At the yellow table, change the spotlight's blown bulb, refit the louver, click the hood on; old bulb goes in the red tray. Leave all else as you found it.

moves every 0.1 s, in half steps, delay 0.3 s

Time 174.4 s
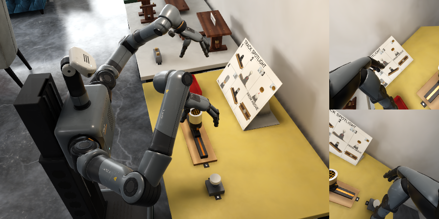C543 R517692446500600500600500502096t517487622i529606624m506607625r482607621e470682368 L521688549500600501400500497096t517513622i529394623m506393625r482393621e438695591

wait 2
Lr501511502
Lr504542495
Lr505563468
Lr503550450
Lr501522458
hold
Lr500501493
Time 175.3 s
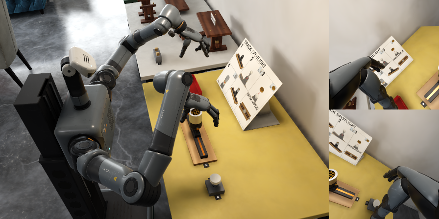C543 R517692446500600500600500502096t517487622i529606624m506607625r482607621e470682368 L521688549500600501400500497096t517513622i529394623m506393625r487457591e438695591

Lm500501500r500499495
R494498489 L499502485500504500500t500494502i499506501m500506500
R487494473 L497508465500510500500t500489502i499511501m500512500
R479488455 L496512442500516500500t500488501i499507500m500512500
R472486439 L496516425500522500500t500495500i500505500m500505500
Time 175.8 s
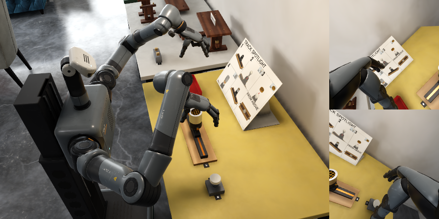C543 R517692446500600500600500502096t517487622i529606624m506607625r482607621e469682367 L521688548500600501400500499096t517512622i529396624m506395625r487460568e438695591

R467484425 L496522413500530500500t500497500i500503500m500503500
R465480417 L496524407500536500500t500497501i500505501m500503500r500500499
R460478412 L494528403498540500500t500491501i500506501m500506500r500500497
R457478407 L495532401498542500500t500499500i500501500m500501500r500500499
R459478407 L495532409498538500500t500495500i500502500m500502500r500500499
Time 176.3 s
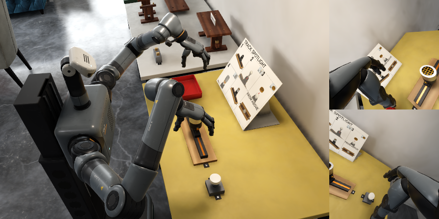C543 R509688428500600500600500502096t517487622i529606623m506607625r482607621e455682355 L520693528500600501403500522077t517500624i528407625m506407625r487460567e447699587

R463480416 L495532421500532500500t500504499i500497499m500497500r500500502
R465482425 L496532432500528500500
R468482430e340434519 L498534444498524500500r500500501
R466482429e360446533 L498534454498518500500
R467480427e389474531 L499538469498512500500
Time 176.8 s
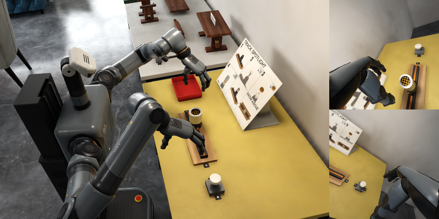C543 R499682404500600501600500502096t517487622i529606623m506607625r482607621e420675346 L519702504500600501415500553074t517498624i528408625m506408625r487460567e458705580

R469482428e422496522 L500540482500508500500
R475486437e453512508 L500530492
R480490451e476518499 L500516498
R486494468e489514496 L502506500498500500500
hold
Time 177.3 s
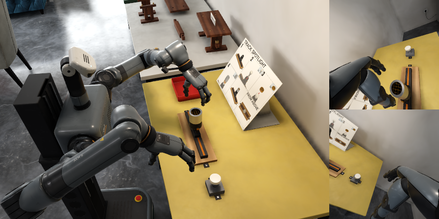C543 R490678386500600501600500502096t517487622i529606623m506607625r482607621e394669352 L518711496500600501422500562076t517499624i528407624m506407625r487460567e460710578

L500500502
R502500500
hold
L500514498
L501534496
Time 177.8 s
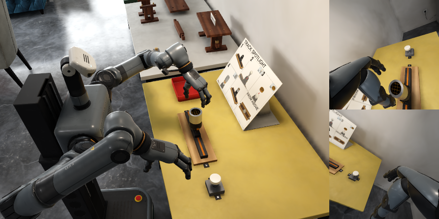C543 R489677382500600500600500502096t517487622i529606623m506607625r482607621e392671352 L518712497500600500422500562076t517499624i528407624m506407625r487460567e459711579

L501552496
L502562498
L502564498
L500556500
L500546500
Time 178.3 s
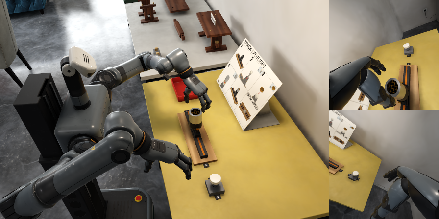C543 R489677382500600500600500502096t517487622i529606623m506607625r482607621e392671352 L519723496500600500422500562076t517499624i528407624m506407625r487460567e457715580

L500534500
L498522500
hold
L500502500
hold
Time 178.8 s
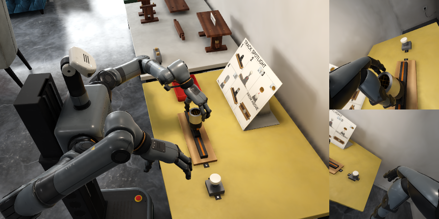C543 R489677382500600500600500502096t517487622i529606623m506607625r482607621e392671352 L518734496500600500422500562076t517499624i528407624m506407625r487460567e453720581

Lt500499500i500502500m500501500
Lt500494500i499508500m500506500
Lt500488500i499513500m500512500
Lt500488500i499513500m500512500
Lt500489500i499511500m500512500
Lt500502500i500501500m500505500
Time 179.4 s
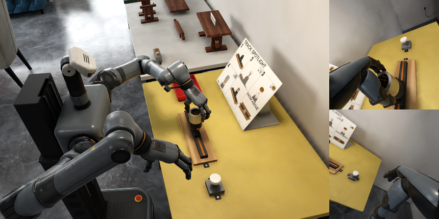C543 R489677382500600500600500502096t517487622i529606623m506607625r482607621e392671352 L519734496500600500422500562063t517494624i527415624m506413625r487460567e453720581

R500500500 Lt500499500m500500499
Lt501487499i500505499m500504498r500500498
Lt501475497i499511499m500509498r500500497
Lt502470495i499514498m500512497r500500497
Lr500500497
Lt502471495i499516498m500514497r500500497
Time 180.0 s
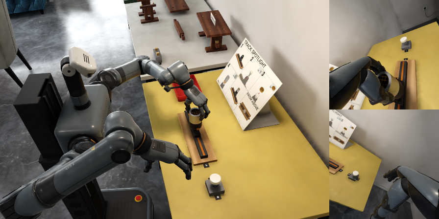C543 R489677382500600500600500502096t517487622i529606623m506607625r482607621e392671352 L518734496500600500422500562053t517491624i526421624m506421624r487460565e453720581

Lr500500497
Lr500500497
hold
Lt503470495r500499497
L500498500
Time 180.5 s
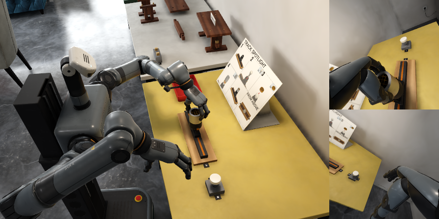C543 R489677382500600500600500502096t517487622i529606623m506607625r482607621e392671352 L518734496500600500422500562052t516490624i526422625m506422624r487460561e453720581

L500494500
L502490500r500499499
L502486500
L500488500
L498492500
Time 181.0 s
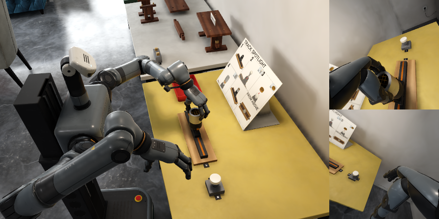C543 R489677382500600500600500502096t517487622i529606623m506607625r482607621e392671352 L518734496500600500422500562052t516490624i526422625m506422624r487458557e453720581

L500492500
L500490500
L498492500
L498496500
hold
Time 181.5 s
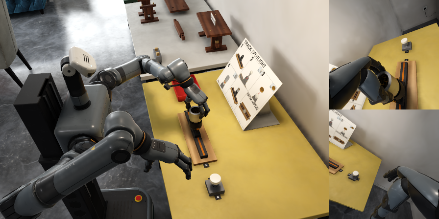C543 R489677382500600500600500502096t517487622i529606623m506607625r482607621e392671352 L519731496500600500422500562052t516490624i526422625m506422624r486458557e454719581

hold
L500486500t503472495i499514497m500512497r500499500
L498472500t503476497i499512498m500511498
L498462498t503478497i499511498m500509498
L502458500t502480498i499510499
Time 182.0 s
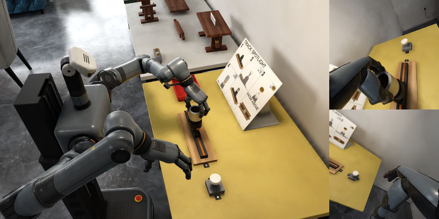C543 R489677382500600500600500502096t517487622i529606623m506607625r482607621e392671352 L519729496500600500422500562052t516490624i526422625m506422624r486457557e455718581

L515458505500504500500t501482498i499509499m500508498
L530464511500506500500
L553484520500510500500t501483499m500507499
R500500500 L574506526500514500500t501484499i499509499
L583532530500518500500
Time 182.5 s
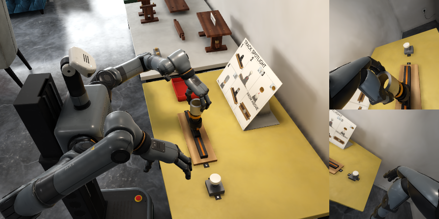C543 R489677382500600500600500502096t517487622i529606623m506607625r482607621e392671352 L522719497500600500423500564052t517490624i526421625m506421625r486457557e459714578

L583552530500520500500i499508499
L572568526500520500500t501484499
L561580521500522498500
L549592519500522498500
L538596514498520498500
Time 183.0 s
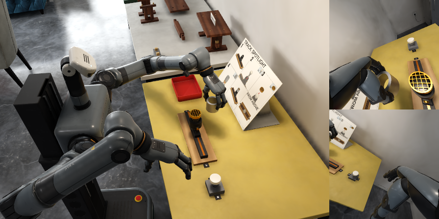C543 R489677382500600500600500502096t517487622i529606623m506607625r482607621e392671352 L542728504499600500435499576053t517490624i526421625m506421625r486457557e464717573

L525594509498516498500
L515586505500514498500
L508572502500510500500
L502556500500506500500
L500542500
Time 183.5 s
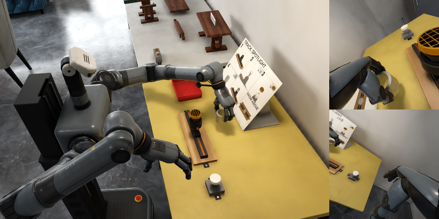C543 R489677382500600500600500502096t517487622i529606623m506607625r482607621e392671352 L552753508500600500450500586053t517490624i526421625m506421625r486457557e465726568

L500528500
L500514500t501485499
hold
Lm500506499
hold
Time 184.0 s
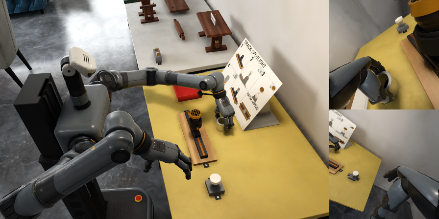C543 R489677382500600500600500502096t517487622i529606623m506607625r482607621e392671352 L552763508500600500452500588053t517491624i526421625m506421625r486457557e464730567

Lt500488499i500506499m500505499
Lt500496500i500502500m500502500
Lt500501500i500499500m500499500
L500498500t500501500i500499500m500499500
L500496502t500502500i500498500m500498500
L500494502t500502500i500498500m500498500e501492504
L500490500t500505500i501493500m500493500r500501501e501490504
L500472500t500502500r500501505
L497450497t500499500r500501505
L485430495500496500500t500498500r500501505
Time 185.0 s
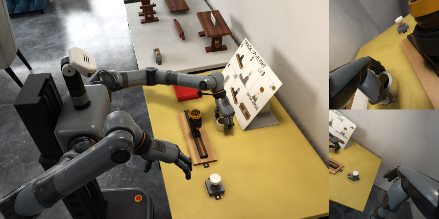C543 R489677382500600500600500502096t517487622i529606623m506607625r482607621e392671352 L552763508500600500452500588059t517494624i527418625m506418625r486457557e464729568

L472420490500490500500r500501505
L454414486500482500500r500501504
L443412481500478500500r500501503
L433414477502476500500
L431416477500474502500
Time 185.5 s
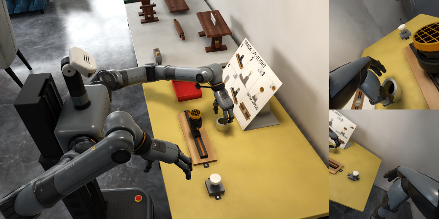C543 R489677382500600500600500502096t517487622i529606623m506607625r482607621e392671352 L548746506500600500447500585065t517494624i527413625m506413625r487459565e463723572

L430420475500474502500
L430426475500476502500
L433438477500480500500
L441456481500486502500
L460486485500492502500
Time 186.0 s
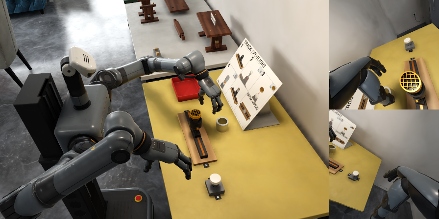C543 R489677382499600500600501502096t517487622i529606623m506607625r482607621e392671352 L530723500501600500429500570065t517494624i527413625m506413625r487460566e460715577

L479514491500496502500
L492520498
L498510500
L500504500500500500500
hold
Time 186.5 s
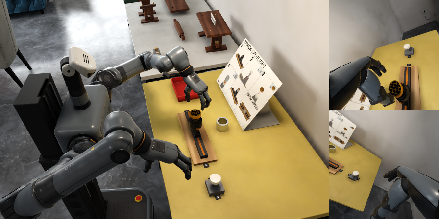C543 R489677382500600500600500502096t517487622i529606623m506607625r482607621e392671352 L518718496500600500422500563065t517494624i527413625m506413625r487460566e458714579

L500500500
hold
L500502500
L500520500
L498538498
L498546500
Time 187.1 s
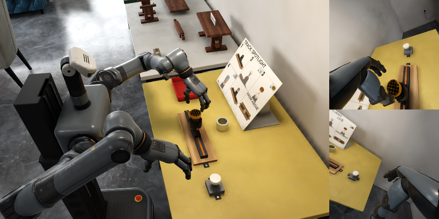C543 R489677382500600500600500502096t517487622i529606623m506607625r482607621e392671352 L518719496500600500422500562065t517494624i527413625m506413625r487460566e458714579

L500544500
L500536500
L500526500
L500514500
hold
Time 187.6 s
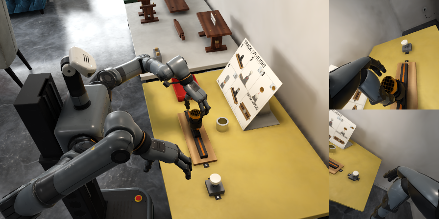C543 R489677382500600500600500502096t517487622i529606623m506607625r482607621e392671352 L518730496500600500422500563065t517494624i527413625m506413625r487460566e454719581

hold
L500500500
Lt500498500i500503500m500503500
Lt500492500i499509500m500508500
Lt500489500i499512500m500512500
Lt500489500i499512500m500512500
Lt500490500i500505500m500506500
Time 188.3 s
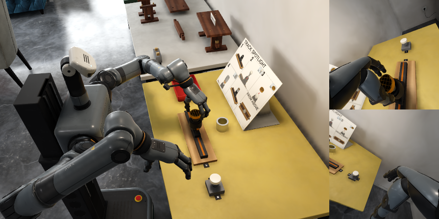C543 R489677382500600500600500502096t517487622i529606623m506607625r482607621e392671352 L518732496500600500422500563059t517492624i527416625m506416625r487460566e454719581

Lt500499500i500500499m500501499
Lt501494499i500502499m500502498r500500499
Lt501490498i500505499m500505498r500500497
Lt501489499
Lt501488499i499507500m500507499r500500497
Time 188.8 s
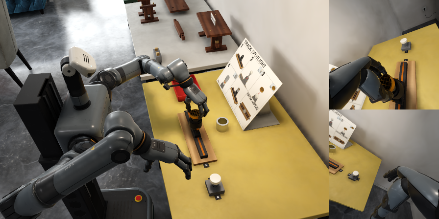C543 R489677382500600500600500502096t517487622i529606623m506607625r482607621e392671352 L518731496500600500422500563047t517487624i526423624m506423625r487460566e454719581

Lr500500497
Lr500500497
Lr500500497
L500498500
L500486500r500499497
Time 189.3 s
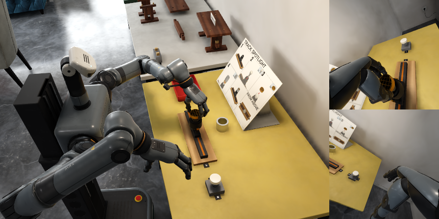C543 R489677382500600500600500502096t517487622i529606623m506607625r482607621e392671352 L518732496500600500422500563045t517486624i526424625m506424625r487460561e454719581

L497470497
L488462489
L475466474r500499499
L460490457
L449518444
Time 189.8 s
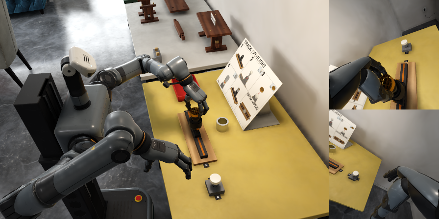C543 R489677382500600500600500502096t517487622i529606623m506607625r482607621e392671352 L517726495500600499422500562045t517486624i526424625m506424625r487459558e456717580

L443542441
L445556443
L455558453500500500500e509542475
L465556464e502614441
L470556467e486668403
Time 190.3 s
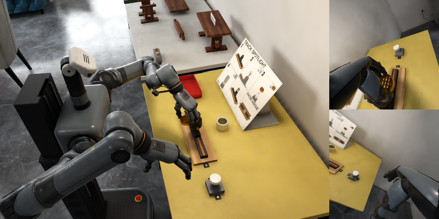C543 R489677382500600500600500502096t517487622i529606623m506607625r482607621e392671352 L504732481500600500422500562045t517486624i526424625m506424625r487458557e460720576

L472570469e461654406
L471582471e448598446
L476584477e452550488
L485580484
L493570494
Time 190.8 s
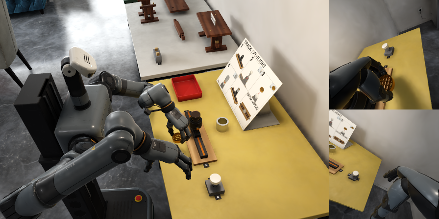C543 R489677382499600500600501502096t517487622i529606623m506607625r482607621e392671352 L495750471500600499422500562045t517486624i526424625m506424625r487458557e453753558

L497556497
L498540498
L500526500
L500514502
hold
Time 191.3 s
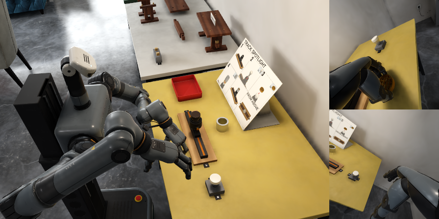C543 R489677382500600500600500502096t517487622i529606623m506607625r482607621e392671352 L493767469500600500422500563045t517486624i526424625m506424625r487458557e445757561

hold
L500502500t500494499i500503499m500503499
Lt499500500i500500501m500501500
L500500500t500501500i500499500m500499500
L500498500t500501500i500498500m500498500
L500496500t501501500i500497500m500497500
L500490500t500502500i500497500m500497500
L500472500500504500500t500505500i501493500m500494500r500501504
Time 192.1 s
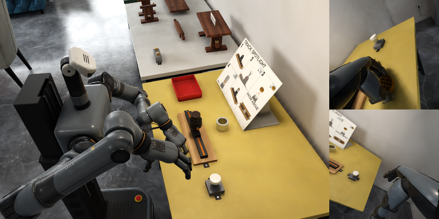C543 R489677382500600500600500502096t517487622i529606623m506607625r482607621e392671352 L493768469500600500422500563049t516488624i526423625m506423625r487458557e444758561

L500452502500512500500t500502500i501495500r500502506
L505434505500530500500r500502506
L510422510502550500500r500501505
L515414516500564500500r500500504
L520414521500572500500
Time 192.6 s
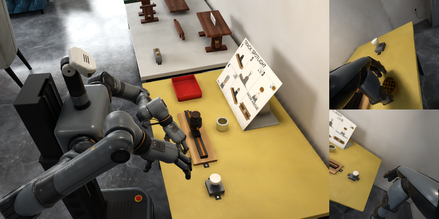C543 R489677382500600500600500502096t517487622i529606623m506607625r482607621e392671352 L493759469500600500429500571058t517491624i527416625m506416625r487460563e449754561

L523418527500576500500e549458490
L526424530500576502500
L530430531500578502500e555444483
L534434534500578502500e554420497
L537436539500576502500e549398509
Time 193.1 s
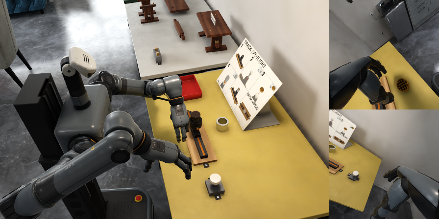C543 R489677382500600500600500502096t517487622i529606623m506607625r482607621e392671352 L499737476500600501487500599058t517491624i527416625m506416625r487460566e462742560

L540438541500576500500e543384509
L545442547498574500500e537384500
L548448551500572502500e532396484
L548466551500562500500e523420480
L544490544500550500500e513426488
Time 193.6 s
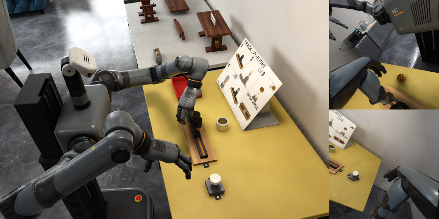C543 R489677382500600500600500502096t517487622i529606623m506607625r482607621e392671352 L509720486500600500556500583058t517491624i527416625m506416625r487460566e474716560

L529516529500532500500e502444498
L512530513500516498500e499470506
L502526502e496488507
L500512500e497492505
L500504500500500500500e500492502
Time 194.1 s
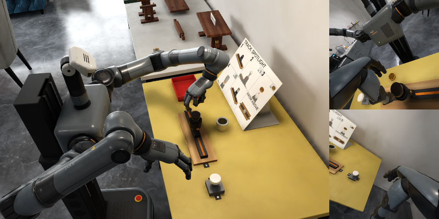C543 R489677382500600500600500502096t517487622i529606623m506607625r482607621e392671352 L518719496500600499584501554058t517491624i527416625m506416625r487460566e477699558

hold
hold
hold
L498522500e499500504
Re500502500 L498542502e493500513
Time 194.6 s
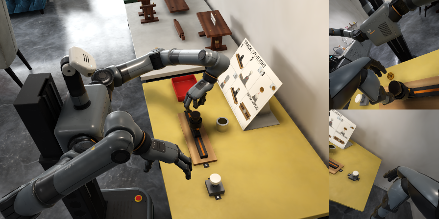C543 R489677382500600500600500502096t517487622i529606623m506607625r482607621e392671352 L518721496500600500584500554058t517491624i527416625m506416625r487460566e477697559

L500550502e496504511
L500548502
L498540500
L500528500
L500514500
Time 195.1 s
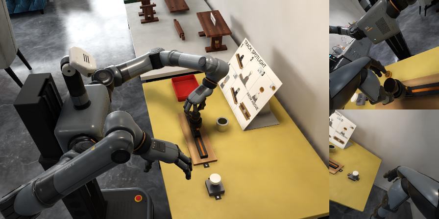C543 R489677382500600500600500502096t517487622i529606623m506607625r482607621e392670352 L518731496500600500584500554058t517491624i527416625m506416625r487460566e475699561

hold
L500500500
hold
Lt500497500i500502500m500503500
Lt500492500i499507500m500509500
Lt500488500i499511500m500512500
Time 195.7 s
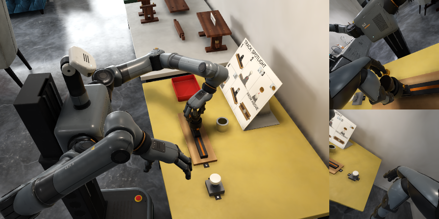C543 R489677382500600500600500502096t517487622i529606623m506607625r482607621e392670352 L518735496500600500584500554058t517491624i527416625m506416625r487460566e475701561

Lt500489500i499512500m500512500
Lt500502500i499506500m500505500
L498500500t500500499m500501499
Lt501490498i500506498m500504498r500500499
Lt502478496i499510497m500508497r500500497
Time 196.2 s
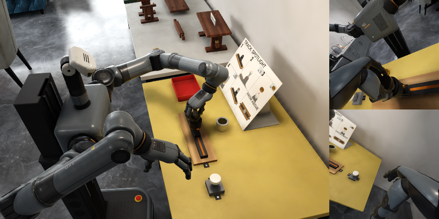C543 R489677382500600500600500502096t517487622i529606623m506607625r482607621e392670352 L518735496500600500584500554039t516484624i526427625m506428625r487460566e475701561

Lt502472494i499513497m500511497
Lr500500497
Lt502473493i499514496m500512496r500500497
Lr500500497
Li499514497r500500497
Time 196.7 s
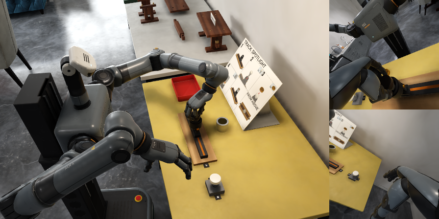C543 R489677382500600500600500502096t517487622i529606623m506607625r482607621e392670352 L518735496500600500584500554036t516482623i526428625m506429624r487460563e475701561

L498500500500498500500
L500498500500490500500r500499497
L500498500500480500500
L500500500500470500500
L500498498500462500500t505473494m500513496r500499499
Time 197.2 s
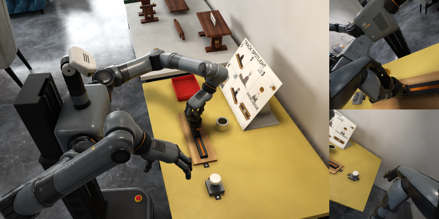C543 R489677382500600500600500502096t517487622i529606623m506607625r482607621e392670352 L518735496500600500582500557036t516482623i526429625m506429624r487460559e475701562

L502498498500452500500
L502498498500444500500t508473494r500499499
L502500498500430500500e455484550
L500500498500416500500
L500500500500406500500
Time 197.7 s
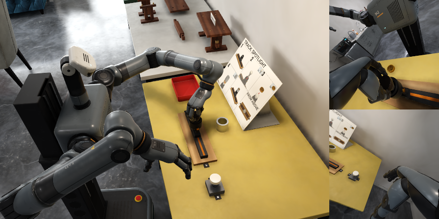C543 R489677382500600500600500502096t517487622i529606623m506607625r482607621e392670352 L518735496500600500555500583036t514482623i526429625m506429624r487458557e469701570

L500500500500402500500
L500500502500400500500
L500502502500398500500
L500502500500400500500
L498502500500404500500
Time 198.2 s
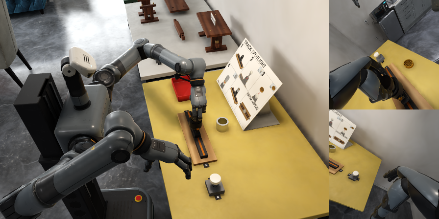C543 R489677382500600500600500502096t517487622i529606623m506607625r482607621e392671352 L518734496500600501472499596036t516482624i526429625m506430624r486458556e453694583

L498502500500402500500
L498502500500400500500
L498502500502398498500e547502473
L498502500502398500500
L498502498502398500500
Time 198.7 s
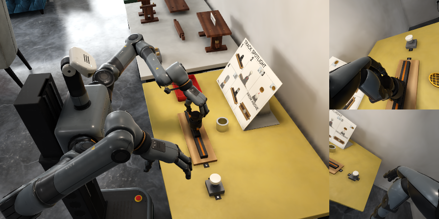C543 R489677382499600500600501502096t517487622i529606623m506607625r482607621e392671352 L518734496499600499407500536036t516482624i526429625m506430624r486458556e450691585

L498502498502398500500
L498502498504400501500e569474425
L498502498503400503500e555434418
L499502496503400503500e541414415
L499502496503400503500e527408412
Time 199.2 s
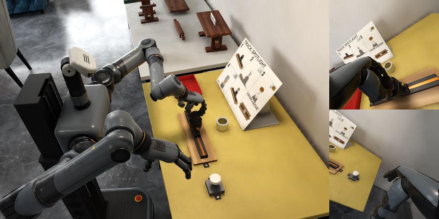C543 R489677382500600500600500502096t517487622i529606623m506607625r482607621e392671352 L518734496500600499417500445036t516482624i526429625m506430624r486458556e468690570

L498502498502398502500e514408409
L499502496502402500500e502418413
L499500496502436500500e500450441
hold
hold
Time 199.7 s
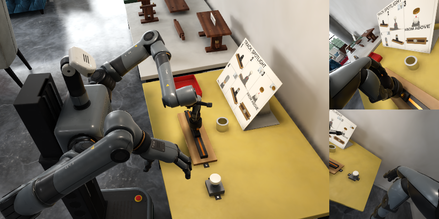C543 R488677382500600500600500502096t517487622i529606623m506607625r482607621e392671352 L518734497501600500495500400036t516481624i526428625m506429624r486458556e474667547

L500502498500500502500
Lt504479495i499513497m500511497
L500502498500506502500t501492499i500505499m500504499e497492497
L500502500500512500500t500501500i500499500m500499500e492484498
L500502500500518500500i500499500e488480497
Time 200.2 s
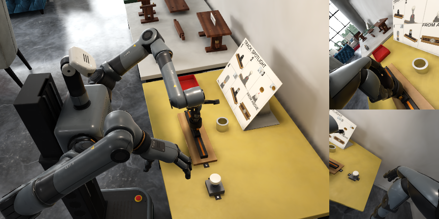C543 R488677382500600500600500502096t517487622i529606623m506607625r482607621e392671352 L518734496500600500506500400036t517481624i526428625m506429625r486458556e474665545

L500502500502526500500t500501500i500499500m500498500e482472496
L500500500502544500500t500502500i500498500m500498500e476470507
L500500500500566500500t500504500i500495500m500495500r500500501
L502500500500586500500t500506500i501492500m500492500r500501505e467492556
L502500502500602500500t500504500i500495500r500503506e462512580
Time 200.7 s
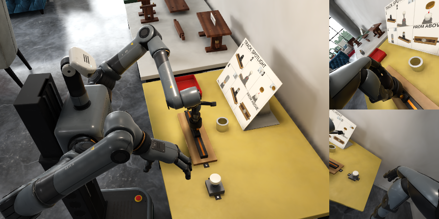C543 R489677382500600500600500502096t517487622i529606623m506607625r482607621e392671352 L518734496500600500483500402042t517483624i526425625m506425625r486458556e469658545

L500498502500610500500m500497500r500502507
L500500502498610500500t500500499r500500505
L500500500498610500500t500499500m500501500e435530590
L500500500500610500500r500500502
L500500500500608500500i500501499
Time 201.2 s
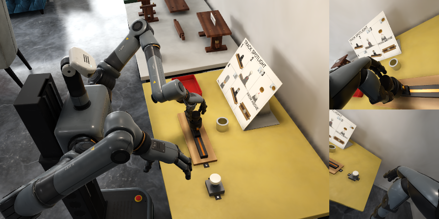C543 R489677382500600500600500502096t517487622i529606623m506607625r482607621e392671352 L518734496500600500410500456053t517488624i527418625m506418625r487460564e458662565

L500500500498604500500
L502500500498594500500e464510527
L502498502498584502500
L502498500498578502500
L502498500498576502500e514518501
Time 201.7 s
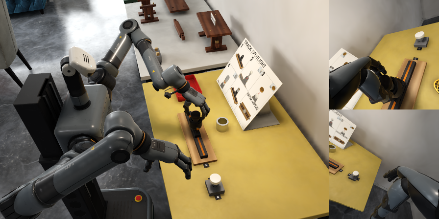C543 R489677382500600500600500502096t517487622i529606623m506607625r482607621e392671352 L518735496500600501413499550052t517487624i527419624m506419625r487460566e445668580

L502498500500578500500e531536500
L500500500500582500500e544552497
L498500500498594502500
L498500500499606504500
L500498498500612502500
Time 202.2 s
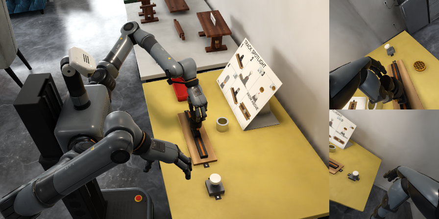C543 R489677382500600500600500502096t517487622i529606623m506607625r482607621e392671352 L518734496501600501470499595052t517487624i527419624m506419625r487460566e449675580

L498498498500612502500
L498500500500612502500e575526428
L500500502502604502500
L500498500502566500500
L498500500502524500500
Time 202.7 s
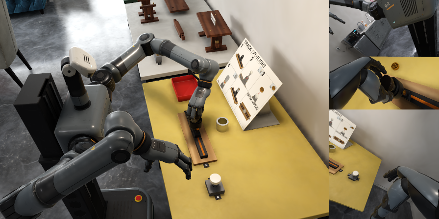C543 R489677382500600500600500502096t517487622i529606623m506607625r482607621e392671352 L518734496501600499565500576052t517487624i527419624m506419625r487460566e469685567

hold
hold
hold
hold
L500500500502494500500t500495500i499505501m500506500
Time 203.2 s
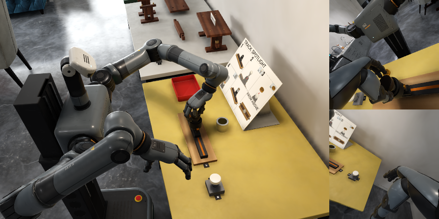C543 R488677382500600500600500502096t517487622i529606623m506607625r482607621e392671352 L518734496500600499584500554052t517487624i527419624m506419625r487460566e473686561

L497500503500488500500t500489500i499511501m500512500
L497500503500482500500t500489500i499512500m500512500
L500498502500474500500t500499499i500499499m500499499
L500498500500454500500t502495499i500498499m500499499r500500499e475486529
L498500498500432500500t502489498i500501499m500502498r500500497
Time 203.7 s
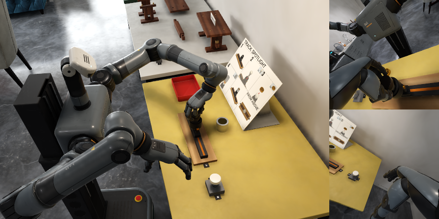C543 R489677382500600500600500502096t517487622i529606623m506607625r482607621e392671352 L518734496500600500580500560039t516483624i526428625m506428625r487460566e472686563

L498500500500412500500t502487498i500505499m500504498
L498500500500396500500t502485497i499507499m500507498r500500497e428472560
L498498498498392500500r500500497
L498500498498394500500t502486498i499507499r500500497
L498500498500402500500m500506499r500500497e436466529
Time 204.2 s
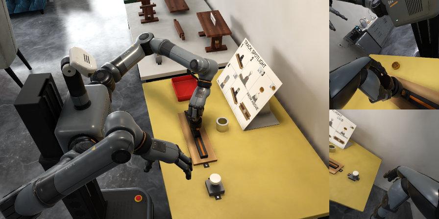C543 R489677382499600500600501502096t517487622i529606623m506607625r482607621e392671352 L518734496500600501524499597038t516481623i526426624m506427624r487460563e460681575

L500500500500410500500r500500497
L500500500498416500500
L500500498498418498500
L500500498500416498500r500499499
L500502498500412498500
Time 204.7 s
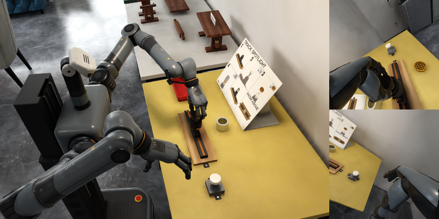C543 R488677382500600500600500502096t517487622i529606623m506607625r482607621e392671352 L518734496499600500439499579037t516481623i526427624m506427624r487460559e445674582

L500502498500402498500e534488477
L500500498500394500500r500499499
L502502498500390500500
L502502500502388498500e573476426
L500500500502388500500e570466411
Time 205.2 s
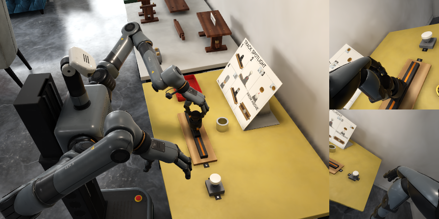C543 R488677382500600500600500502096t517487622i529606623m506607625r482607621e392671352 L518734496499600499400499505037t516481623i526427624m506427624r487459557e451672578

L500500500502388500500e563468405
L500500500504388501500
L500502500504388501500e540466402
L500502500502388502500e515440391
L498500500502408500500e500442406
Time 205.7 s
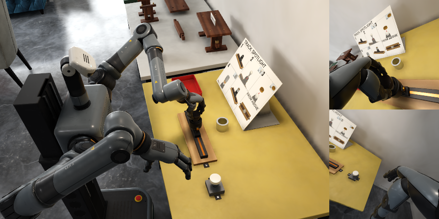C543 R488677382500600500600500502096t517487622i529606623m506607625r482607621e392671352 L518734496500600499446499416037t516481623i526427624m506428624r487458557e468666557

L498500500502452500500
hold
hold
hold
L500500500502506500500t501492499i500504499m500503499r500499500e495492495
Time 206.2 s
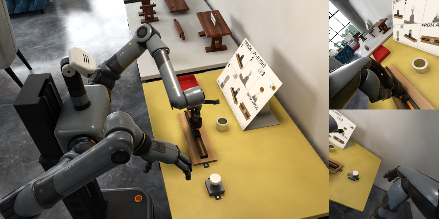C543 R489677382500600500600500502096t517487622i529606623m506607625r482607621e392671352 L518734496500600500506500400037t516480623i526426624m506427624r487458557e470656540

L500502500502512500500t500499500i500501500m500501500r500499500e491486492
L500502500500518500500t500501500i500499500m500499500r500501500e487482495
L502500500500528500500t500502500i500498500m500498500r500501500
L502500500500546500500i500498500m500498500
L502500500500566500500t499502500i500497500m500497500e477490540
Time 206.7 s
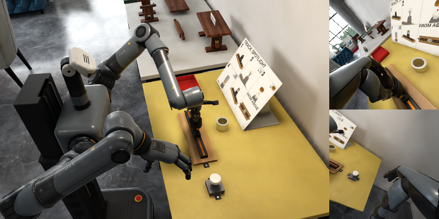C543 R488677382500600500600500502096t517487622i529606623m506607625r482607621e392671352 L518734496500600500497500400039t516482624i526425624m506427624r486458557e468653539

L500500500498588500500t500505500i500495500m500494500r500501503
L500500500498604500500r500501505
L500500502498610500500r500501507
L500498502498610498500r500501506
L500500500498610498500r500500504
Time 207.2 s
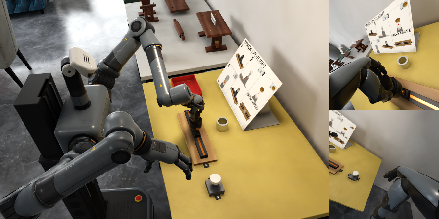C543 R489677382500600500600500502096t517487622i529606623m506607625r482607621e392671352 L518734496499600500434500425050t516487624i527420624m506420624r487459560e461653552

L500500500500610500500r500500502
L500500500500606500500r500500501e445534566
L500498500498600500500r500500501
L500498502498590500500
L502500502498580502500
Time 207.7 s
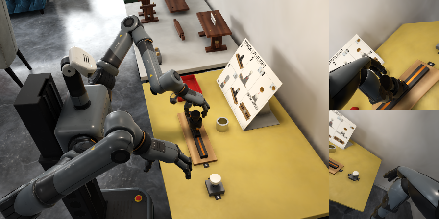C543 R489677382500600500600500502096t517487622i529606623m506607625r482607621e392671352 L518734496500600501401499517052t516488624i527419624m506419624r487460566e447662575

L502500500498576502500
L502498500498576500500
L500498500498578500500e528534502
L498498500500582502500e542554503
L498500500500592502500
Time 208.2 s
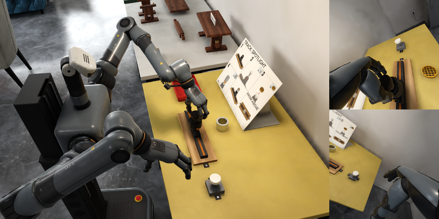C543 R489677382500600500600500502096t517487622i529606623m506607625r482607621e392671352 L518734496500600501442500581052t516488624i527419624m506419624r487460567e444666579

L500500500500604502500
L500498500500612502500
L498498500500614502500
L498500502500612500500e574528434
L500502502500606500500
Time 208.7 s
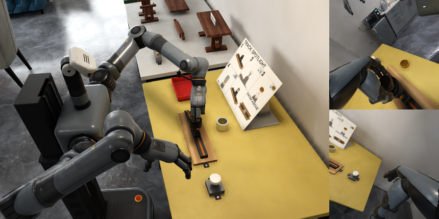C543 R489677382500600500600500502096t517487622i529606623m506607625r482607621e392671352 L518734496501600500527500596052t516488624i527419624m506419624r487460567e460678574

L500500502502570502500
L500500500503528503500
hold
hold
hold
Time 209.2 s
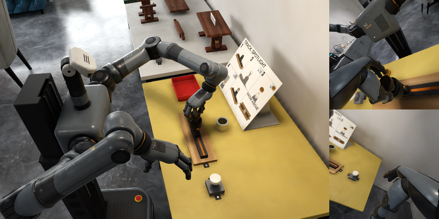C543 R489677382500600500600500502096t517487622i529606623m506607625r482607621e392671352 L518734496500600499584501554052t516488624i527419624m506419624r487460567e473683561

hold
L500500500500494500500t500495500i500505500m500505500
L500500500500488500500t500489500i499510500m500510500
L500500502500480500500t500488500i499512500m500512500e489490512
L500500502500472500500t501500500i500501500m500501500
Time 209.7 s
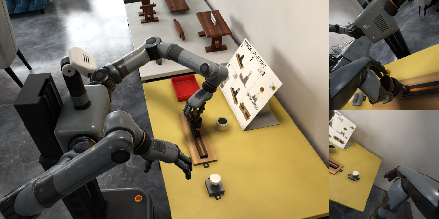C543 R489677382500600500600500502096t517487622i529606623m506607625r482607621e392671352 L518734496500600500584500555050t516487624i527420624m506420624r487460567e473683561

L498500500500454498500t502496499m500498499r500500499
L498500500500434500500t502490498i500501499m500501498r500500497
L498500500500412500500t502486497i500504499m500504498e443480555
L498498500500396500500t502487498m500504499r500500497
L498498498500392500500t502486498i499507499m500506499r500500497
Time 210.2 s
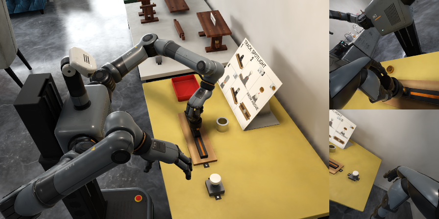C543 R489677382499600500600501502096t517487622i529606623m506607625r482607621e392671352 L518734496500600500558500581040t516482623i526426624m506426624r487460565e467681568

L498498498500394500500r500500497e426466541
L498500498500402500500r500500497e435458525
L500500500498412498500m500506499r500500497
L500500500498418498500
L500500498500420498500r500499498
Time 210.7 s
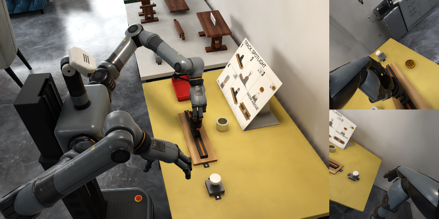C543 R489677382500600500600500502096t517487622i529606623m506607625r482607621e392671352 L518734496499600501467499594037t516481623i526427624m506427624r487460560e449673580

L500500498500422500500
L500500498500418498500
L500500498500408498500r500499499e525486479
L502500498500400498500
L502500498500394498500
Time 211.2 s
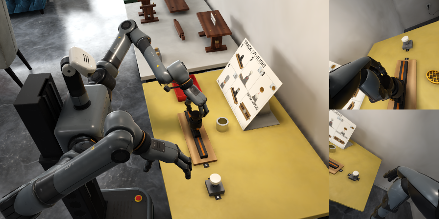C543 R489677382500600500600500502096t517487622i529606623m506607625r482607621e392671352 L518733496499600500411499546037t516481623i526427624m506427624r487459558e445670581

L502500498500388500500e569470425
L502500498502386500500
L500500498504388501500e562464403
L500500500502388500500e552468401
L500500500502388500500
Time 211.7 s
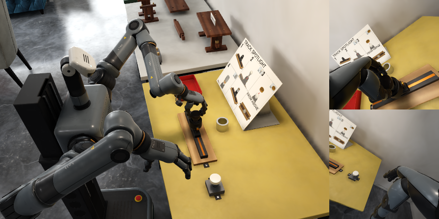C543 R488677382500600500600500502096t517487622i529606623m506607625r482607621e392671352 L518733496500600499413499450037t516481623i526427624m506428624r487458557e459663566

L500500500504388501500e530472400
L498500500504400501500e508454397
L498500498502440500500
L500500498500478500500e499490475
hold
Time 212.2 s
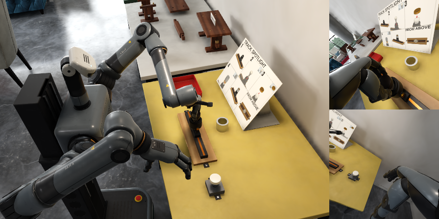C543 R489677382500600500600500502096t517487622i529606623m506607625r482607621e392671352 L518733496500600500496500400037t516481623i526427624m506428624r487458557e468654540

hold
L500500500500506500500t502490498i500505499m500505499r500499500
L500500500500512500500t500497500i500502500m500501500r500499500e493488496
L500500500500520500500t500501500i500499500m500499500r500501500e486478491
L500500500500528500500t499501500i500499500m500498500r500501500
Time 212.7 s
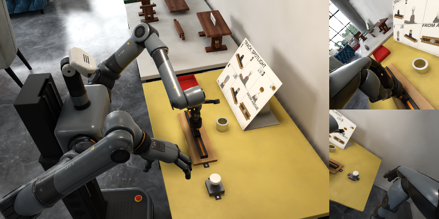C543 R489677382500600500600500502096t517487622i529606623m506607625r482607621e392671352 L518733496500600500504500400037t516480623i526426624m506427624r487458557e468653537

L500500500500546500500t500502500i500498500m500498500
L502502500500566500500t500502500i500498500m500498500
L502500500500588500500t500506500i501494500m500494500r500500502
L500500502500604500500t500505500i500496500r500501505
L500500502498610500500r500502506
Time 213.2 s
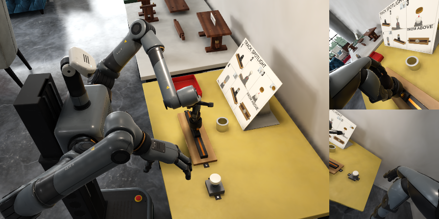C543 R489677382499600500600501502096t517487622i529606623m506607625r482607621e392671352 L518733496500600500468500405043t516483624i526424625m506424624r487458557e464649541

L500500500498610500500m500499500r500501506
L500500500498610500500r500500505e442536596
L500500500498610500500t501500500
L500498502498606500500
L500500502498598500500e456528550
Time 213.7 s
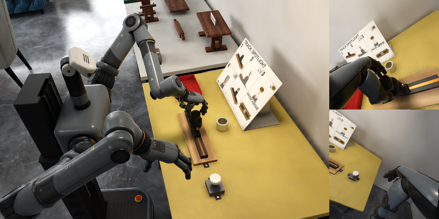C543 R489677382500600500600500502096t517487622i529606623m506607625r482607621e392671352 L518733496499600500403499477052t516488624i527420625m506419624r487460565e452655566

L500500502498590500500
L502498502498580500500
L502498500498576500500
L502500500500574502500e517526506
L500498500500576502500e531544509
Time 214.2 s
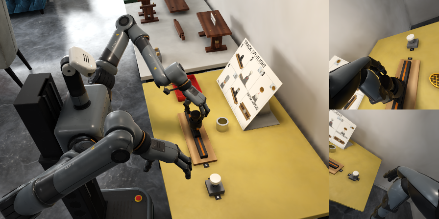C543 R489677382500600500600500502096t517487622i529606623m506607625r482607621e392671352 L518733496500600501421500562052t517488624i527420625m506419624r487459566e442662578

L500500500500578502500e540554506
L500500502498588500500
L498498500498600502500
L498496498500606502500
L498500500500610502500e578528443
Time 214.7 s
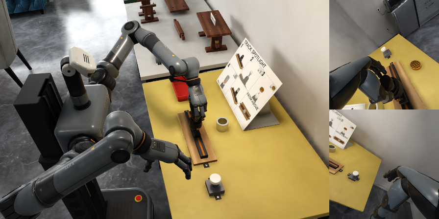C543 R489677382500600500600500502096t517487622i529606623m506607625r482607621e392671352 L518734496501600501483500599052t517488624i527420625m506419624r487460566e451673578

L500502502500612500500
L500500500502612500500e571524425
L500500500504580501500
L500500500502534500500
hold
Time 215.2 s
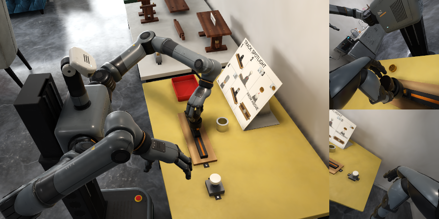C543 R489677382500600500600500502096t517487622i529606623m506607625r482607621e392671352 L518733496501600499575500566052t517488624i527420625m506419624r487459566e470681564

L499500504502500500500
L500500502t500499500i500501500m500501500
L500500500502496500500t500493500i499507500m500506500
L500500498502490500500t500488500i499512500m500512500
L500500500500484500500t500488500i499511500m500512500
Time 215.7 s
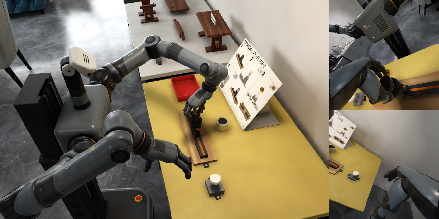C543 R489677382500600500600500502096t517487622i529606623m506607625r482607621e392671352 L518733497500600500584500554052t517488624i527420625m506419624r487459566e473682560

L498500500500476500500t500499500i500499500m500499500e486492515
L498500500500460500500t501492498i500501499m500498499r500500499
L500500498500440500500t502484497i500504499m500502498r500500497
L500500500500418500500t502482496i500507498m500505498e448480552
L498498500500400500500t502481496i499510498m500508498r500500497
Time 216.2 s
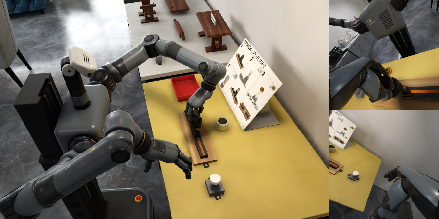C543 R489677382500600500600500502096t517487622i529606623m506607625r482607621e392671352 L518733496500600501571499570040t516483624i526427625m506426624r487459566e470680564

L497498497498392500500i499511498r500500497
L498500498498392500500e423468545
L500500500500400500500r500500497e431458528
L500500500500410500500
L500500500500416498500r500499497
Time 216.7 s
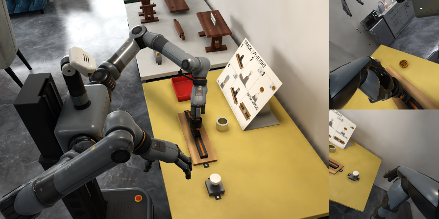C543 R489677382500600500600500502096t517487622i529606623m506607625r482607621e392671352 L518733496500600501490499599037t515481623i526427624m506428624r487459561e453674578

L500500500500420498500
L500500498498420498500
L500500498500418498500t504481496r500499499
L500500498500412498500e518484481
L500498498500404500500
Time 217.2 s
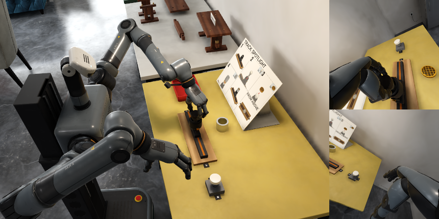C543 R489677382500600500600500502096t517487622i529606623m506607625r482607621e392671352 L518733496499600500422499563037t515481623i526427624m506428624r487458558e443668580

L500498498500396500500
L500498498502390498500e563464428
L500496498502388498500
L500496498502388500500e564466403
L500496498502388500500e555464397
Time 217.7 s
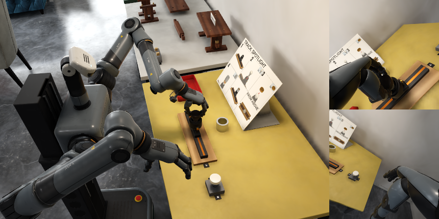C543 R489677382500600500600500502096t517487622i529606623m506607625r482607621e392671352 L518733496499600499403499476037t516481623i526427625m506428624r486458557e453662570

L500494498504388501500
L500492498504388501500e537482404
L500492498502392500500e516468397
L498492498502426500500e500468422
L498492498502470500500e497486465
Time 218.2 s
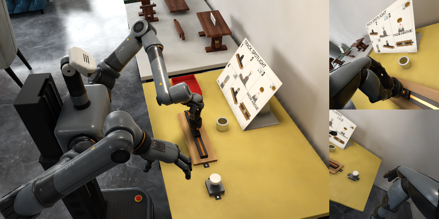C543 R489677382500600500600500502096t517487622i529606623m506607625r482607621e392671352 L518733496500600499472499404037t516481623i526427625m506428624r486458557e467655545

Le500498492
hold
hold
L500488498e491488494
L498472500e481474486
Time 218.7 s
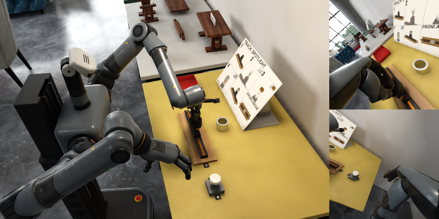C543 R489677382500600500600500502096t517487622i529606623m506607625r482607621e392671352 L518731496500600500505500400037t517481623i526427625m506428624r486458557e467651536

L499454504e469462481
L498442508499500504500t502482496e466464485
L499450535500502510500e473478513
L499468571502504517500
L500490602503506523500
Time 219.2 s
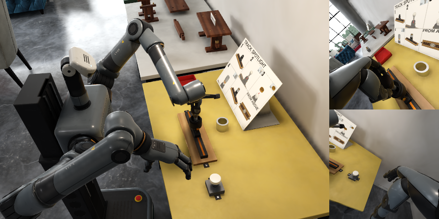C543 R489677382500600500600500502096t517487622i529606623m506607625r482607621e392671352 L518722497499600500505500400037t517481623i526427625m506428624r486458557e461644532

L499508618502508529500
L498522622503510533500e494522558
L499528620505512534500e498524549
L499532618505512536500e503528544
L499536618504510538500
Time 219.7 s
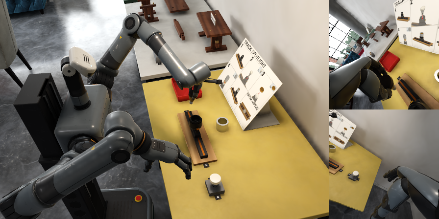C543 R489677382500600500600500502096t517487622i529606623m506607625r482607621e392671352 L517721524476597502498502400037t517481623i526427625m506428624r486458557e457646547

L499542620506510538500
L499546618504512538500
L497550616504512538500
L498552614505512536500t501482497m500507498
L497558608505510532500
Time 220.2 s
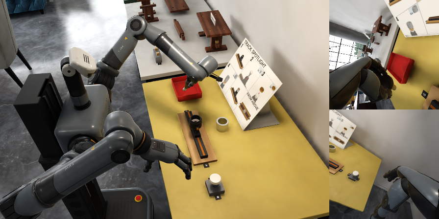C543 R489677382500600500600500502096t517487622i529606623m506607625r482607621e392671352 L515730556444582510487503401037t517481623i526427625m506428624r486458557e460656558

L498562602504510528500
L498566584503508523500
L499568561502506517500
L499566533502506509500
L500558510502504502500e515540505
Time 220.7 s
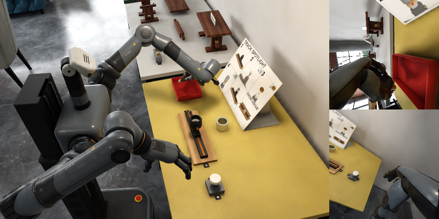C543 R489677382500600500600500502096t517487622i529606623m506607625r482607621e392671352 L513746585423562517478500402037t516481624i526427625m506428624r486458557e466669562

L500546498e511532504
L500534498
L502518498
hold
L500500500
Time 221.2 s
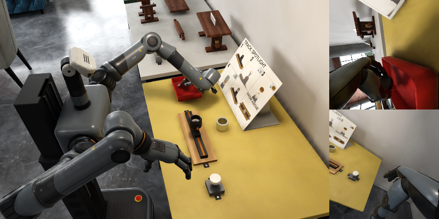C543 R489677382500600500600500502096t517487622i529606623m506607625r482607621e392671352 L513760589421558520476500403037t516481624i526427625m506428624r486458557e470679563

hold
Lt502484497i499509498m500506498
L500498500t501494499i500504499m500503499
Lt500501500i500499500m500499500
L500496500t500501500i500499500m500499500
Lt500501500i500498500m500498500
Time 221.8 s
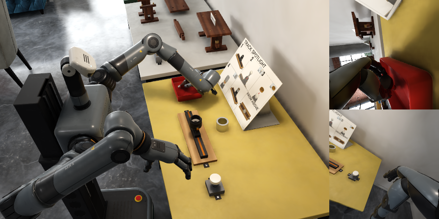C543 R489677382500600500600500502096t517487622i529606623m506607625r482607621e392671352 L513760589421558520475500403037t516481624i526427625m506427624r486458557e470679563

L500496500t500502500i500498500m500498500
L500494500t500504500i500496500m500496500
L500476500t501508500i501492500m500491500r500501505
L498456498r500502506
L499440484498502498500t501504500m500495501r500502507
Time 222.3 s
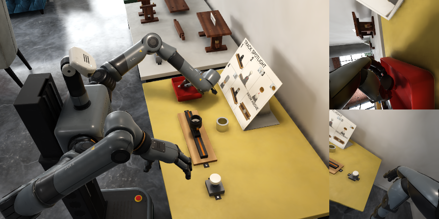C543 R489677382500600500600500502096t517487622i529606623m506607625r482607621e392671352 L513759589421558520475500403044t516484624i526423625m506424624r486458557e470678563

L502434464497504497500r500501505
L507440432493508492500i500499500
L509452402490512490500r500500502e492460482
L511462382490514488500e498462473
L513468374488516487500e502468470
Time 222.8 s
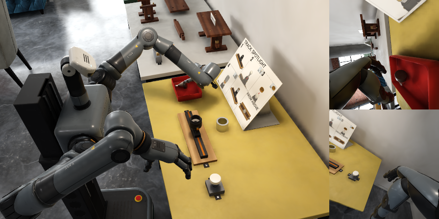C543 R489677382500600500600500502096t517487622i529606623m506607625r482607621e392671352 L514745581424562521472498404058t517491624i527416625m506416625r487460566e465670564

L511472372487516485500e504472470
L512474370485518484500e505474466
L512476370483518484500e508478463
L510478369483518482500e508480461
L512480370483520482500e511482459
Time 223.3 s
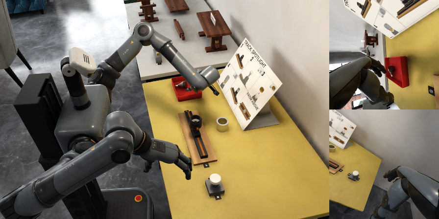C543 R489677382499600500600501502096t517487622i529606623m506607625r482607621e392671352 L518736547437574525456493410058t517491624i527416625m506416625r487460567e465661556

L511482372483520482500e512484455
L511484372484520480500e512486453
L509486371482520480500e512490452
L509488371481522482500e511492449
L511488372483522482500
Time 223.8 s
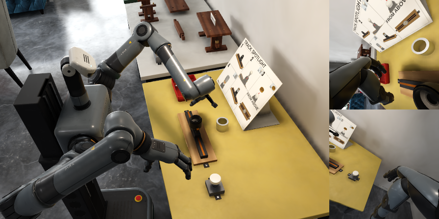C543 R489677382500600500600500502096t517487622i529606623m506607625r482607621e392671352 L522732512456587523439490422058t517491624i527416625m506416625r487460567e468656544

L511488372484520480500
L511492372482520480500
L511494372483520482500e510504435
L513496372483520482500e507504428
L514498370483518482500
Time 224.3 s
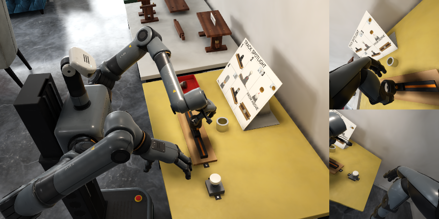C543 R489677382500600500600500502096t517487622i529606623m506607625r482607621e392671352 L525729476476596516423491437058t517491624i527416625m506416625r487460567e472656529

L513502372485516483500
L512508380487516485500
L511512390488514487500e499524428
L512516408490512490500e495524436
L510520424492508490500
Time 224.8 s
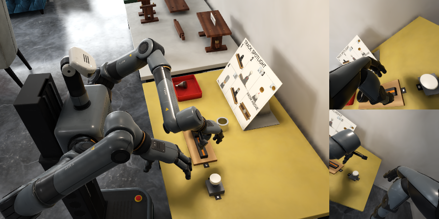C543 R489677382500600500600500502096t517487622i529606623m506607625r482607621e392671352 L529729441493600506412496452058t517491624i527416625m506416625r487460567e474660508

L506528452493506492500
L505534477
L503528495
L502516500
hold
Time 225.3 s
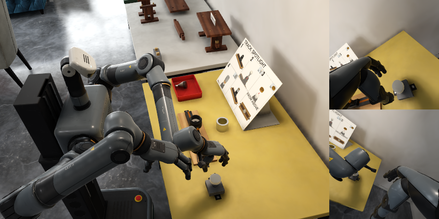C543 R489677382500600500600500502096t517487622i529606623m506607625r482607621e392671352 L531735423499600501409500459058t517491624i527416625m506416625r487460567e474667496

hold
hold
L506522499
L509548498
L507560497
L504556499e504522489
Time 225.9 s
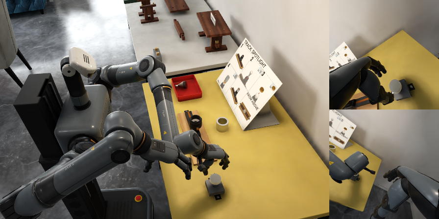C543 R489677382500600500600500502096t517487622i529606623m506607625r482607621e392671352 L531738423500600500409500459058t517491624i527416625m506416625r487460567e474669495

L500546500
L500534500
L500518500
L500506500
hold
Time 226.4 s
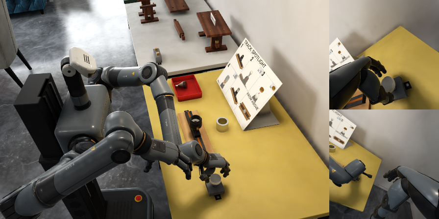C543 R489677382500600500600500502096t517487622i529606623m506607625r482607621e392671352 L533752422499600500409500459058t517491624i527416625m506416625r487460567e476675492

hold
L500498502t500497500i500503500m500503500
Lt500492500i499509500m500509500
Lt500488500i499512500m500512500
Lt500489500i499512500m500513500
Lt500490500i500505500m500506500
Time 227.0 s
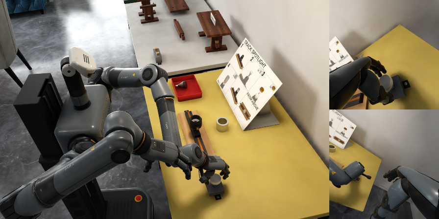C543 R489677382500600500600500502096t517487622i529606623m506607625r482607621e392671352 L533753423500600500409500459055t517489624i527418625m506418625r487460567e476676493

Lt500499500i500500499m500501499
Lt501494498i500502499m500502498r500500498
Lt501489498i500505499m500505498r500500497
Lt501489498r500500497
Lt501488498i499507499m500507498r500500497
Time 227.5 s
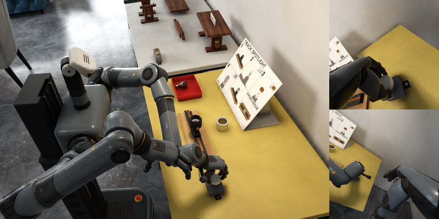C543 R489677382500600500600500502096t517487622i529606623m506607625r482607621e392671352 L533753423500600500409500459039t517483624i526426624m506427625r487460567e476676493

Lr500500497
Lr500500497
Lr500500497
L500496500
L500482500r500499497
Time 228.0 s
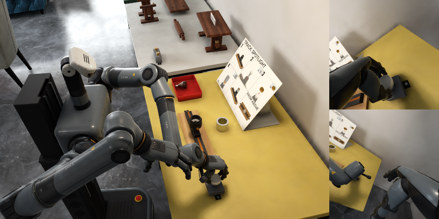C543 R489677382500600500600500502096t517487622i529606623m506607625r482607621e392671352 L533753423500600500409500459037t517481624i526427624m506428625r487460562e476676493

L500466502
L499448506500496500500
L497436516500490500500r500499499
L491432541500478500500e490454527
L486434566500468500500e490446539
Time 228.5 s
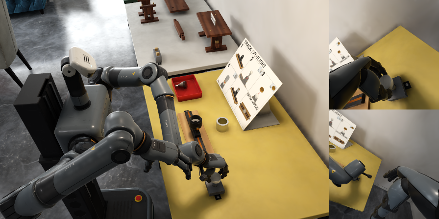C543 R489677382500600500600500502096t517487622i529606623m506607625r482607621e392671352 L533749423500600500409500458037t517481624i526427624m506428624r487459557e475673494

L484438584500460500500e489450549
L482444594502456500500e491456553
L481450598502452500500e489460553
L480456600502450502500e487464552
L480460602502448502500e487468552
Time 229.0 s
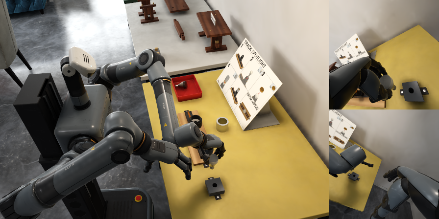C543 R489677382500600500600500502096t517487622i529606623m506607625r482607621e392671352 L530731438501600499423500436037t517481624i526427624m506428624r487458557e473660505

L480462604502446500500e484472554
L479466606502448500500e475466548
L479470606502450502500e458452534
L482474604502452502500e453448529
L480482600502458502500e454456525
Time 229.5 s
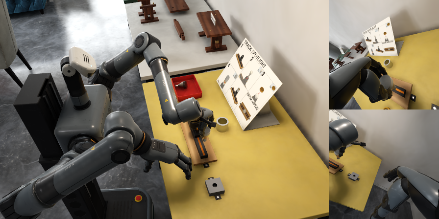C543 R489677382500600500600500502096t517487622i529606623m506607625r482607621e392671352 L524720466501600499461500408037t517481624i526427624m506428624r487458557e468650520

L483498590502464500500e465472529
L486512577502472500500e483488531
L491526549502482502500
L497534522502490500500
L501526506
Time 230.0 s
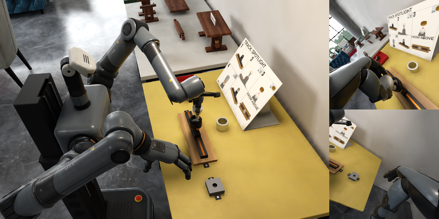C543 R488677382500600500600500502096t517487622i529606623m506607625r482607621e392671352 L519716492501600499499499400037t517481624i526427624m506428624r487458557e458641529

L500512500
hold
hold
hold
hold
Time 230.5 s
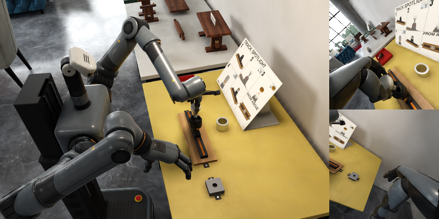C543 R489677382500600500600500502096t517487622i529606623m506607625r482607621e392671352 L518722496500600500505500400037t517481624i526427624m506428624r487458557e459642530

hold
L500502500
L502504502
L501508504
L500510502
L500510500
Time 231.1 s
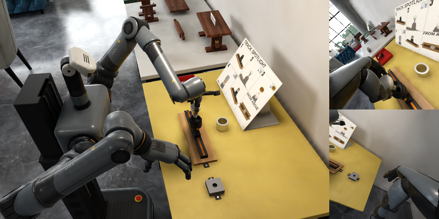C543 R489677382500600500600500502096t517487622i529606623m506607625r482607621e392671352 L518722496500600500505500400037t517481624i526427624m506428624r487458557e459642530

L500510500
L498512500
L498512500
L500510502
L500510502
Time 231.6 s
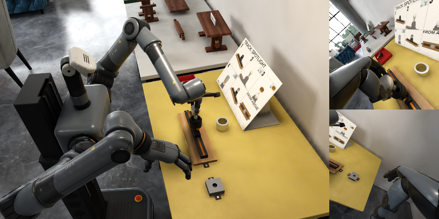C543 R489677382500600500600500502096t517487622i529606623m506607625r482607621e392671352 L518725497500600500505500400037t517481624i526427624m506428624r487458557e460643530

L500512500t500488498m500506499r500499500
L500512500
L500510500
L500510500
L500512500
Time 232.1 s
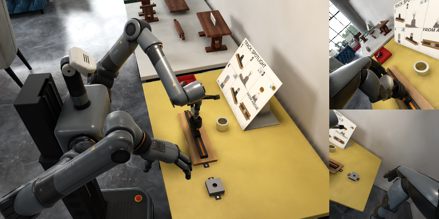C543 R489677382500600500600500502096t517487622i529606623m506607625r482607621e392671352 L518728497500600500505500400037t517481623i526427624m506428625r486458557e461644530

L500512500
L500510500
L500510500
L500510502
L500510502
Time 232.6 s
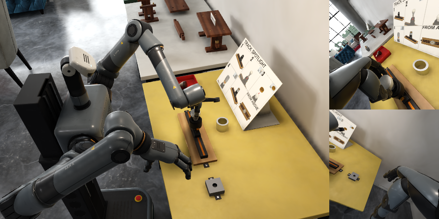C543 R489677382500600500600500502096t517487622i529606623m506607625r482607621e392671352 L518731497500600500505500400037t516481623i526427624m506427625r486457557e463645529

L500512500
L500498500
hold
hold
hold
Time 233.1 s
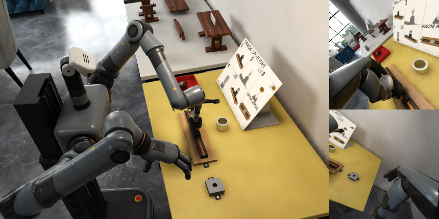C543 R488677382500600500600500502096t517487622i529606623m506607625r482607621e392671352 L518733497501600500505500400037t516481623i526427624m506428625r486457557e463645529

hold
hold
L500500500500516500500t502487498m500507498
L500500500500536500500
L500500502500556500500
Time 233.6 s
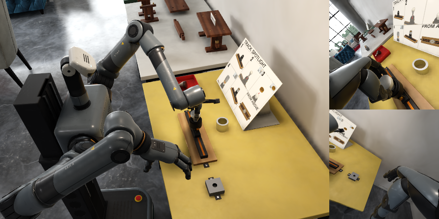C543 R489677382500600500600500502096t517487622i529606623m506607625r482607621e392671352 L518732497500600500505500400037t516481623i526427624m506428625r486457557e463645529

L502500500500572500500
L502500500500590500500e466488562
L502500500500604500500
L502500500498610500500e455510597
L502500500498610500500
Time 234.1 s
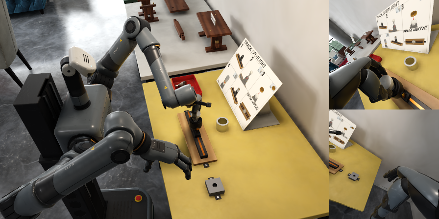C543 R488677382500600500600500502096t517487622i529606623m506607625r482607621e392671352 L518733496500600500458500409037t517482623i526428624m506428625r486457557e458643540

L500502498498610500500
L500502498498608500500e461562606
L500502500500602500500
L500502500500596500500
L500502500500588500500
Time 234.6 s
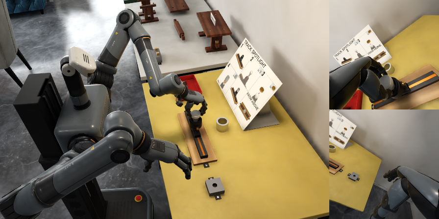C543 R489677382500600500600500502096t517487622i529606623m506607625r482607621e392671352 L518733496499600500401499489037t517482624i526428624m506428625r486457557e446652567

L500502500498580500500
L500502500498574502500e506532518
L500502500500576502500e522548519
L500502500500578500500e534556515
L498502498500580500500e543558507
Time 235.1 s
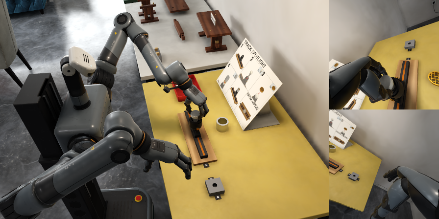C543 R488677382500600500600500502096t517487622i529606623m506607625r482607621e392671352 L518733496500600500425500567037t517482624i526428624m506428625r486457557e442660577

L498500500500590500500
L498500500500600500500
L498500498500608502500
L498500500500612502500e580530442
L498500500500612500500
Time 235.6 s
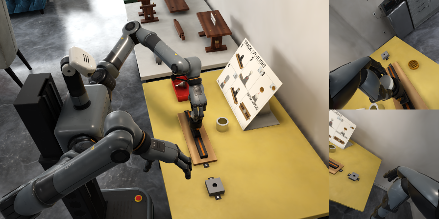C543 R489677382500600500600500502096t517487622i529606623m506607625r482607621e392671352 L518733496501600500493500600037t517481624i526428624m506428625r486457557e455674576

L498500500502610500500e569520427
L498500500502580500500
hold
L498500500502508500500
hold
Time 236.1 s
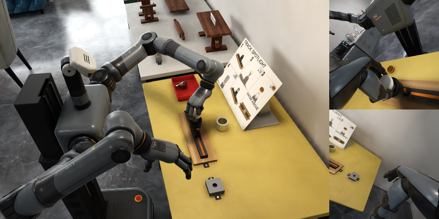C543 R489677382500600500600500502096t517487622i529606623m506607625r482607621e392670352 L518733496500600499580501560037t517482624i526428624m506428625r486457557e472680561

Lt499488498m500506498
L500500500502496500500t500495499i500503499m500503499
L500500500502490500500t500501500i500499500m500499500
L500500500502484500500
L502500500500478500500t500501500i500498500m500498500
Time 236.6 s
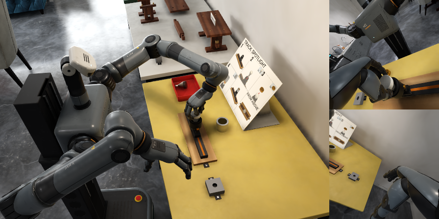C543 R489677382500600500600500502096t517487622i529606623m506607625r482607621e392671352 L518733496500600499584500554037t517482624i526428624m506428625r486457557e473680560

L500500500500460500500t501502500i500498500m500498500
L500500502500438500500t501504500i500496500m500496500e463484541
L500500502500418500500t500506500i501494500m500493500r500502504
L498498502500400500500t499503500r500501505
L498500500500390500500t499500500r500501505e423468555
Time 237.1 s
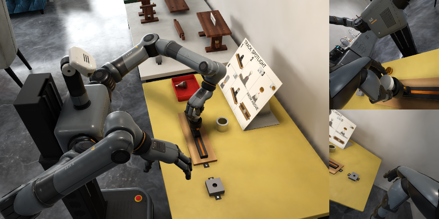C543 R489677382499600500600501502096t517487622i529606623m506607625r482607621e392671352 L518733496500600500567500574043t518485624i526425624m506426625r486457557e468679566

L500500500500388500500r500501505
L500500500500398498500r500501505e431460528
L500500500500412498500
L500498500500420498500
L500500500500424498500
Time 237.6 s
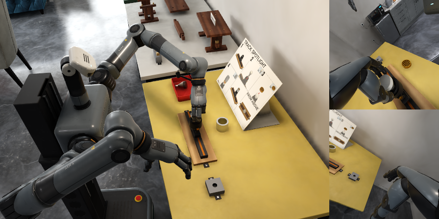C543 R489677382500600500600500502096t517487622i529606623m506607625r482607621e392671352 L518734496499600501479499598052t517488624i527419624m506419625r487459564e449670578

L500500498498424498500
L500500498498422498500e499488494
L502500500500414498500
L502500500502404498500
L502500500500396498500
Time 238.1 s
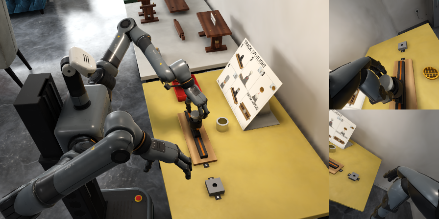C543 R489677382500600500600500502096t517487622i529606623m506607625r482607621e392671352 L518734496499600500418499557052t517488624i527419624m506419625r487460566e444666579

L502498500500392498500e560464431
L502498500502390500500
L500500500502388500500e562464403
L498500500504388501500e555470397
L498498500504388501500e546476399
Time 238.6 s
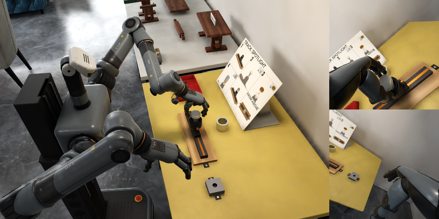C543 R489677382500600500600500502096t517487622i529606623m506607625r482607621e392671352 L518733496500600499405499468052t517488624i527419624m506419625r487460566e456659566

L498498500502388500500
L498500500502390502500e527480405
L498500500502422502500e509474422
L498496498502466500500
hold
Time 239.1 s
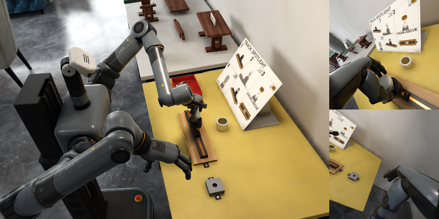C543 R489677382500600500600500502096t517487622i529606623m506607625r482607621e392671352 L518734497501600499481499402052t517488624i527419624m506419625r487460566e468653541

hold
hold
hold
L498500500500506502500t500496500i500504500m500505499
L496500501500512500500t500490500i499509500m500510499
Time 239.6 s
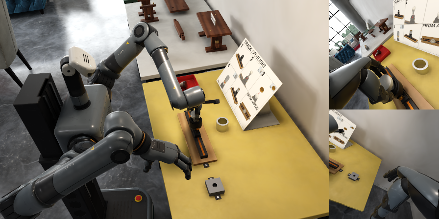C543 R489677382500600500600500502096t517487622i529606623m506607625r482607621e392671352 L518733497501600500506500400052t517488624i527419624m506419625r487460566e468652536

L498500502500518500500t500488500i499512500m500512500
L500500502500528500500t500496500i500504500m500503500
L500500502500546500500t500497499i500499500m500498500
L500500500500566500500t500491498i500501499m500500498r500500497e477492540
L502500500500588500500t501488498i500503499m500503498
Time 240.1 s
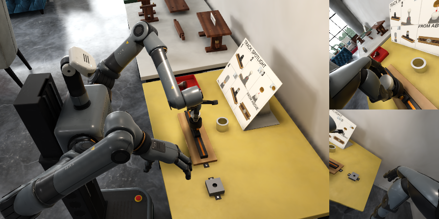C543 R489677382500600500600500502096t517487622i529606623m506607625r482607621e392671352 L518733497500600500495500400038t517482624i526427625m506428625r487460566e466651539

L502500502500604500500t500489498i500504499r500500497e458502581
L502500502498610500500t501487498i499507499m500507499r500500497
L502500500498612500500m500506499r500500497e446526599
L502500500498612500500r500500497
L502500500498610500500r500500497
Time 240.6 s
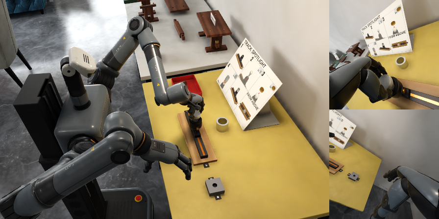C543 R488677382500600500600500502096t517487622i529606623m506607625r482607621e392671352 L518734496500600500427500432038t517481623i526426624m506427624r487460563e458652556

L500500500498606500500t500487498i500505499e446538568
L500500500498600500500r500499498
L500500500498590500500
L500500500498580500500
L502500500500574500500i500506499r500499499
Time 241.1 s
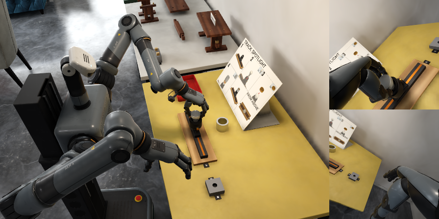C543 R489677382500600500600500502096t517487622i529606623m506607625r482607621e392671352 L518734496499600500403499526037t517481623i526427624m506427624r487459559e444661576

L502500498500574500500e516520503
L500500498500576500500e529540506
L500500500500578500500e540554506
L500500500500588502500e554558495
L500498500500602502500
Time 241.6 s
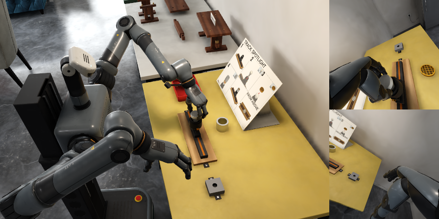C543 R488677382500600500600500502096t517487622i529606623m506607625r482607621e392671352 L518734496500600501446500584037t517481624i526427624m506427624r487458557e446667579

L500498498498610502500
L500498498500612500500e580530442
L500498500500614500500
L500498500500612500500e569520425
L500498500502580500500
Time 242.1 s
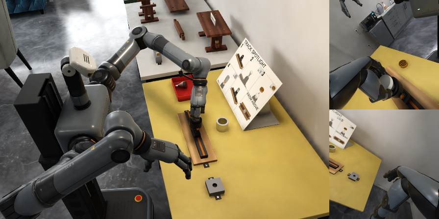C543 R489677382500600500600500502096t517487622i529606623m506607625r482607621e392671352 L518734496500600500532500595037t517481624i526427624m506427624r487458557e463679571

L500498500504534501500
hold
L498498500502500500500
Lt500488498i500505499m500505499
L500498500500496500500t500495500i500502500m500502500
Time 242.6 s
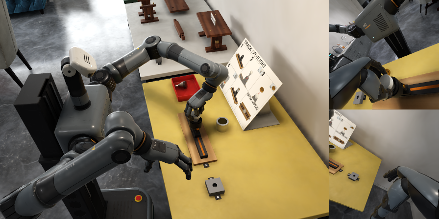C543 R489677382500600500600500502096t517487622i529606623m506607625r482607621e392671352 L518734496500600499584500554037t517481624i526427624m506427624r487458557e473682560

L500498500500492500500t500501500i500499500m500499500
L500498500500484500500i500499500
L500500500502476500500t500501500i500498500m500498500
L500500500502460500500t501502500i500498500m500498500
L498500500500440500500t501504500i500496500m500496500e463482541
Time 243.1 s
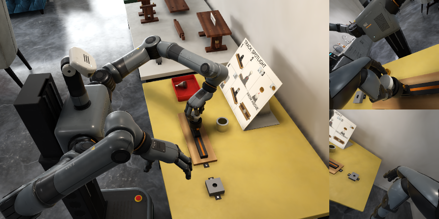C543 R489677382500600500600500502096t517487622i529606623m506607625r482607621e392671352 L518734496500600500582500557040t517483624i526426624m506426625r487458557e472682562

L498500502500418500500t500505500i500495500m500494500r500501504
L498498502500400500500t500503500r500501505
L500500500500390500500r500501505e422470557
L500500500500388498500r500501505
L500500500500398498500r500501505e430460530
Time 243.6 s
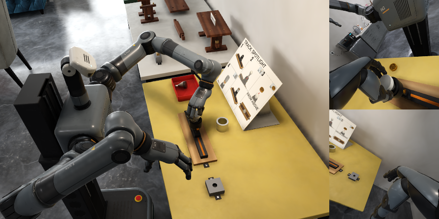C543 R489677382499600500600501502096t517487622i529606623m506607625r482607621e392671352 L518734496500600501539499592050t517487624i527421624m506421624r487458559e461678573

L500498500498410498500
L500498498498418498500
L498500498498420498500
L500500500498420498500
L500500500500418498500
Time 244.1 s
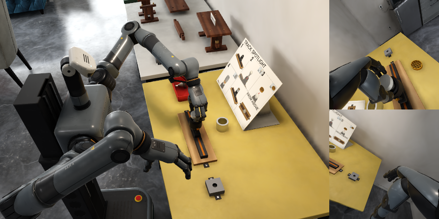C543 R488677382500600500600500502096t517487622i529606623m506607625r482607621e392671352 L518734496499600501449499586052t517488624i527420624m506419624r487460566e445670580

L500500500500412498500e522488482
L502500500500402498500
L502500500500396500500
L500500500502392500500e564468430
L500500500502388500500
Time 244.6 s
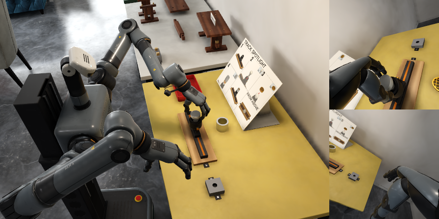C543 R489677382500600500600500502096t517487622i529606623m506607625r482607621e392670352 L518734496499600500403500524052t517488624i527420624m506419624r487460567e448667578

L500498500504388499500e563464405
L498498500504388501500e553464399
L498500502504388501500
L498500502502388502500e536484410
L498500500502394502500e517466403
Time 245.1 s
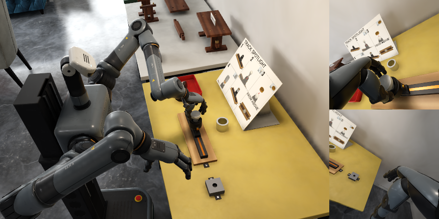C543 R489677382500600500600500502096t517487622i529606623m506607625r482607621e392671352 L518734496500600499429499429052t517488624i527420624m506419624r487460567e464659556

L498498500502432500500e503468429
L497496497502474500500
hold
hold
hold
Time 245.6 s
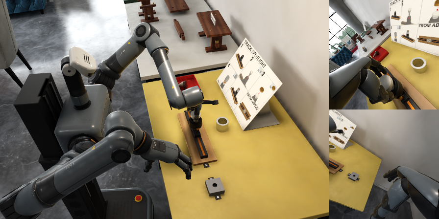C543 R489677382499600500600501502096t517487622i529606623m506607625r482607621e392671352 L518734497501600500505500400052t517488624i527420624m506419624r487460567e468653538

hold
L500500500500506500500t500495500i500505500m500505500e497494497
L498500502500512500500t500489500i499510500m500511500e491486496
L498500502500518500500t500488500i499512500m500512500e485482495
L500500500500528500500t500500499i500500501m500501500
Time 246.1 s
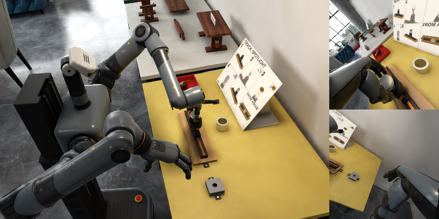C543 R489677382500600500600500502096t517487622i529606623m506607625r482607621e392671352 L518734497500600500505500400052t517488624i527420624m506419624r487460567e468653538

L500500500500546500500t500496499i500500499r500500499
L500500500500566500500t500490498i500503499m500500499r500500497
L502500502500588500500t500488498i500505498m500504498
L502500502500604500500i500505499r500500497
L502500502498610500500t501487498i499508499m500506499r500500497
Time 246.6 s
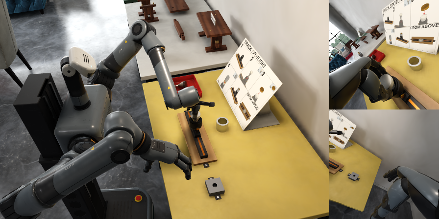C543 R489677382500600500600500502096t517487622i529606623m506607625r482607621e392671352 L518734496500600500475500403040t518482623i526425625m506426625r487460566e464650542

L502500500498612500500r500500497
L502498500498612500500r500500497e442536596
L502500498498610500500r500500497
L500500498498606498500
L500500498498600500500r500499498e457528548
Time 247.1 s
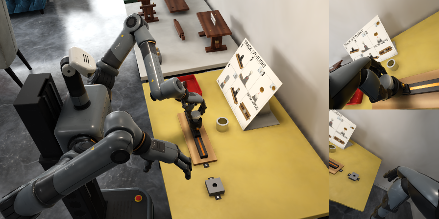C543 R489677382500600500600500502096t517487622i529606623m506607625r482607621e392671352 L518734496499600500405499467037t517481623i526426624m506427624r487460561e452656567

L500500498500590500500
L500500498500580500500
L500500500500574500500r500499499
L500500500500572500500e515522505
L500500498500574500500e529542508
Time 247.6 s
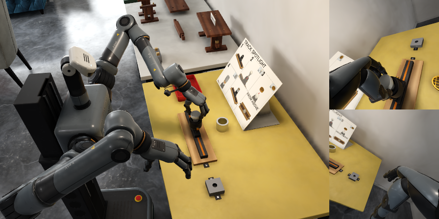C543 R489677382500600500600500502096t517487622i529606623m506607625r482607621e392671352 L518734496500600501417499556037t517481623i526427625m506427624r487459558e443662578

L500498498500578502500e540554506
L498498500500588502500
L498498500500600502500
L498498498500608500500
L498498500500610500500e577530445
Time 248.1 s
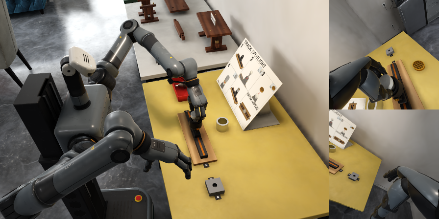C543 R489677382500600500600500502096t517487622i529606623m506607625r482607621e392671352 L518734496500600501472499596037t517481624i526427625m506428624r487458557e451672578

L498498500500612502500
L498498500502614502500e572522423
L500498502502584500500
L500498502502538500500
L498498502502510500500
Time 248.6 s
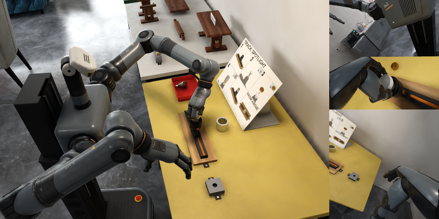C543 R489677382500600500600500502096t517487622i529606623m506607625r482607621e392671352 L518735496500600499566501575037t517481624i526427625m506428624r487458557e470681564

hold
Li499506499m500504499r500499500
L500498502502496500500t501494499i500503499m500502499
L500498502502492500500t500501500i500499500m500501500r500501500
L500498500500484500500m500499500r500501500
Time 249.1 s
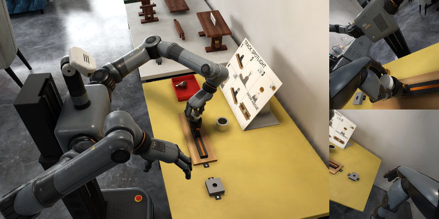C543 R489677382500600500600500502096t517487622i529606623m506607625r482607621e392671352 L518735496500600499584501554037t517481624i526426625m506428625r487458557e473682560

L500498500500478500500t500502500i500499500m500499500
L500498502500462500500t501502500i500498500m500498500
L500500500500442500500t501503500i500497500m500497500e463482539
L500500500500420500500t500505500i501495500m500493500r500501504
L498500500500402500500t500503500r500501505
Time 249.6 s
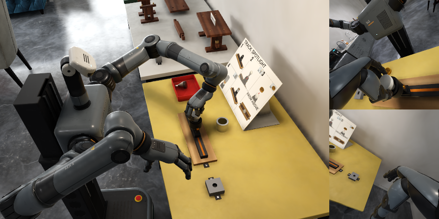C543 R489677382500600500600500502096t517487622i529606623m506607625r482607621e392671352 L518734496500600500576500565041t517483624i526425625m506426625r487458557e470681564

L498500500500390500500r500500506e424470557
L498500500500388500500r500501506
L498498500500398498500e429450526
L498500498500412498500e441438506
L500498498498422498500r500500501e456444495
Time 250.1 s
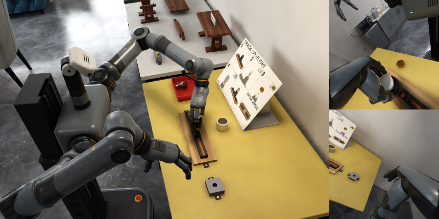C543 R489677382499600500600501502096t517487622i529606623m506607625r482607621e392671352 L519734496499600501500499600052t517487624i527420625m506419625r487459563e453674577

L500500500498426498500
L500500502500428498500
L500500502500428498500e493482492
L500500500500424498500
L498500498500416498500
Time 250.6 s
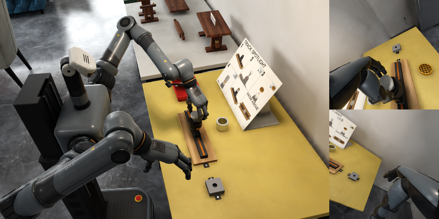C543 R489677382499600500600501502096t517487622i529606623m506607625r482607621e392671352 L518734496499600500430499571052t517487624i527419625m506419625r487460566e443662578

L500500500500408500500e531474460
L500500500500398500500
L500500500500390498500e553456417
L500500500502388498500
L498500502502388500500e553466397
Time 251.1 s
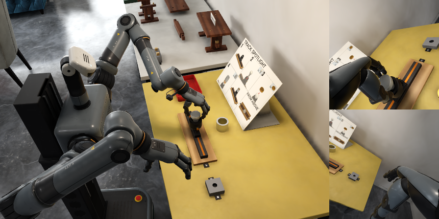C543 R489677382500600500600500502096t517487622i529606623m506607625r482607621e392671352 L518734496499600499400499500052t517487624i527419625m506419625r487460566e449656569

L496500499502390502500
L498498500502388502500
L496500499502388502500e540504417
L496502499502400502500
L497500497502440502500
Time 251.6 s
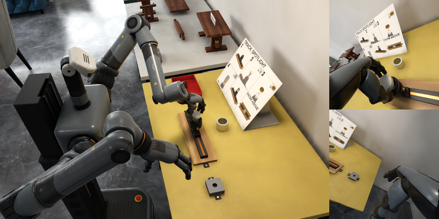C543 R489677382500600500600500502096t517487622i529606623m506607625r482607621e392671352 L518734497501600499449500414052t517487624i527419625m506419625r487460566e463649544

hold
hold
hold
L498502500500504500500t499496500i500503500m500504500
L500502498500510500500t499491500i499509500m500509500
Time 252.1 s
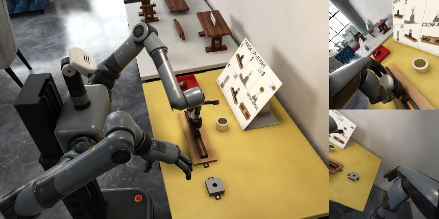C543 R489677382500600500600500502096t517487622i529606623m506607625r482607621e392671352 L518734497500600500505500400052t517487624i527419625m506419625r487460566e467651535

L500500498500518500500t500488500i499512500m500512500
L500498500500528500500t500496500i500504500m500504500
L500500502498546500500t501494499i500501499m500500499r500500499
L500500500498566500500t501483496i500506498m500504497r500500497e475488540
L502500500500588500500t502474493i499512497m500510496
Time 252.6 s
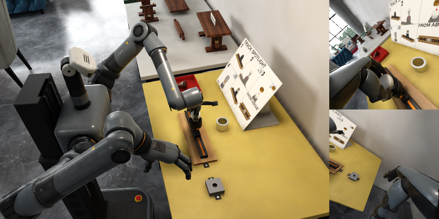C543 R489677382500600500600500502096t517487622i529606623m506607625r482607621e392671352 L518734496500600501495501400039t517482624i526426625m506427625r487460566e466650537

L502498500500602500500r500500497
L502498502500606500500t503474493i499515497m500513496r500500497e454512592
L504498501498608500500i499516497r500500497
L502498500498608500500i499515497r500500497e444534596
L502498498498608500500t503473493m500512497r500500497
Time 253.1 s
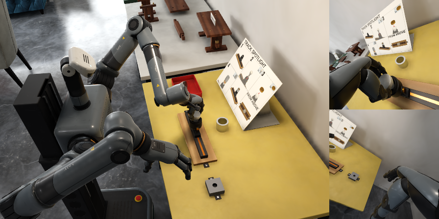C543 R488677382500600500600500502096t517487622i529606623m506607625r482607621e392671352 L518735496499600500428500431036t516479623i526426624m506427624r487460563e457650555

L502498498498604500500
L502498498498600500500e456528550
L500500498500590500500r500499499
L500500498500580500500
L500498498500574500500
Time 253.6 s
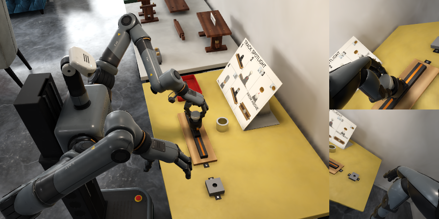C543 R489677382500600500600500502096t517487622i529606623m506607625r482607621e392671352 L518735496499600500403499523036t516480624i526427624m506428624r487460558e444660575

L500498498500574500500t504473492r500499499e514526509
L500498498500574500500e528546512
L500498498500576500500e539556508
L500498498500590502500
L498498498500600502500
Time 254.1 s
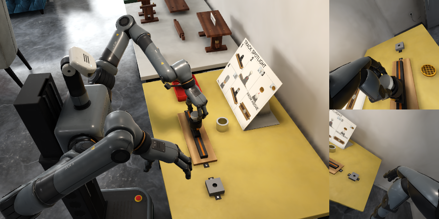C543 R489677382500600500600500502096t517487622i529606623m506607625r482607621e392671352 L518735496500600501444499583036t516480624i526427624m506428624r487458557e445666578

L498496498498582502500
L498496498498554502500
L497496497500538500500
L497496497502536500500
L496496499502536500500
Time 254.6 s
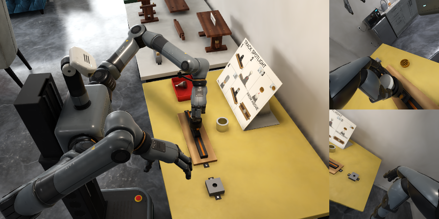C543 R489677382500600500600500502096t517487622i529606623m506607625r482607621e392671352 L519735496500600499515501599036t518480623i526426625m506428624r487458557e458676575

L496496499502536500500
L496496499502528500500
L496496499500520500500t499473492r500499500
L496496501500514500500
L496496501502514500500
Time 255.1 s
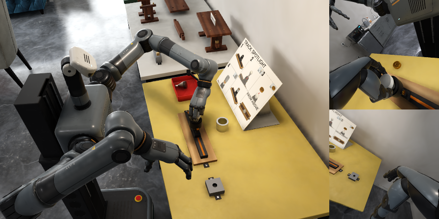C543 R489677382499600500600501502096t517487622i529606623m506607625r482607621e392671352 L519735496500600500545500589036t519480623i526426625m506429624r487458557e464679570

L498498500500498500500t497473493m500510497
hold
hold
hold
hold
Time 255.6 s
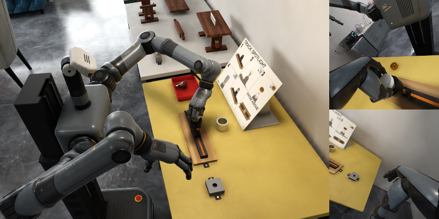C543 R489677382499600500600501502096t517487622i529606623m506607625r482607621e392671352 L519735496501600499549501587036t519480623i526426625m506429625r486457557e465680570

Lt498481495i499511498m500507497
L498496500t499494499i500503499m500502499
Lt500501500i500499500m500499500
L498494500t500501500i500499500m500499500
L498492502t500501500i500498500m500498500
L498490502t500502500i500498500m500498500
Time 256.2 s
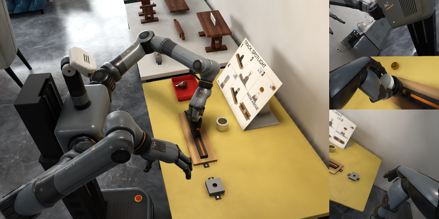C543 R489677382499600500600500502096t517487622i529606623m506607625r482607621e392671352 L519735496500600499549500587038t518481624i526425625m506428625r486457557e465680569

L498472500500498500500t500506500i501494500m500493500r500501502
L495456495500492500500t500510500i501489500m500488500r500501505
L473460474500472500500t499510500i501489500m500488500r500502506e472472514
L451480451502448500500i501495500r500501506e456466525
L439500440502432500500r500501505e449468530
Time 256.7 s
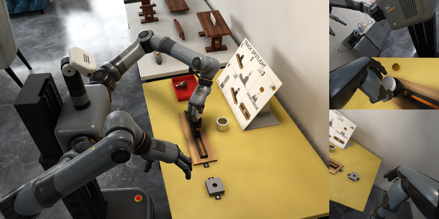C543 R489677382500600500600500502096t517487622i529606623m506607625r482607621e392671352 L518729496501600499547500588053t518488624i527418625m506420625r487458559e464678570

L439518440500424500500e447468527
L448528446500426500500e456466515
L455532451498430500500r500500501e464450496
L465528464498446500500e472448486
L478518479498470500500e484464488
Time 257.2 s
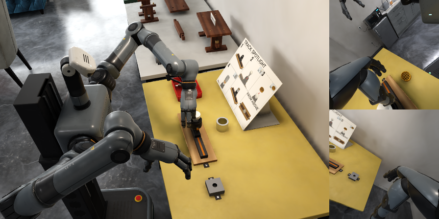C543 R488677382500600500600500502096t517487622i529606623m506607625r482607621e392671352 L504729481500600501489499599066t517495624i527412625m506413625r487460566e452669575

L488512489498484500500t500499500e494482490
L493510494500488500500e497488493
L493512494500488500500e499492494
L493512492500488500500
L493510492500488498500
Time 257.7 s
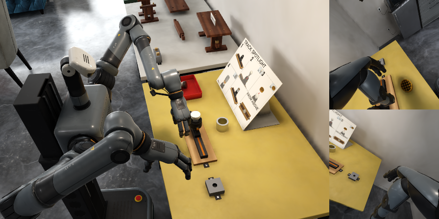C543 R489677382500600500600500502096t517487622i529606623m506607625r482607621e392671352 L499734475500600500460500592065t517494624i527412625m506413625r487460567e448660573

L490510488500488500500e501484488
L485514476498490502500e493438449
L489514485500490500500e469390407
L503504503501484496500e455394406
L505500503501484496500e467436434
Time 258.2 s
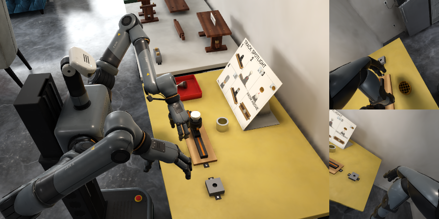C543 R489677382500600500600500502096t517487622i529606623m506607625r482607621e392671352 L496738472499600499450500587065t517494624i527412625m506413625r487460567e448653567

L494510499500486500500e487468456
L491526496500478502500e511494478
L490538492500472502500e529508488
L488542487498468500500e536508477
L490540488498472500500e534508475
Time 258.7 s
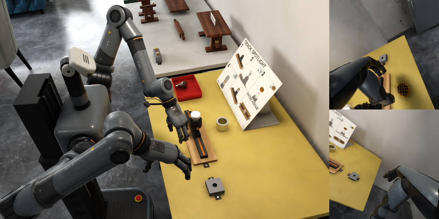C543 R488677382500600500600500502096t517487622i529606623m506607625r482607621e392671352 L495741471500600501438499578065t517494624i527412625m506413625r487460567e443637550

L493540492498482500500e538520486
L497532497498490500500e533522499
L500518502e520516504
L500508500e509508504
Le503504503
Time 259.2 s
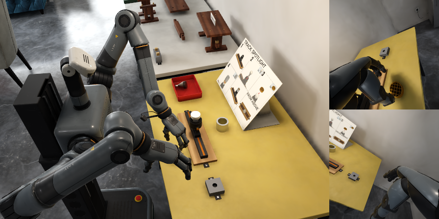C543 R489677382500600500600500502096t517487622i529606623m506607625r482607621e392671352 L493752469500600500423500564065t517494624i527412625m506413625r487460567e452641546

hold
hold
L500504502
L498522502
L496544499
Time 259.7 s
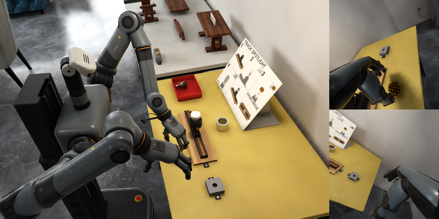C543 R489677382500600500600500502096t517487622i529606623m506607625r482607621e392671352 L492753469500600500423500563065t517494624i527412625m506413625r487460567e453642546

L498554500
L500554500
L500546500
L500532500500500500500
L500516502
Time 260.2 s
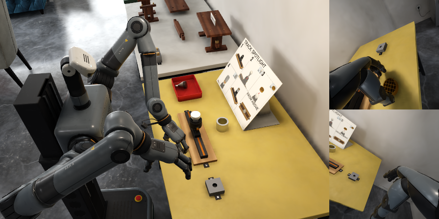C543 R489677382500600500600500502096t517487622i529606623m506607625r482607621e392671352 L492763469500600500423500563065t517494624i527412625m506413625r487460567e463652548

hold
L500500500
hold
Lt500498500i500503500m500503500
Lt500492500i499508500m500508500
Lt500489500i499512500m500512500
Lt500489500i499512500m500512500
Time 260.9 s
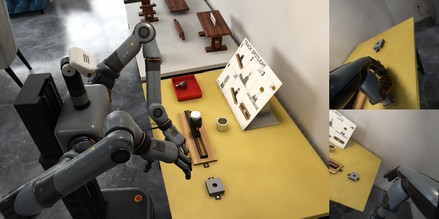C543 R489677382500600500600500502096t517487622i529606623m506607625r482607621e392671352 L492768469500600500423500563064t517494624i527413625m506413625r487460567e466656548

Lt500490500i500505500m500505500
Lt500500499i500501500m500501500
Lt500495499i500502499m500503498r500500499
Lt501491499i500505499m500506498r500500497
Lt501488499
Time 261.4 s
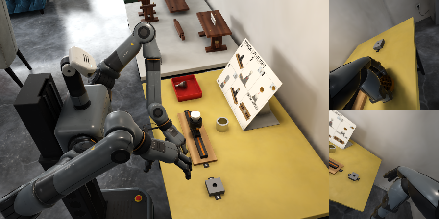C543 R489677382500600500600500502096t517487622i529606623m506607625r482607621e392671352 L492768469500600500423500563047t517486624i526423625m506422625r487460567e466656548

Lt501487499i500506500m500507499r500500497
Lr500500497
Lr500500497
Lr500500497
L500498500
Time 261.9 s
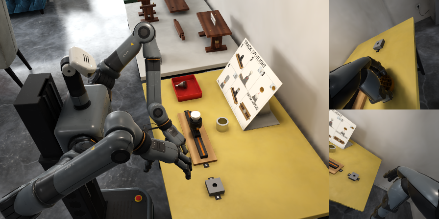C543 R489677382500600500600500502096t517487622i529606623m506607625r482607621e392671352 L492768469500600500423500563045t517486624i526425625m506423625r487460563e466656548

L500482500r500499497
L502462498
L513444495e458448487
L526432493r500499499e448436476
L540420496
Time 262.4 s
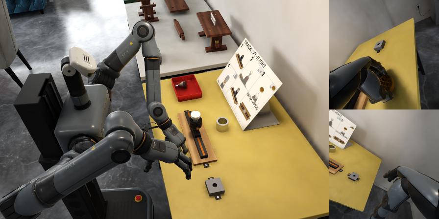C543 R489677382499600500600500502096t517487622i529606623m506607625r482607621e392671352 L492764469500600500423500563045t517486624i526425625m506423625r487459558e464653548

L546412504
L542416515e431450487
L534424524e440468505
L530434531e445474507
L525442538e448478505
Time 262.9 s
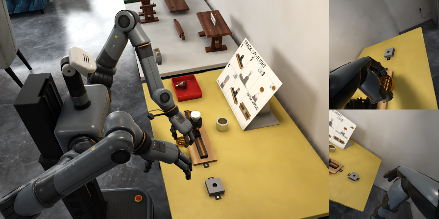C543 R489677382499600500600500502096t517487622i529606623m506607625r482607621e392671352 L502743469500600500423500563045t517486624i526425625m506424625r487458557e447636543

L517448543e460492526
L515452544e479520567
L522450560e493556607
L531450576502500502500e497578618
L535472575e503574591
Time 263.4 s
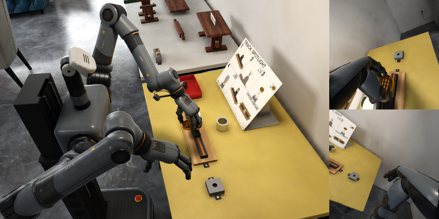C543 R488677381500600500600500502096t517487622i529606623m506607625r482607621e392671352 L509727479501600499423501563045t517486624i526425625m506424625r487458557e435634551

L536500559e514560556
L526524532e520542531
L512536511e519528516
L502530502e514520509
L500514502e507514508
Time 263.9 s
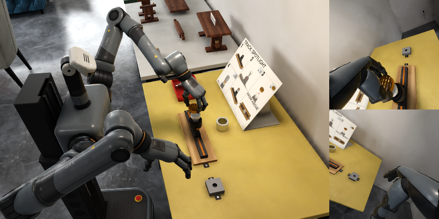C543 R489677382500600500600500502096t517487622i529606623m506607625r482607621e392671352 L517722495500600500423500563045t517486624i526425625m506424625r487458557e437651572

Le503508503
hold
L500500498
hold
hold
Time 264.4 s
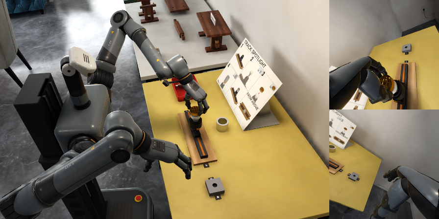C543 R489677382500600500600500502096t517487622i529606623m506607625r482607621e392671352 L518726496500600500423500563045t517486624i526425625m506424625r487458557e439654574

L500504500
L498510500e505510503
L498512500e507514508
L500510500e507512506
L500510500e505508503
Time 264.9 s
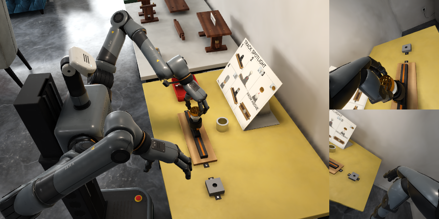C543 R489677382500600500600500502096t517487622i529606623m506607625r482607621e392671352 L518728495500600500423500563045t517486624i526425625m506424625r487458557e439655574

L500512500
L500510500
L500510500
L500512500
L500512500
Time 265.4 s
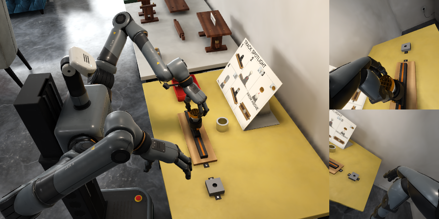C543 R489677382500600500600500502096t517487622i529606623m506607625r482607621e392671352 L518730495500600500423500563045t517486624i526425625m506424625r487458557e441657575

L500498500
hold
hold
hold
hold
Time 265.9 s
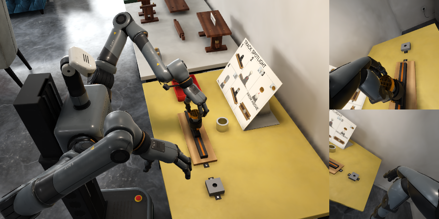C543 R489677382500600500600500502096t517487622i529606623m506607625r482607621e392671352 L518731495500600500423500563045t517486624i526425625m506424625r487458557e441657575

hold
Lt501492499i500504499m500504499
L500498500t500498500i500501500m500501500
Lt500501500i500499500m500499500
L500496500t500501500i500498500m500498500
L500494500t500502500i500498500m500498500
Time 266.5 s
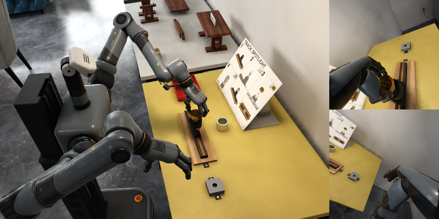C543 R489677382500600500600500502096t517487622i529606623m506607625r482607621e392671352 L518731495500600500423500563046t517487624i526425625m506423625r487458557e441657575

L500490500t500502500i500497500m500498500
L502474502t500506500i501492500m500494500r500501502
L509460504500504500500t500510500i501487500m500489500r500501505
L534470511500512500500t500511500i501487500m500488500r500502506
L563494522500518500500t500506500r500501506
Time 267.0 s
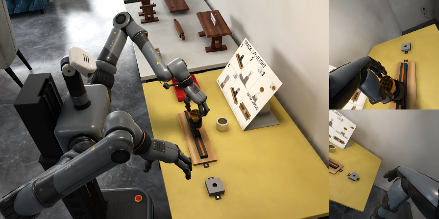C543 R489677382500600500600500502096t517487622i529606623m506607625r482607621e392671352 L518728495500600500423500563054t517490624i527420625m506419625r487458558e440657575

L583518530500524502500r500500504
L593532532500530500500r500500503e564528477
L589542532500532500500e569538476
L582544530500530498500e566546477
L566548525500524498500
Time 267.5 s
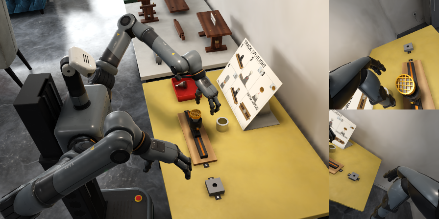C543 R489677382500600500600500502096t517487622i529606623m506607625r482607621e392671352 L535728501499600500436500576076t516500624i528407625m506407625r487460566e450661572

L551548519500518498500
L530544513500512498500
L513538505
L504524501
L500510502
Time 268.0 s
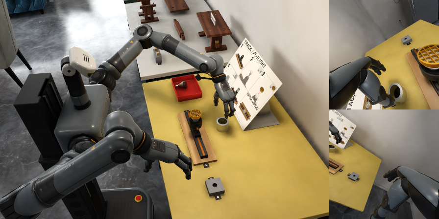C543 R489677382500600500600500502096t517487622i529606623m506607625r482607621e392671352 L551741507499600500453499588076t517500624i528407625m506407625r487460566e464673567

L500502502500500500500
L500502500
hold
hold
L498520502
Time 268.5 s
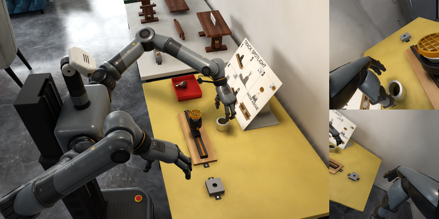C543 R489677382500600500600500502096t517487622i529606623m506607625r482607621e392671352 L552744508500600500453500588076t517500624i528407625m506407625r487460566e465674567

L497540503e506510499
L499554504e509516498
L502556502e511522498
L500556502e511522498
L500546500e509518498
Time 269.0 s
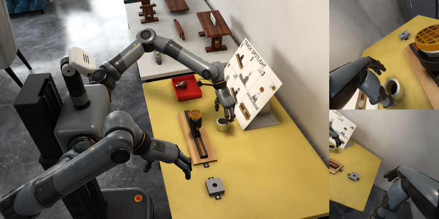C543 R489677382500600500600500502096t517487622i529606623m506607625r482607621e392671352 L552751508500600500453500588076t517500624i528407625m506407625r487460566e467677566

L500536500e507514497
L500528500e505510497
L500514500
hold
hold
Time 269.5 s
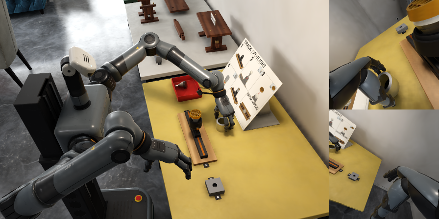C543 R489677382500600500600500502096t517487622i529606623m506607625r482607621e392671352 L552763508499600500453499588076t517500624i528407625m506407625r487460566e469681566

hold
L500500502t500498500i500501500m500502500
Lt500493500i499506500m500508500
L500500500t500489500i499510500m500512500
Lt500489500i499510500m500512500
Lt500490500i499509500m500511500
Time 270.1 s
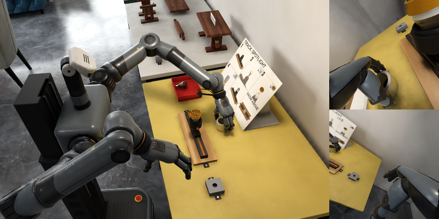C543 R489677382500600500600500502096t517487622i529606623m506607625r482607621e392671352 L552764508500600500453499588071t517497624i528409625m506410625r487460566e469681566

Lt500502500m500501500
Lt500497500i500498500m500502499
Lt501490499i500499499m500504498r500500497
Lt501486499i500501499m500506498
Li500503499r500500497
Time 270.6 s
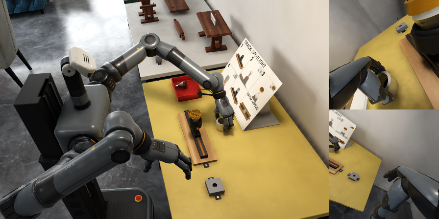C543 R489677382500600500600500502096t517487622i529606623m506607625r482607621e392671352 L552764508500600500453499588056t516491624i527419625m506419625r487460566e469681566

Lt500487499i499507500m500511499r500500497
Lm500511498r500500497
Lr500500497
L500496500r500500497
L500480500
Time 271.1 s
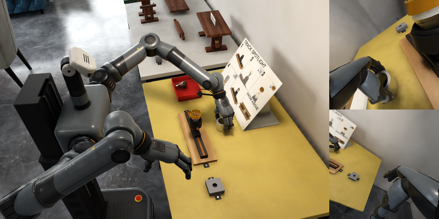C543 R489677382500600500600500502096t517487622i529606623m506607625r482607621e392671352 L552764508500600500453499588053t517489624i527419625m506420625r487460561e469681566

L498460500i500505499m500509498r500499498
L496440499500494500500
L492426498500490500500e478458506
L487410495500486500500r500499499e470446506
L477400491500484500500e461442508
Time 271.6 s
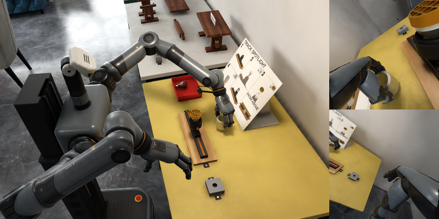C543 R489677382500600500600500502096t517487622i529606623m506607625r482607621e392671352 L551756508500600500452500587053t517489624i527420624m506420625r487459558e467678567

L464398488500480500500e450442512
L452402486500478500500e444442513
L439408481500478502500
L430418475502478502500
L420434473502480500500
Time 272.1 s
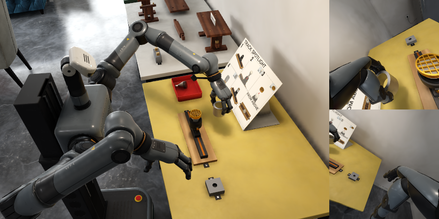C543 R489677382499600500600501502096t517487622i529606623m506607625r482607621e392671352 L544730506500600500438500578053t517489624i527420624m506420625r487458557e455663569

L414450471500482500500e437474517
L420478473500484502500
L434504475500488502500
L462528486
L487538495500498502500
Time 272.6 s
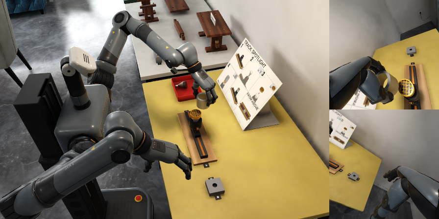C543 R488677382500600500600500502096t517487622i529606623m506607625r482607621e392671352 L523714498500600500424500566053t517489624i527420624m506420625r487458557e438654574

L500528500
L502514500
hold
L498500500
hold
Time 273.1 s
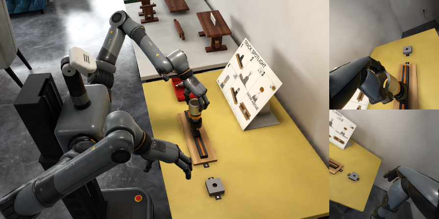C543 R489677382499600500600501502096t517487622i529606623m506607625r482607621e392671352 L518721496499600500423500563053t517489624i527420624m506420625r487458557e438655575

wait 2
L500502500
L502506498
L502510498
L500510500
L500510500
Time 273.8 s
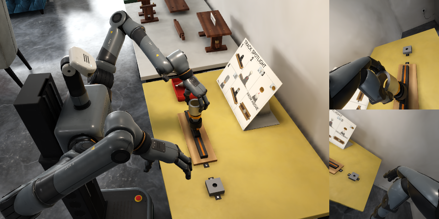C543 R489677382500600500600500502096t517487622i529606623m506607625r482607621e392671352 L518721496499600500423500563053t517489624i527420624m506420625r487458557e438655575

L500510500500500498500
L500512500e501494494
L500512500e501494494
L500510500e502500498
L500510500
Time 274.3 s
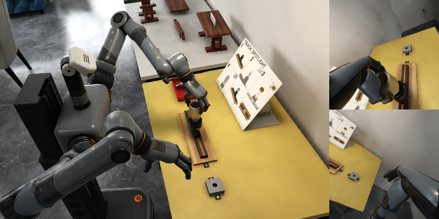C543 R489677382500600500600500502096t517487622i529606623m506607625r482607621e392671352 L518724496500600500423500563053t517489624i527420624m506420625r487458557e439655575

L500510500
L500512500
L500512500
L500510500
L500510500
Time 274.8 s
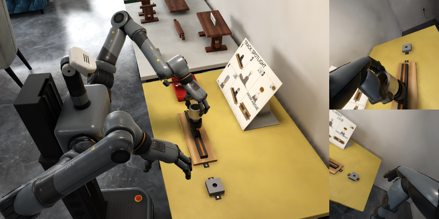C543 R489677382500600500600500502096t517487622i529606623m506607625r482607621e392671352 L518727496500600500423500563053t517489624i527420624m506420625r487458557e439656575

L498512500e505510503
L498512502e505514507
L500510502e505512505
L502510500e505508503
L500510500
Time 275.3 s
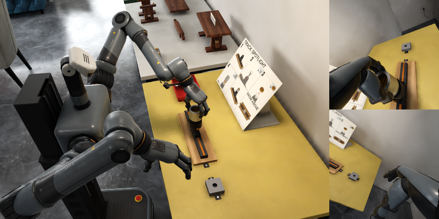C543 R489677382500600500600500502096t517487622i529606623m506607625r482607621e392671352 L518731496500600500423500563053t517489624i527420624m506420625r487458557e441657575

L500512500
L500512500
L500512500
L500510500
L500500500
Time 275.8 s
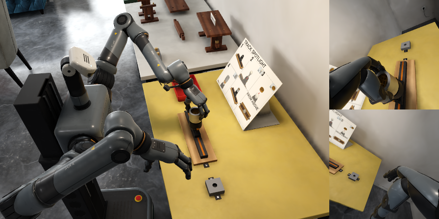C543 R489677382500600500600500502096t517487622i529606623m506607625r482607621e392671352 L518734496500600500423500563053t517489624i527420624m506420625r487458557e442659576

hold
hold
hold
hold
hold
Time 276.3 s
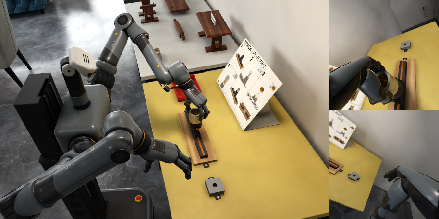C543 R489677382500600500600500502096t517487622i529606623m506607625r482607621e392671352 L518734496500600500423500563053t516489624i527420624m506420625r487458557e442659576

Lt501483498i500505500m500510498r500499500
Lt502470494i499511499m500516496
Lt504457487i499519497m500523493
L500502500t504456487i499519497
L500504500i498521496m500525492
L500506500
L500508500t504456486
L502514500
L502518500
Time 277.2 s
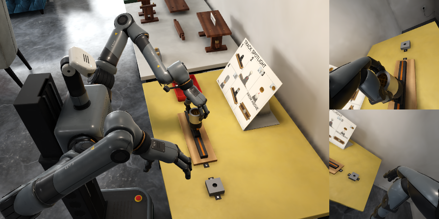C543 R488677382500600500600500502096t517487622i529606623m506607625r482607621e392671352 L518734496500600500423500563051t516488624i527420624m506420624r486457557e442659576

L502522502
L502526502
L502530502
L500532502
L500532502
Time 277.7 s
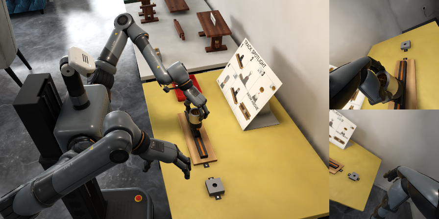C543 R488677382500600500600500502096t517487622i529606623m506607625r482607621e392671352 L518735496501600500423501563051t515488623i526421624m506421624r486457557e442659576

hold
hold
hold
L502516502
L500506502
L500500502
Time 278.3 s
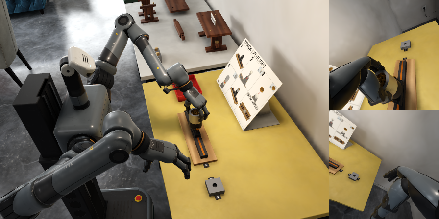C543 R488677382500600500600500502096t517487622i529606623m506607625r482607621e392671352 L518736496502600499423502563051t514489623i526422624m506421624r486457557e443660576

L500496502
hold
hold
Lt504465493i499515498m500518496
L500500500t501488499i500505500m500506499
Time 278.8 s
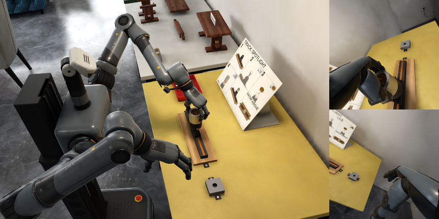C543 R489677382500600500600500502096t517487622i529606623m506607625r482607621e392671352 L518736496500600499423501563051t515489623i526421624m506421624r486457557e442660576

Lt500501500i500499500m500499500
Lt500501500i500499500
Lt500501500i500498500m500499500
Lt500501500i500498500m500498500
L500498500t500505499i500495500m500495500r500501501
L500496500t501508500i501490500m500488500r500501505
L500484500t502509500i501489500m500488500r500501505
L500470500t502505500i501494500m500494500r500501505
L498456500t501501500r500501505
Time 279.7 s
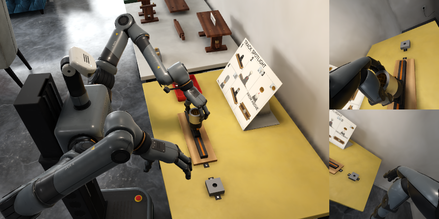C543 R489677382500600500600500502096t517487622i529606623m506607625r482607621e392671352 L518735496500600500423500563062t514494623i527415625m506415624r487458558e442660576

L498446502r500501504e484486499
L495434505e478484499
L488424508
L478424516
L471432522
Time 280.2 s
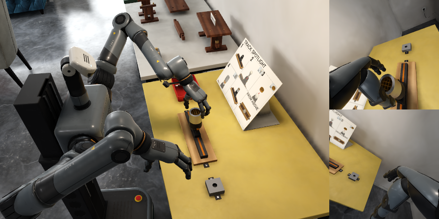C543 R489677382500600500600500502096t517487622i529606623m506607625r482607621e392671352 L518725496500600500423500563077t516500623i528407625m506407624r487460566e438657576

L468446526
L470458524
L478468518
L483478513
L490490508
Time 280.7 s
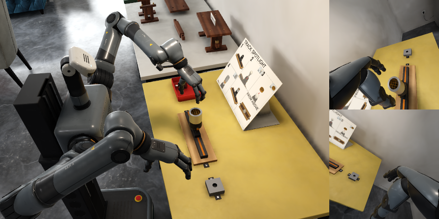C543 R489677382500600500600500502096t517487622i529606623m506607625r482607621e392671352 L511707501501600500423501563076t516500623i528407625m506407624r487460566e428660582

L497498503
hold
hold
hold
hold
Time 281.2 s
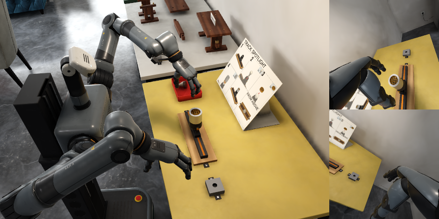C543 R489677382500600500600500502096t517487622i529606623m506607625r482607621e392671352 L508703504500600500423500563076t516500623i528407625m506407624r487460566e426661583

hold
hold
hold
hold
hold
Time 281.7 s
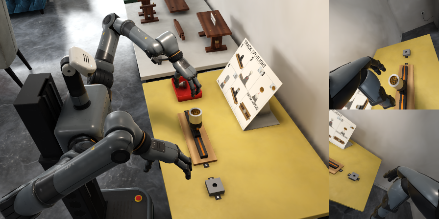C543 R489677382500600500600500502096t517487622i529606623m506607625r482607621e392671352 L508703504500600500423500563076t516500623i528407625m506407624r487460566e426661583

hold
hold
hold
hold
hold
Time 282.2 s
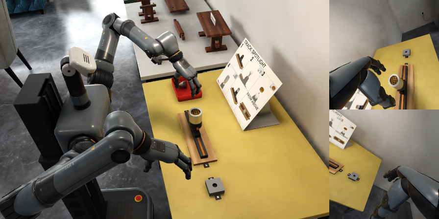C543 R489677382500600500600500502096t517487622i529606623m506607625r482607621e392671352 L508703504500600500423500563076t516500623i528407625m506407624r487460566e426661583

done
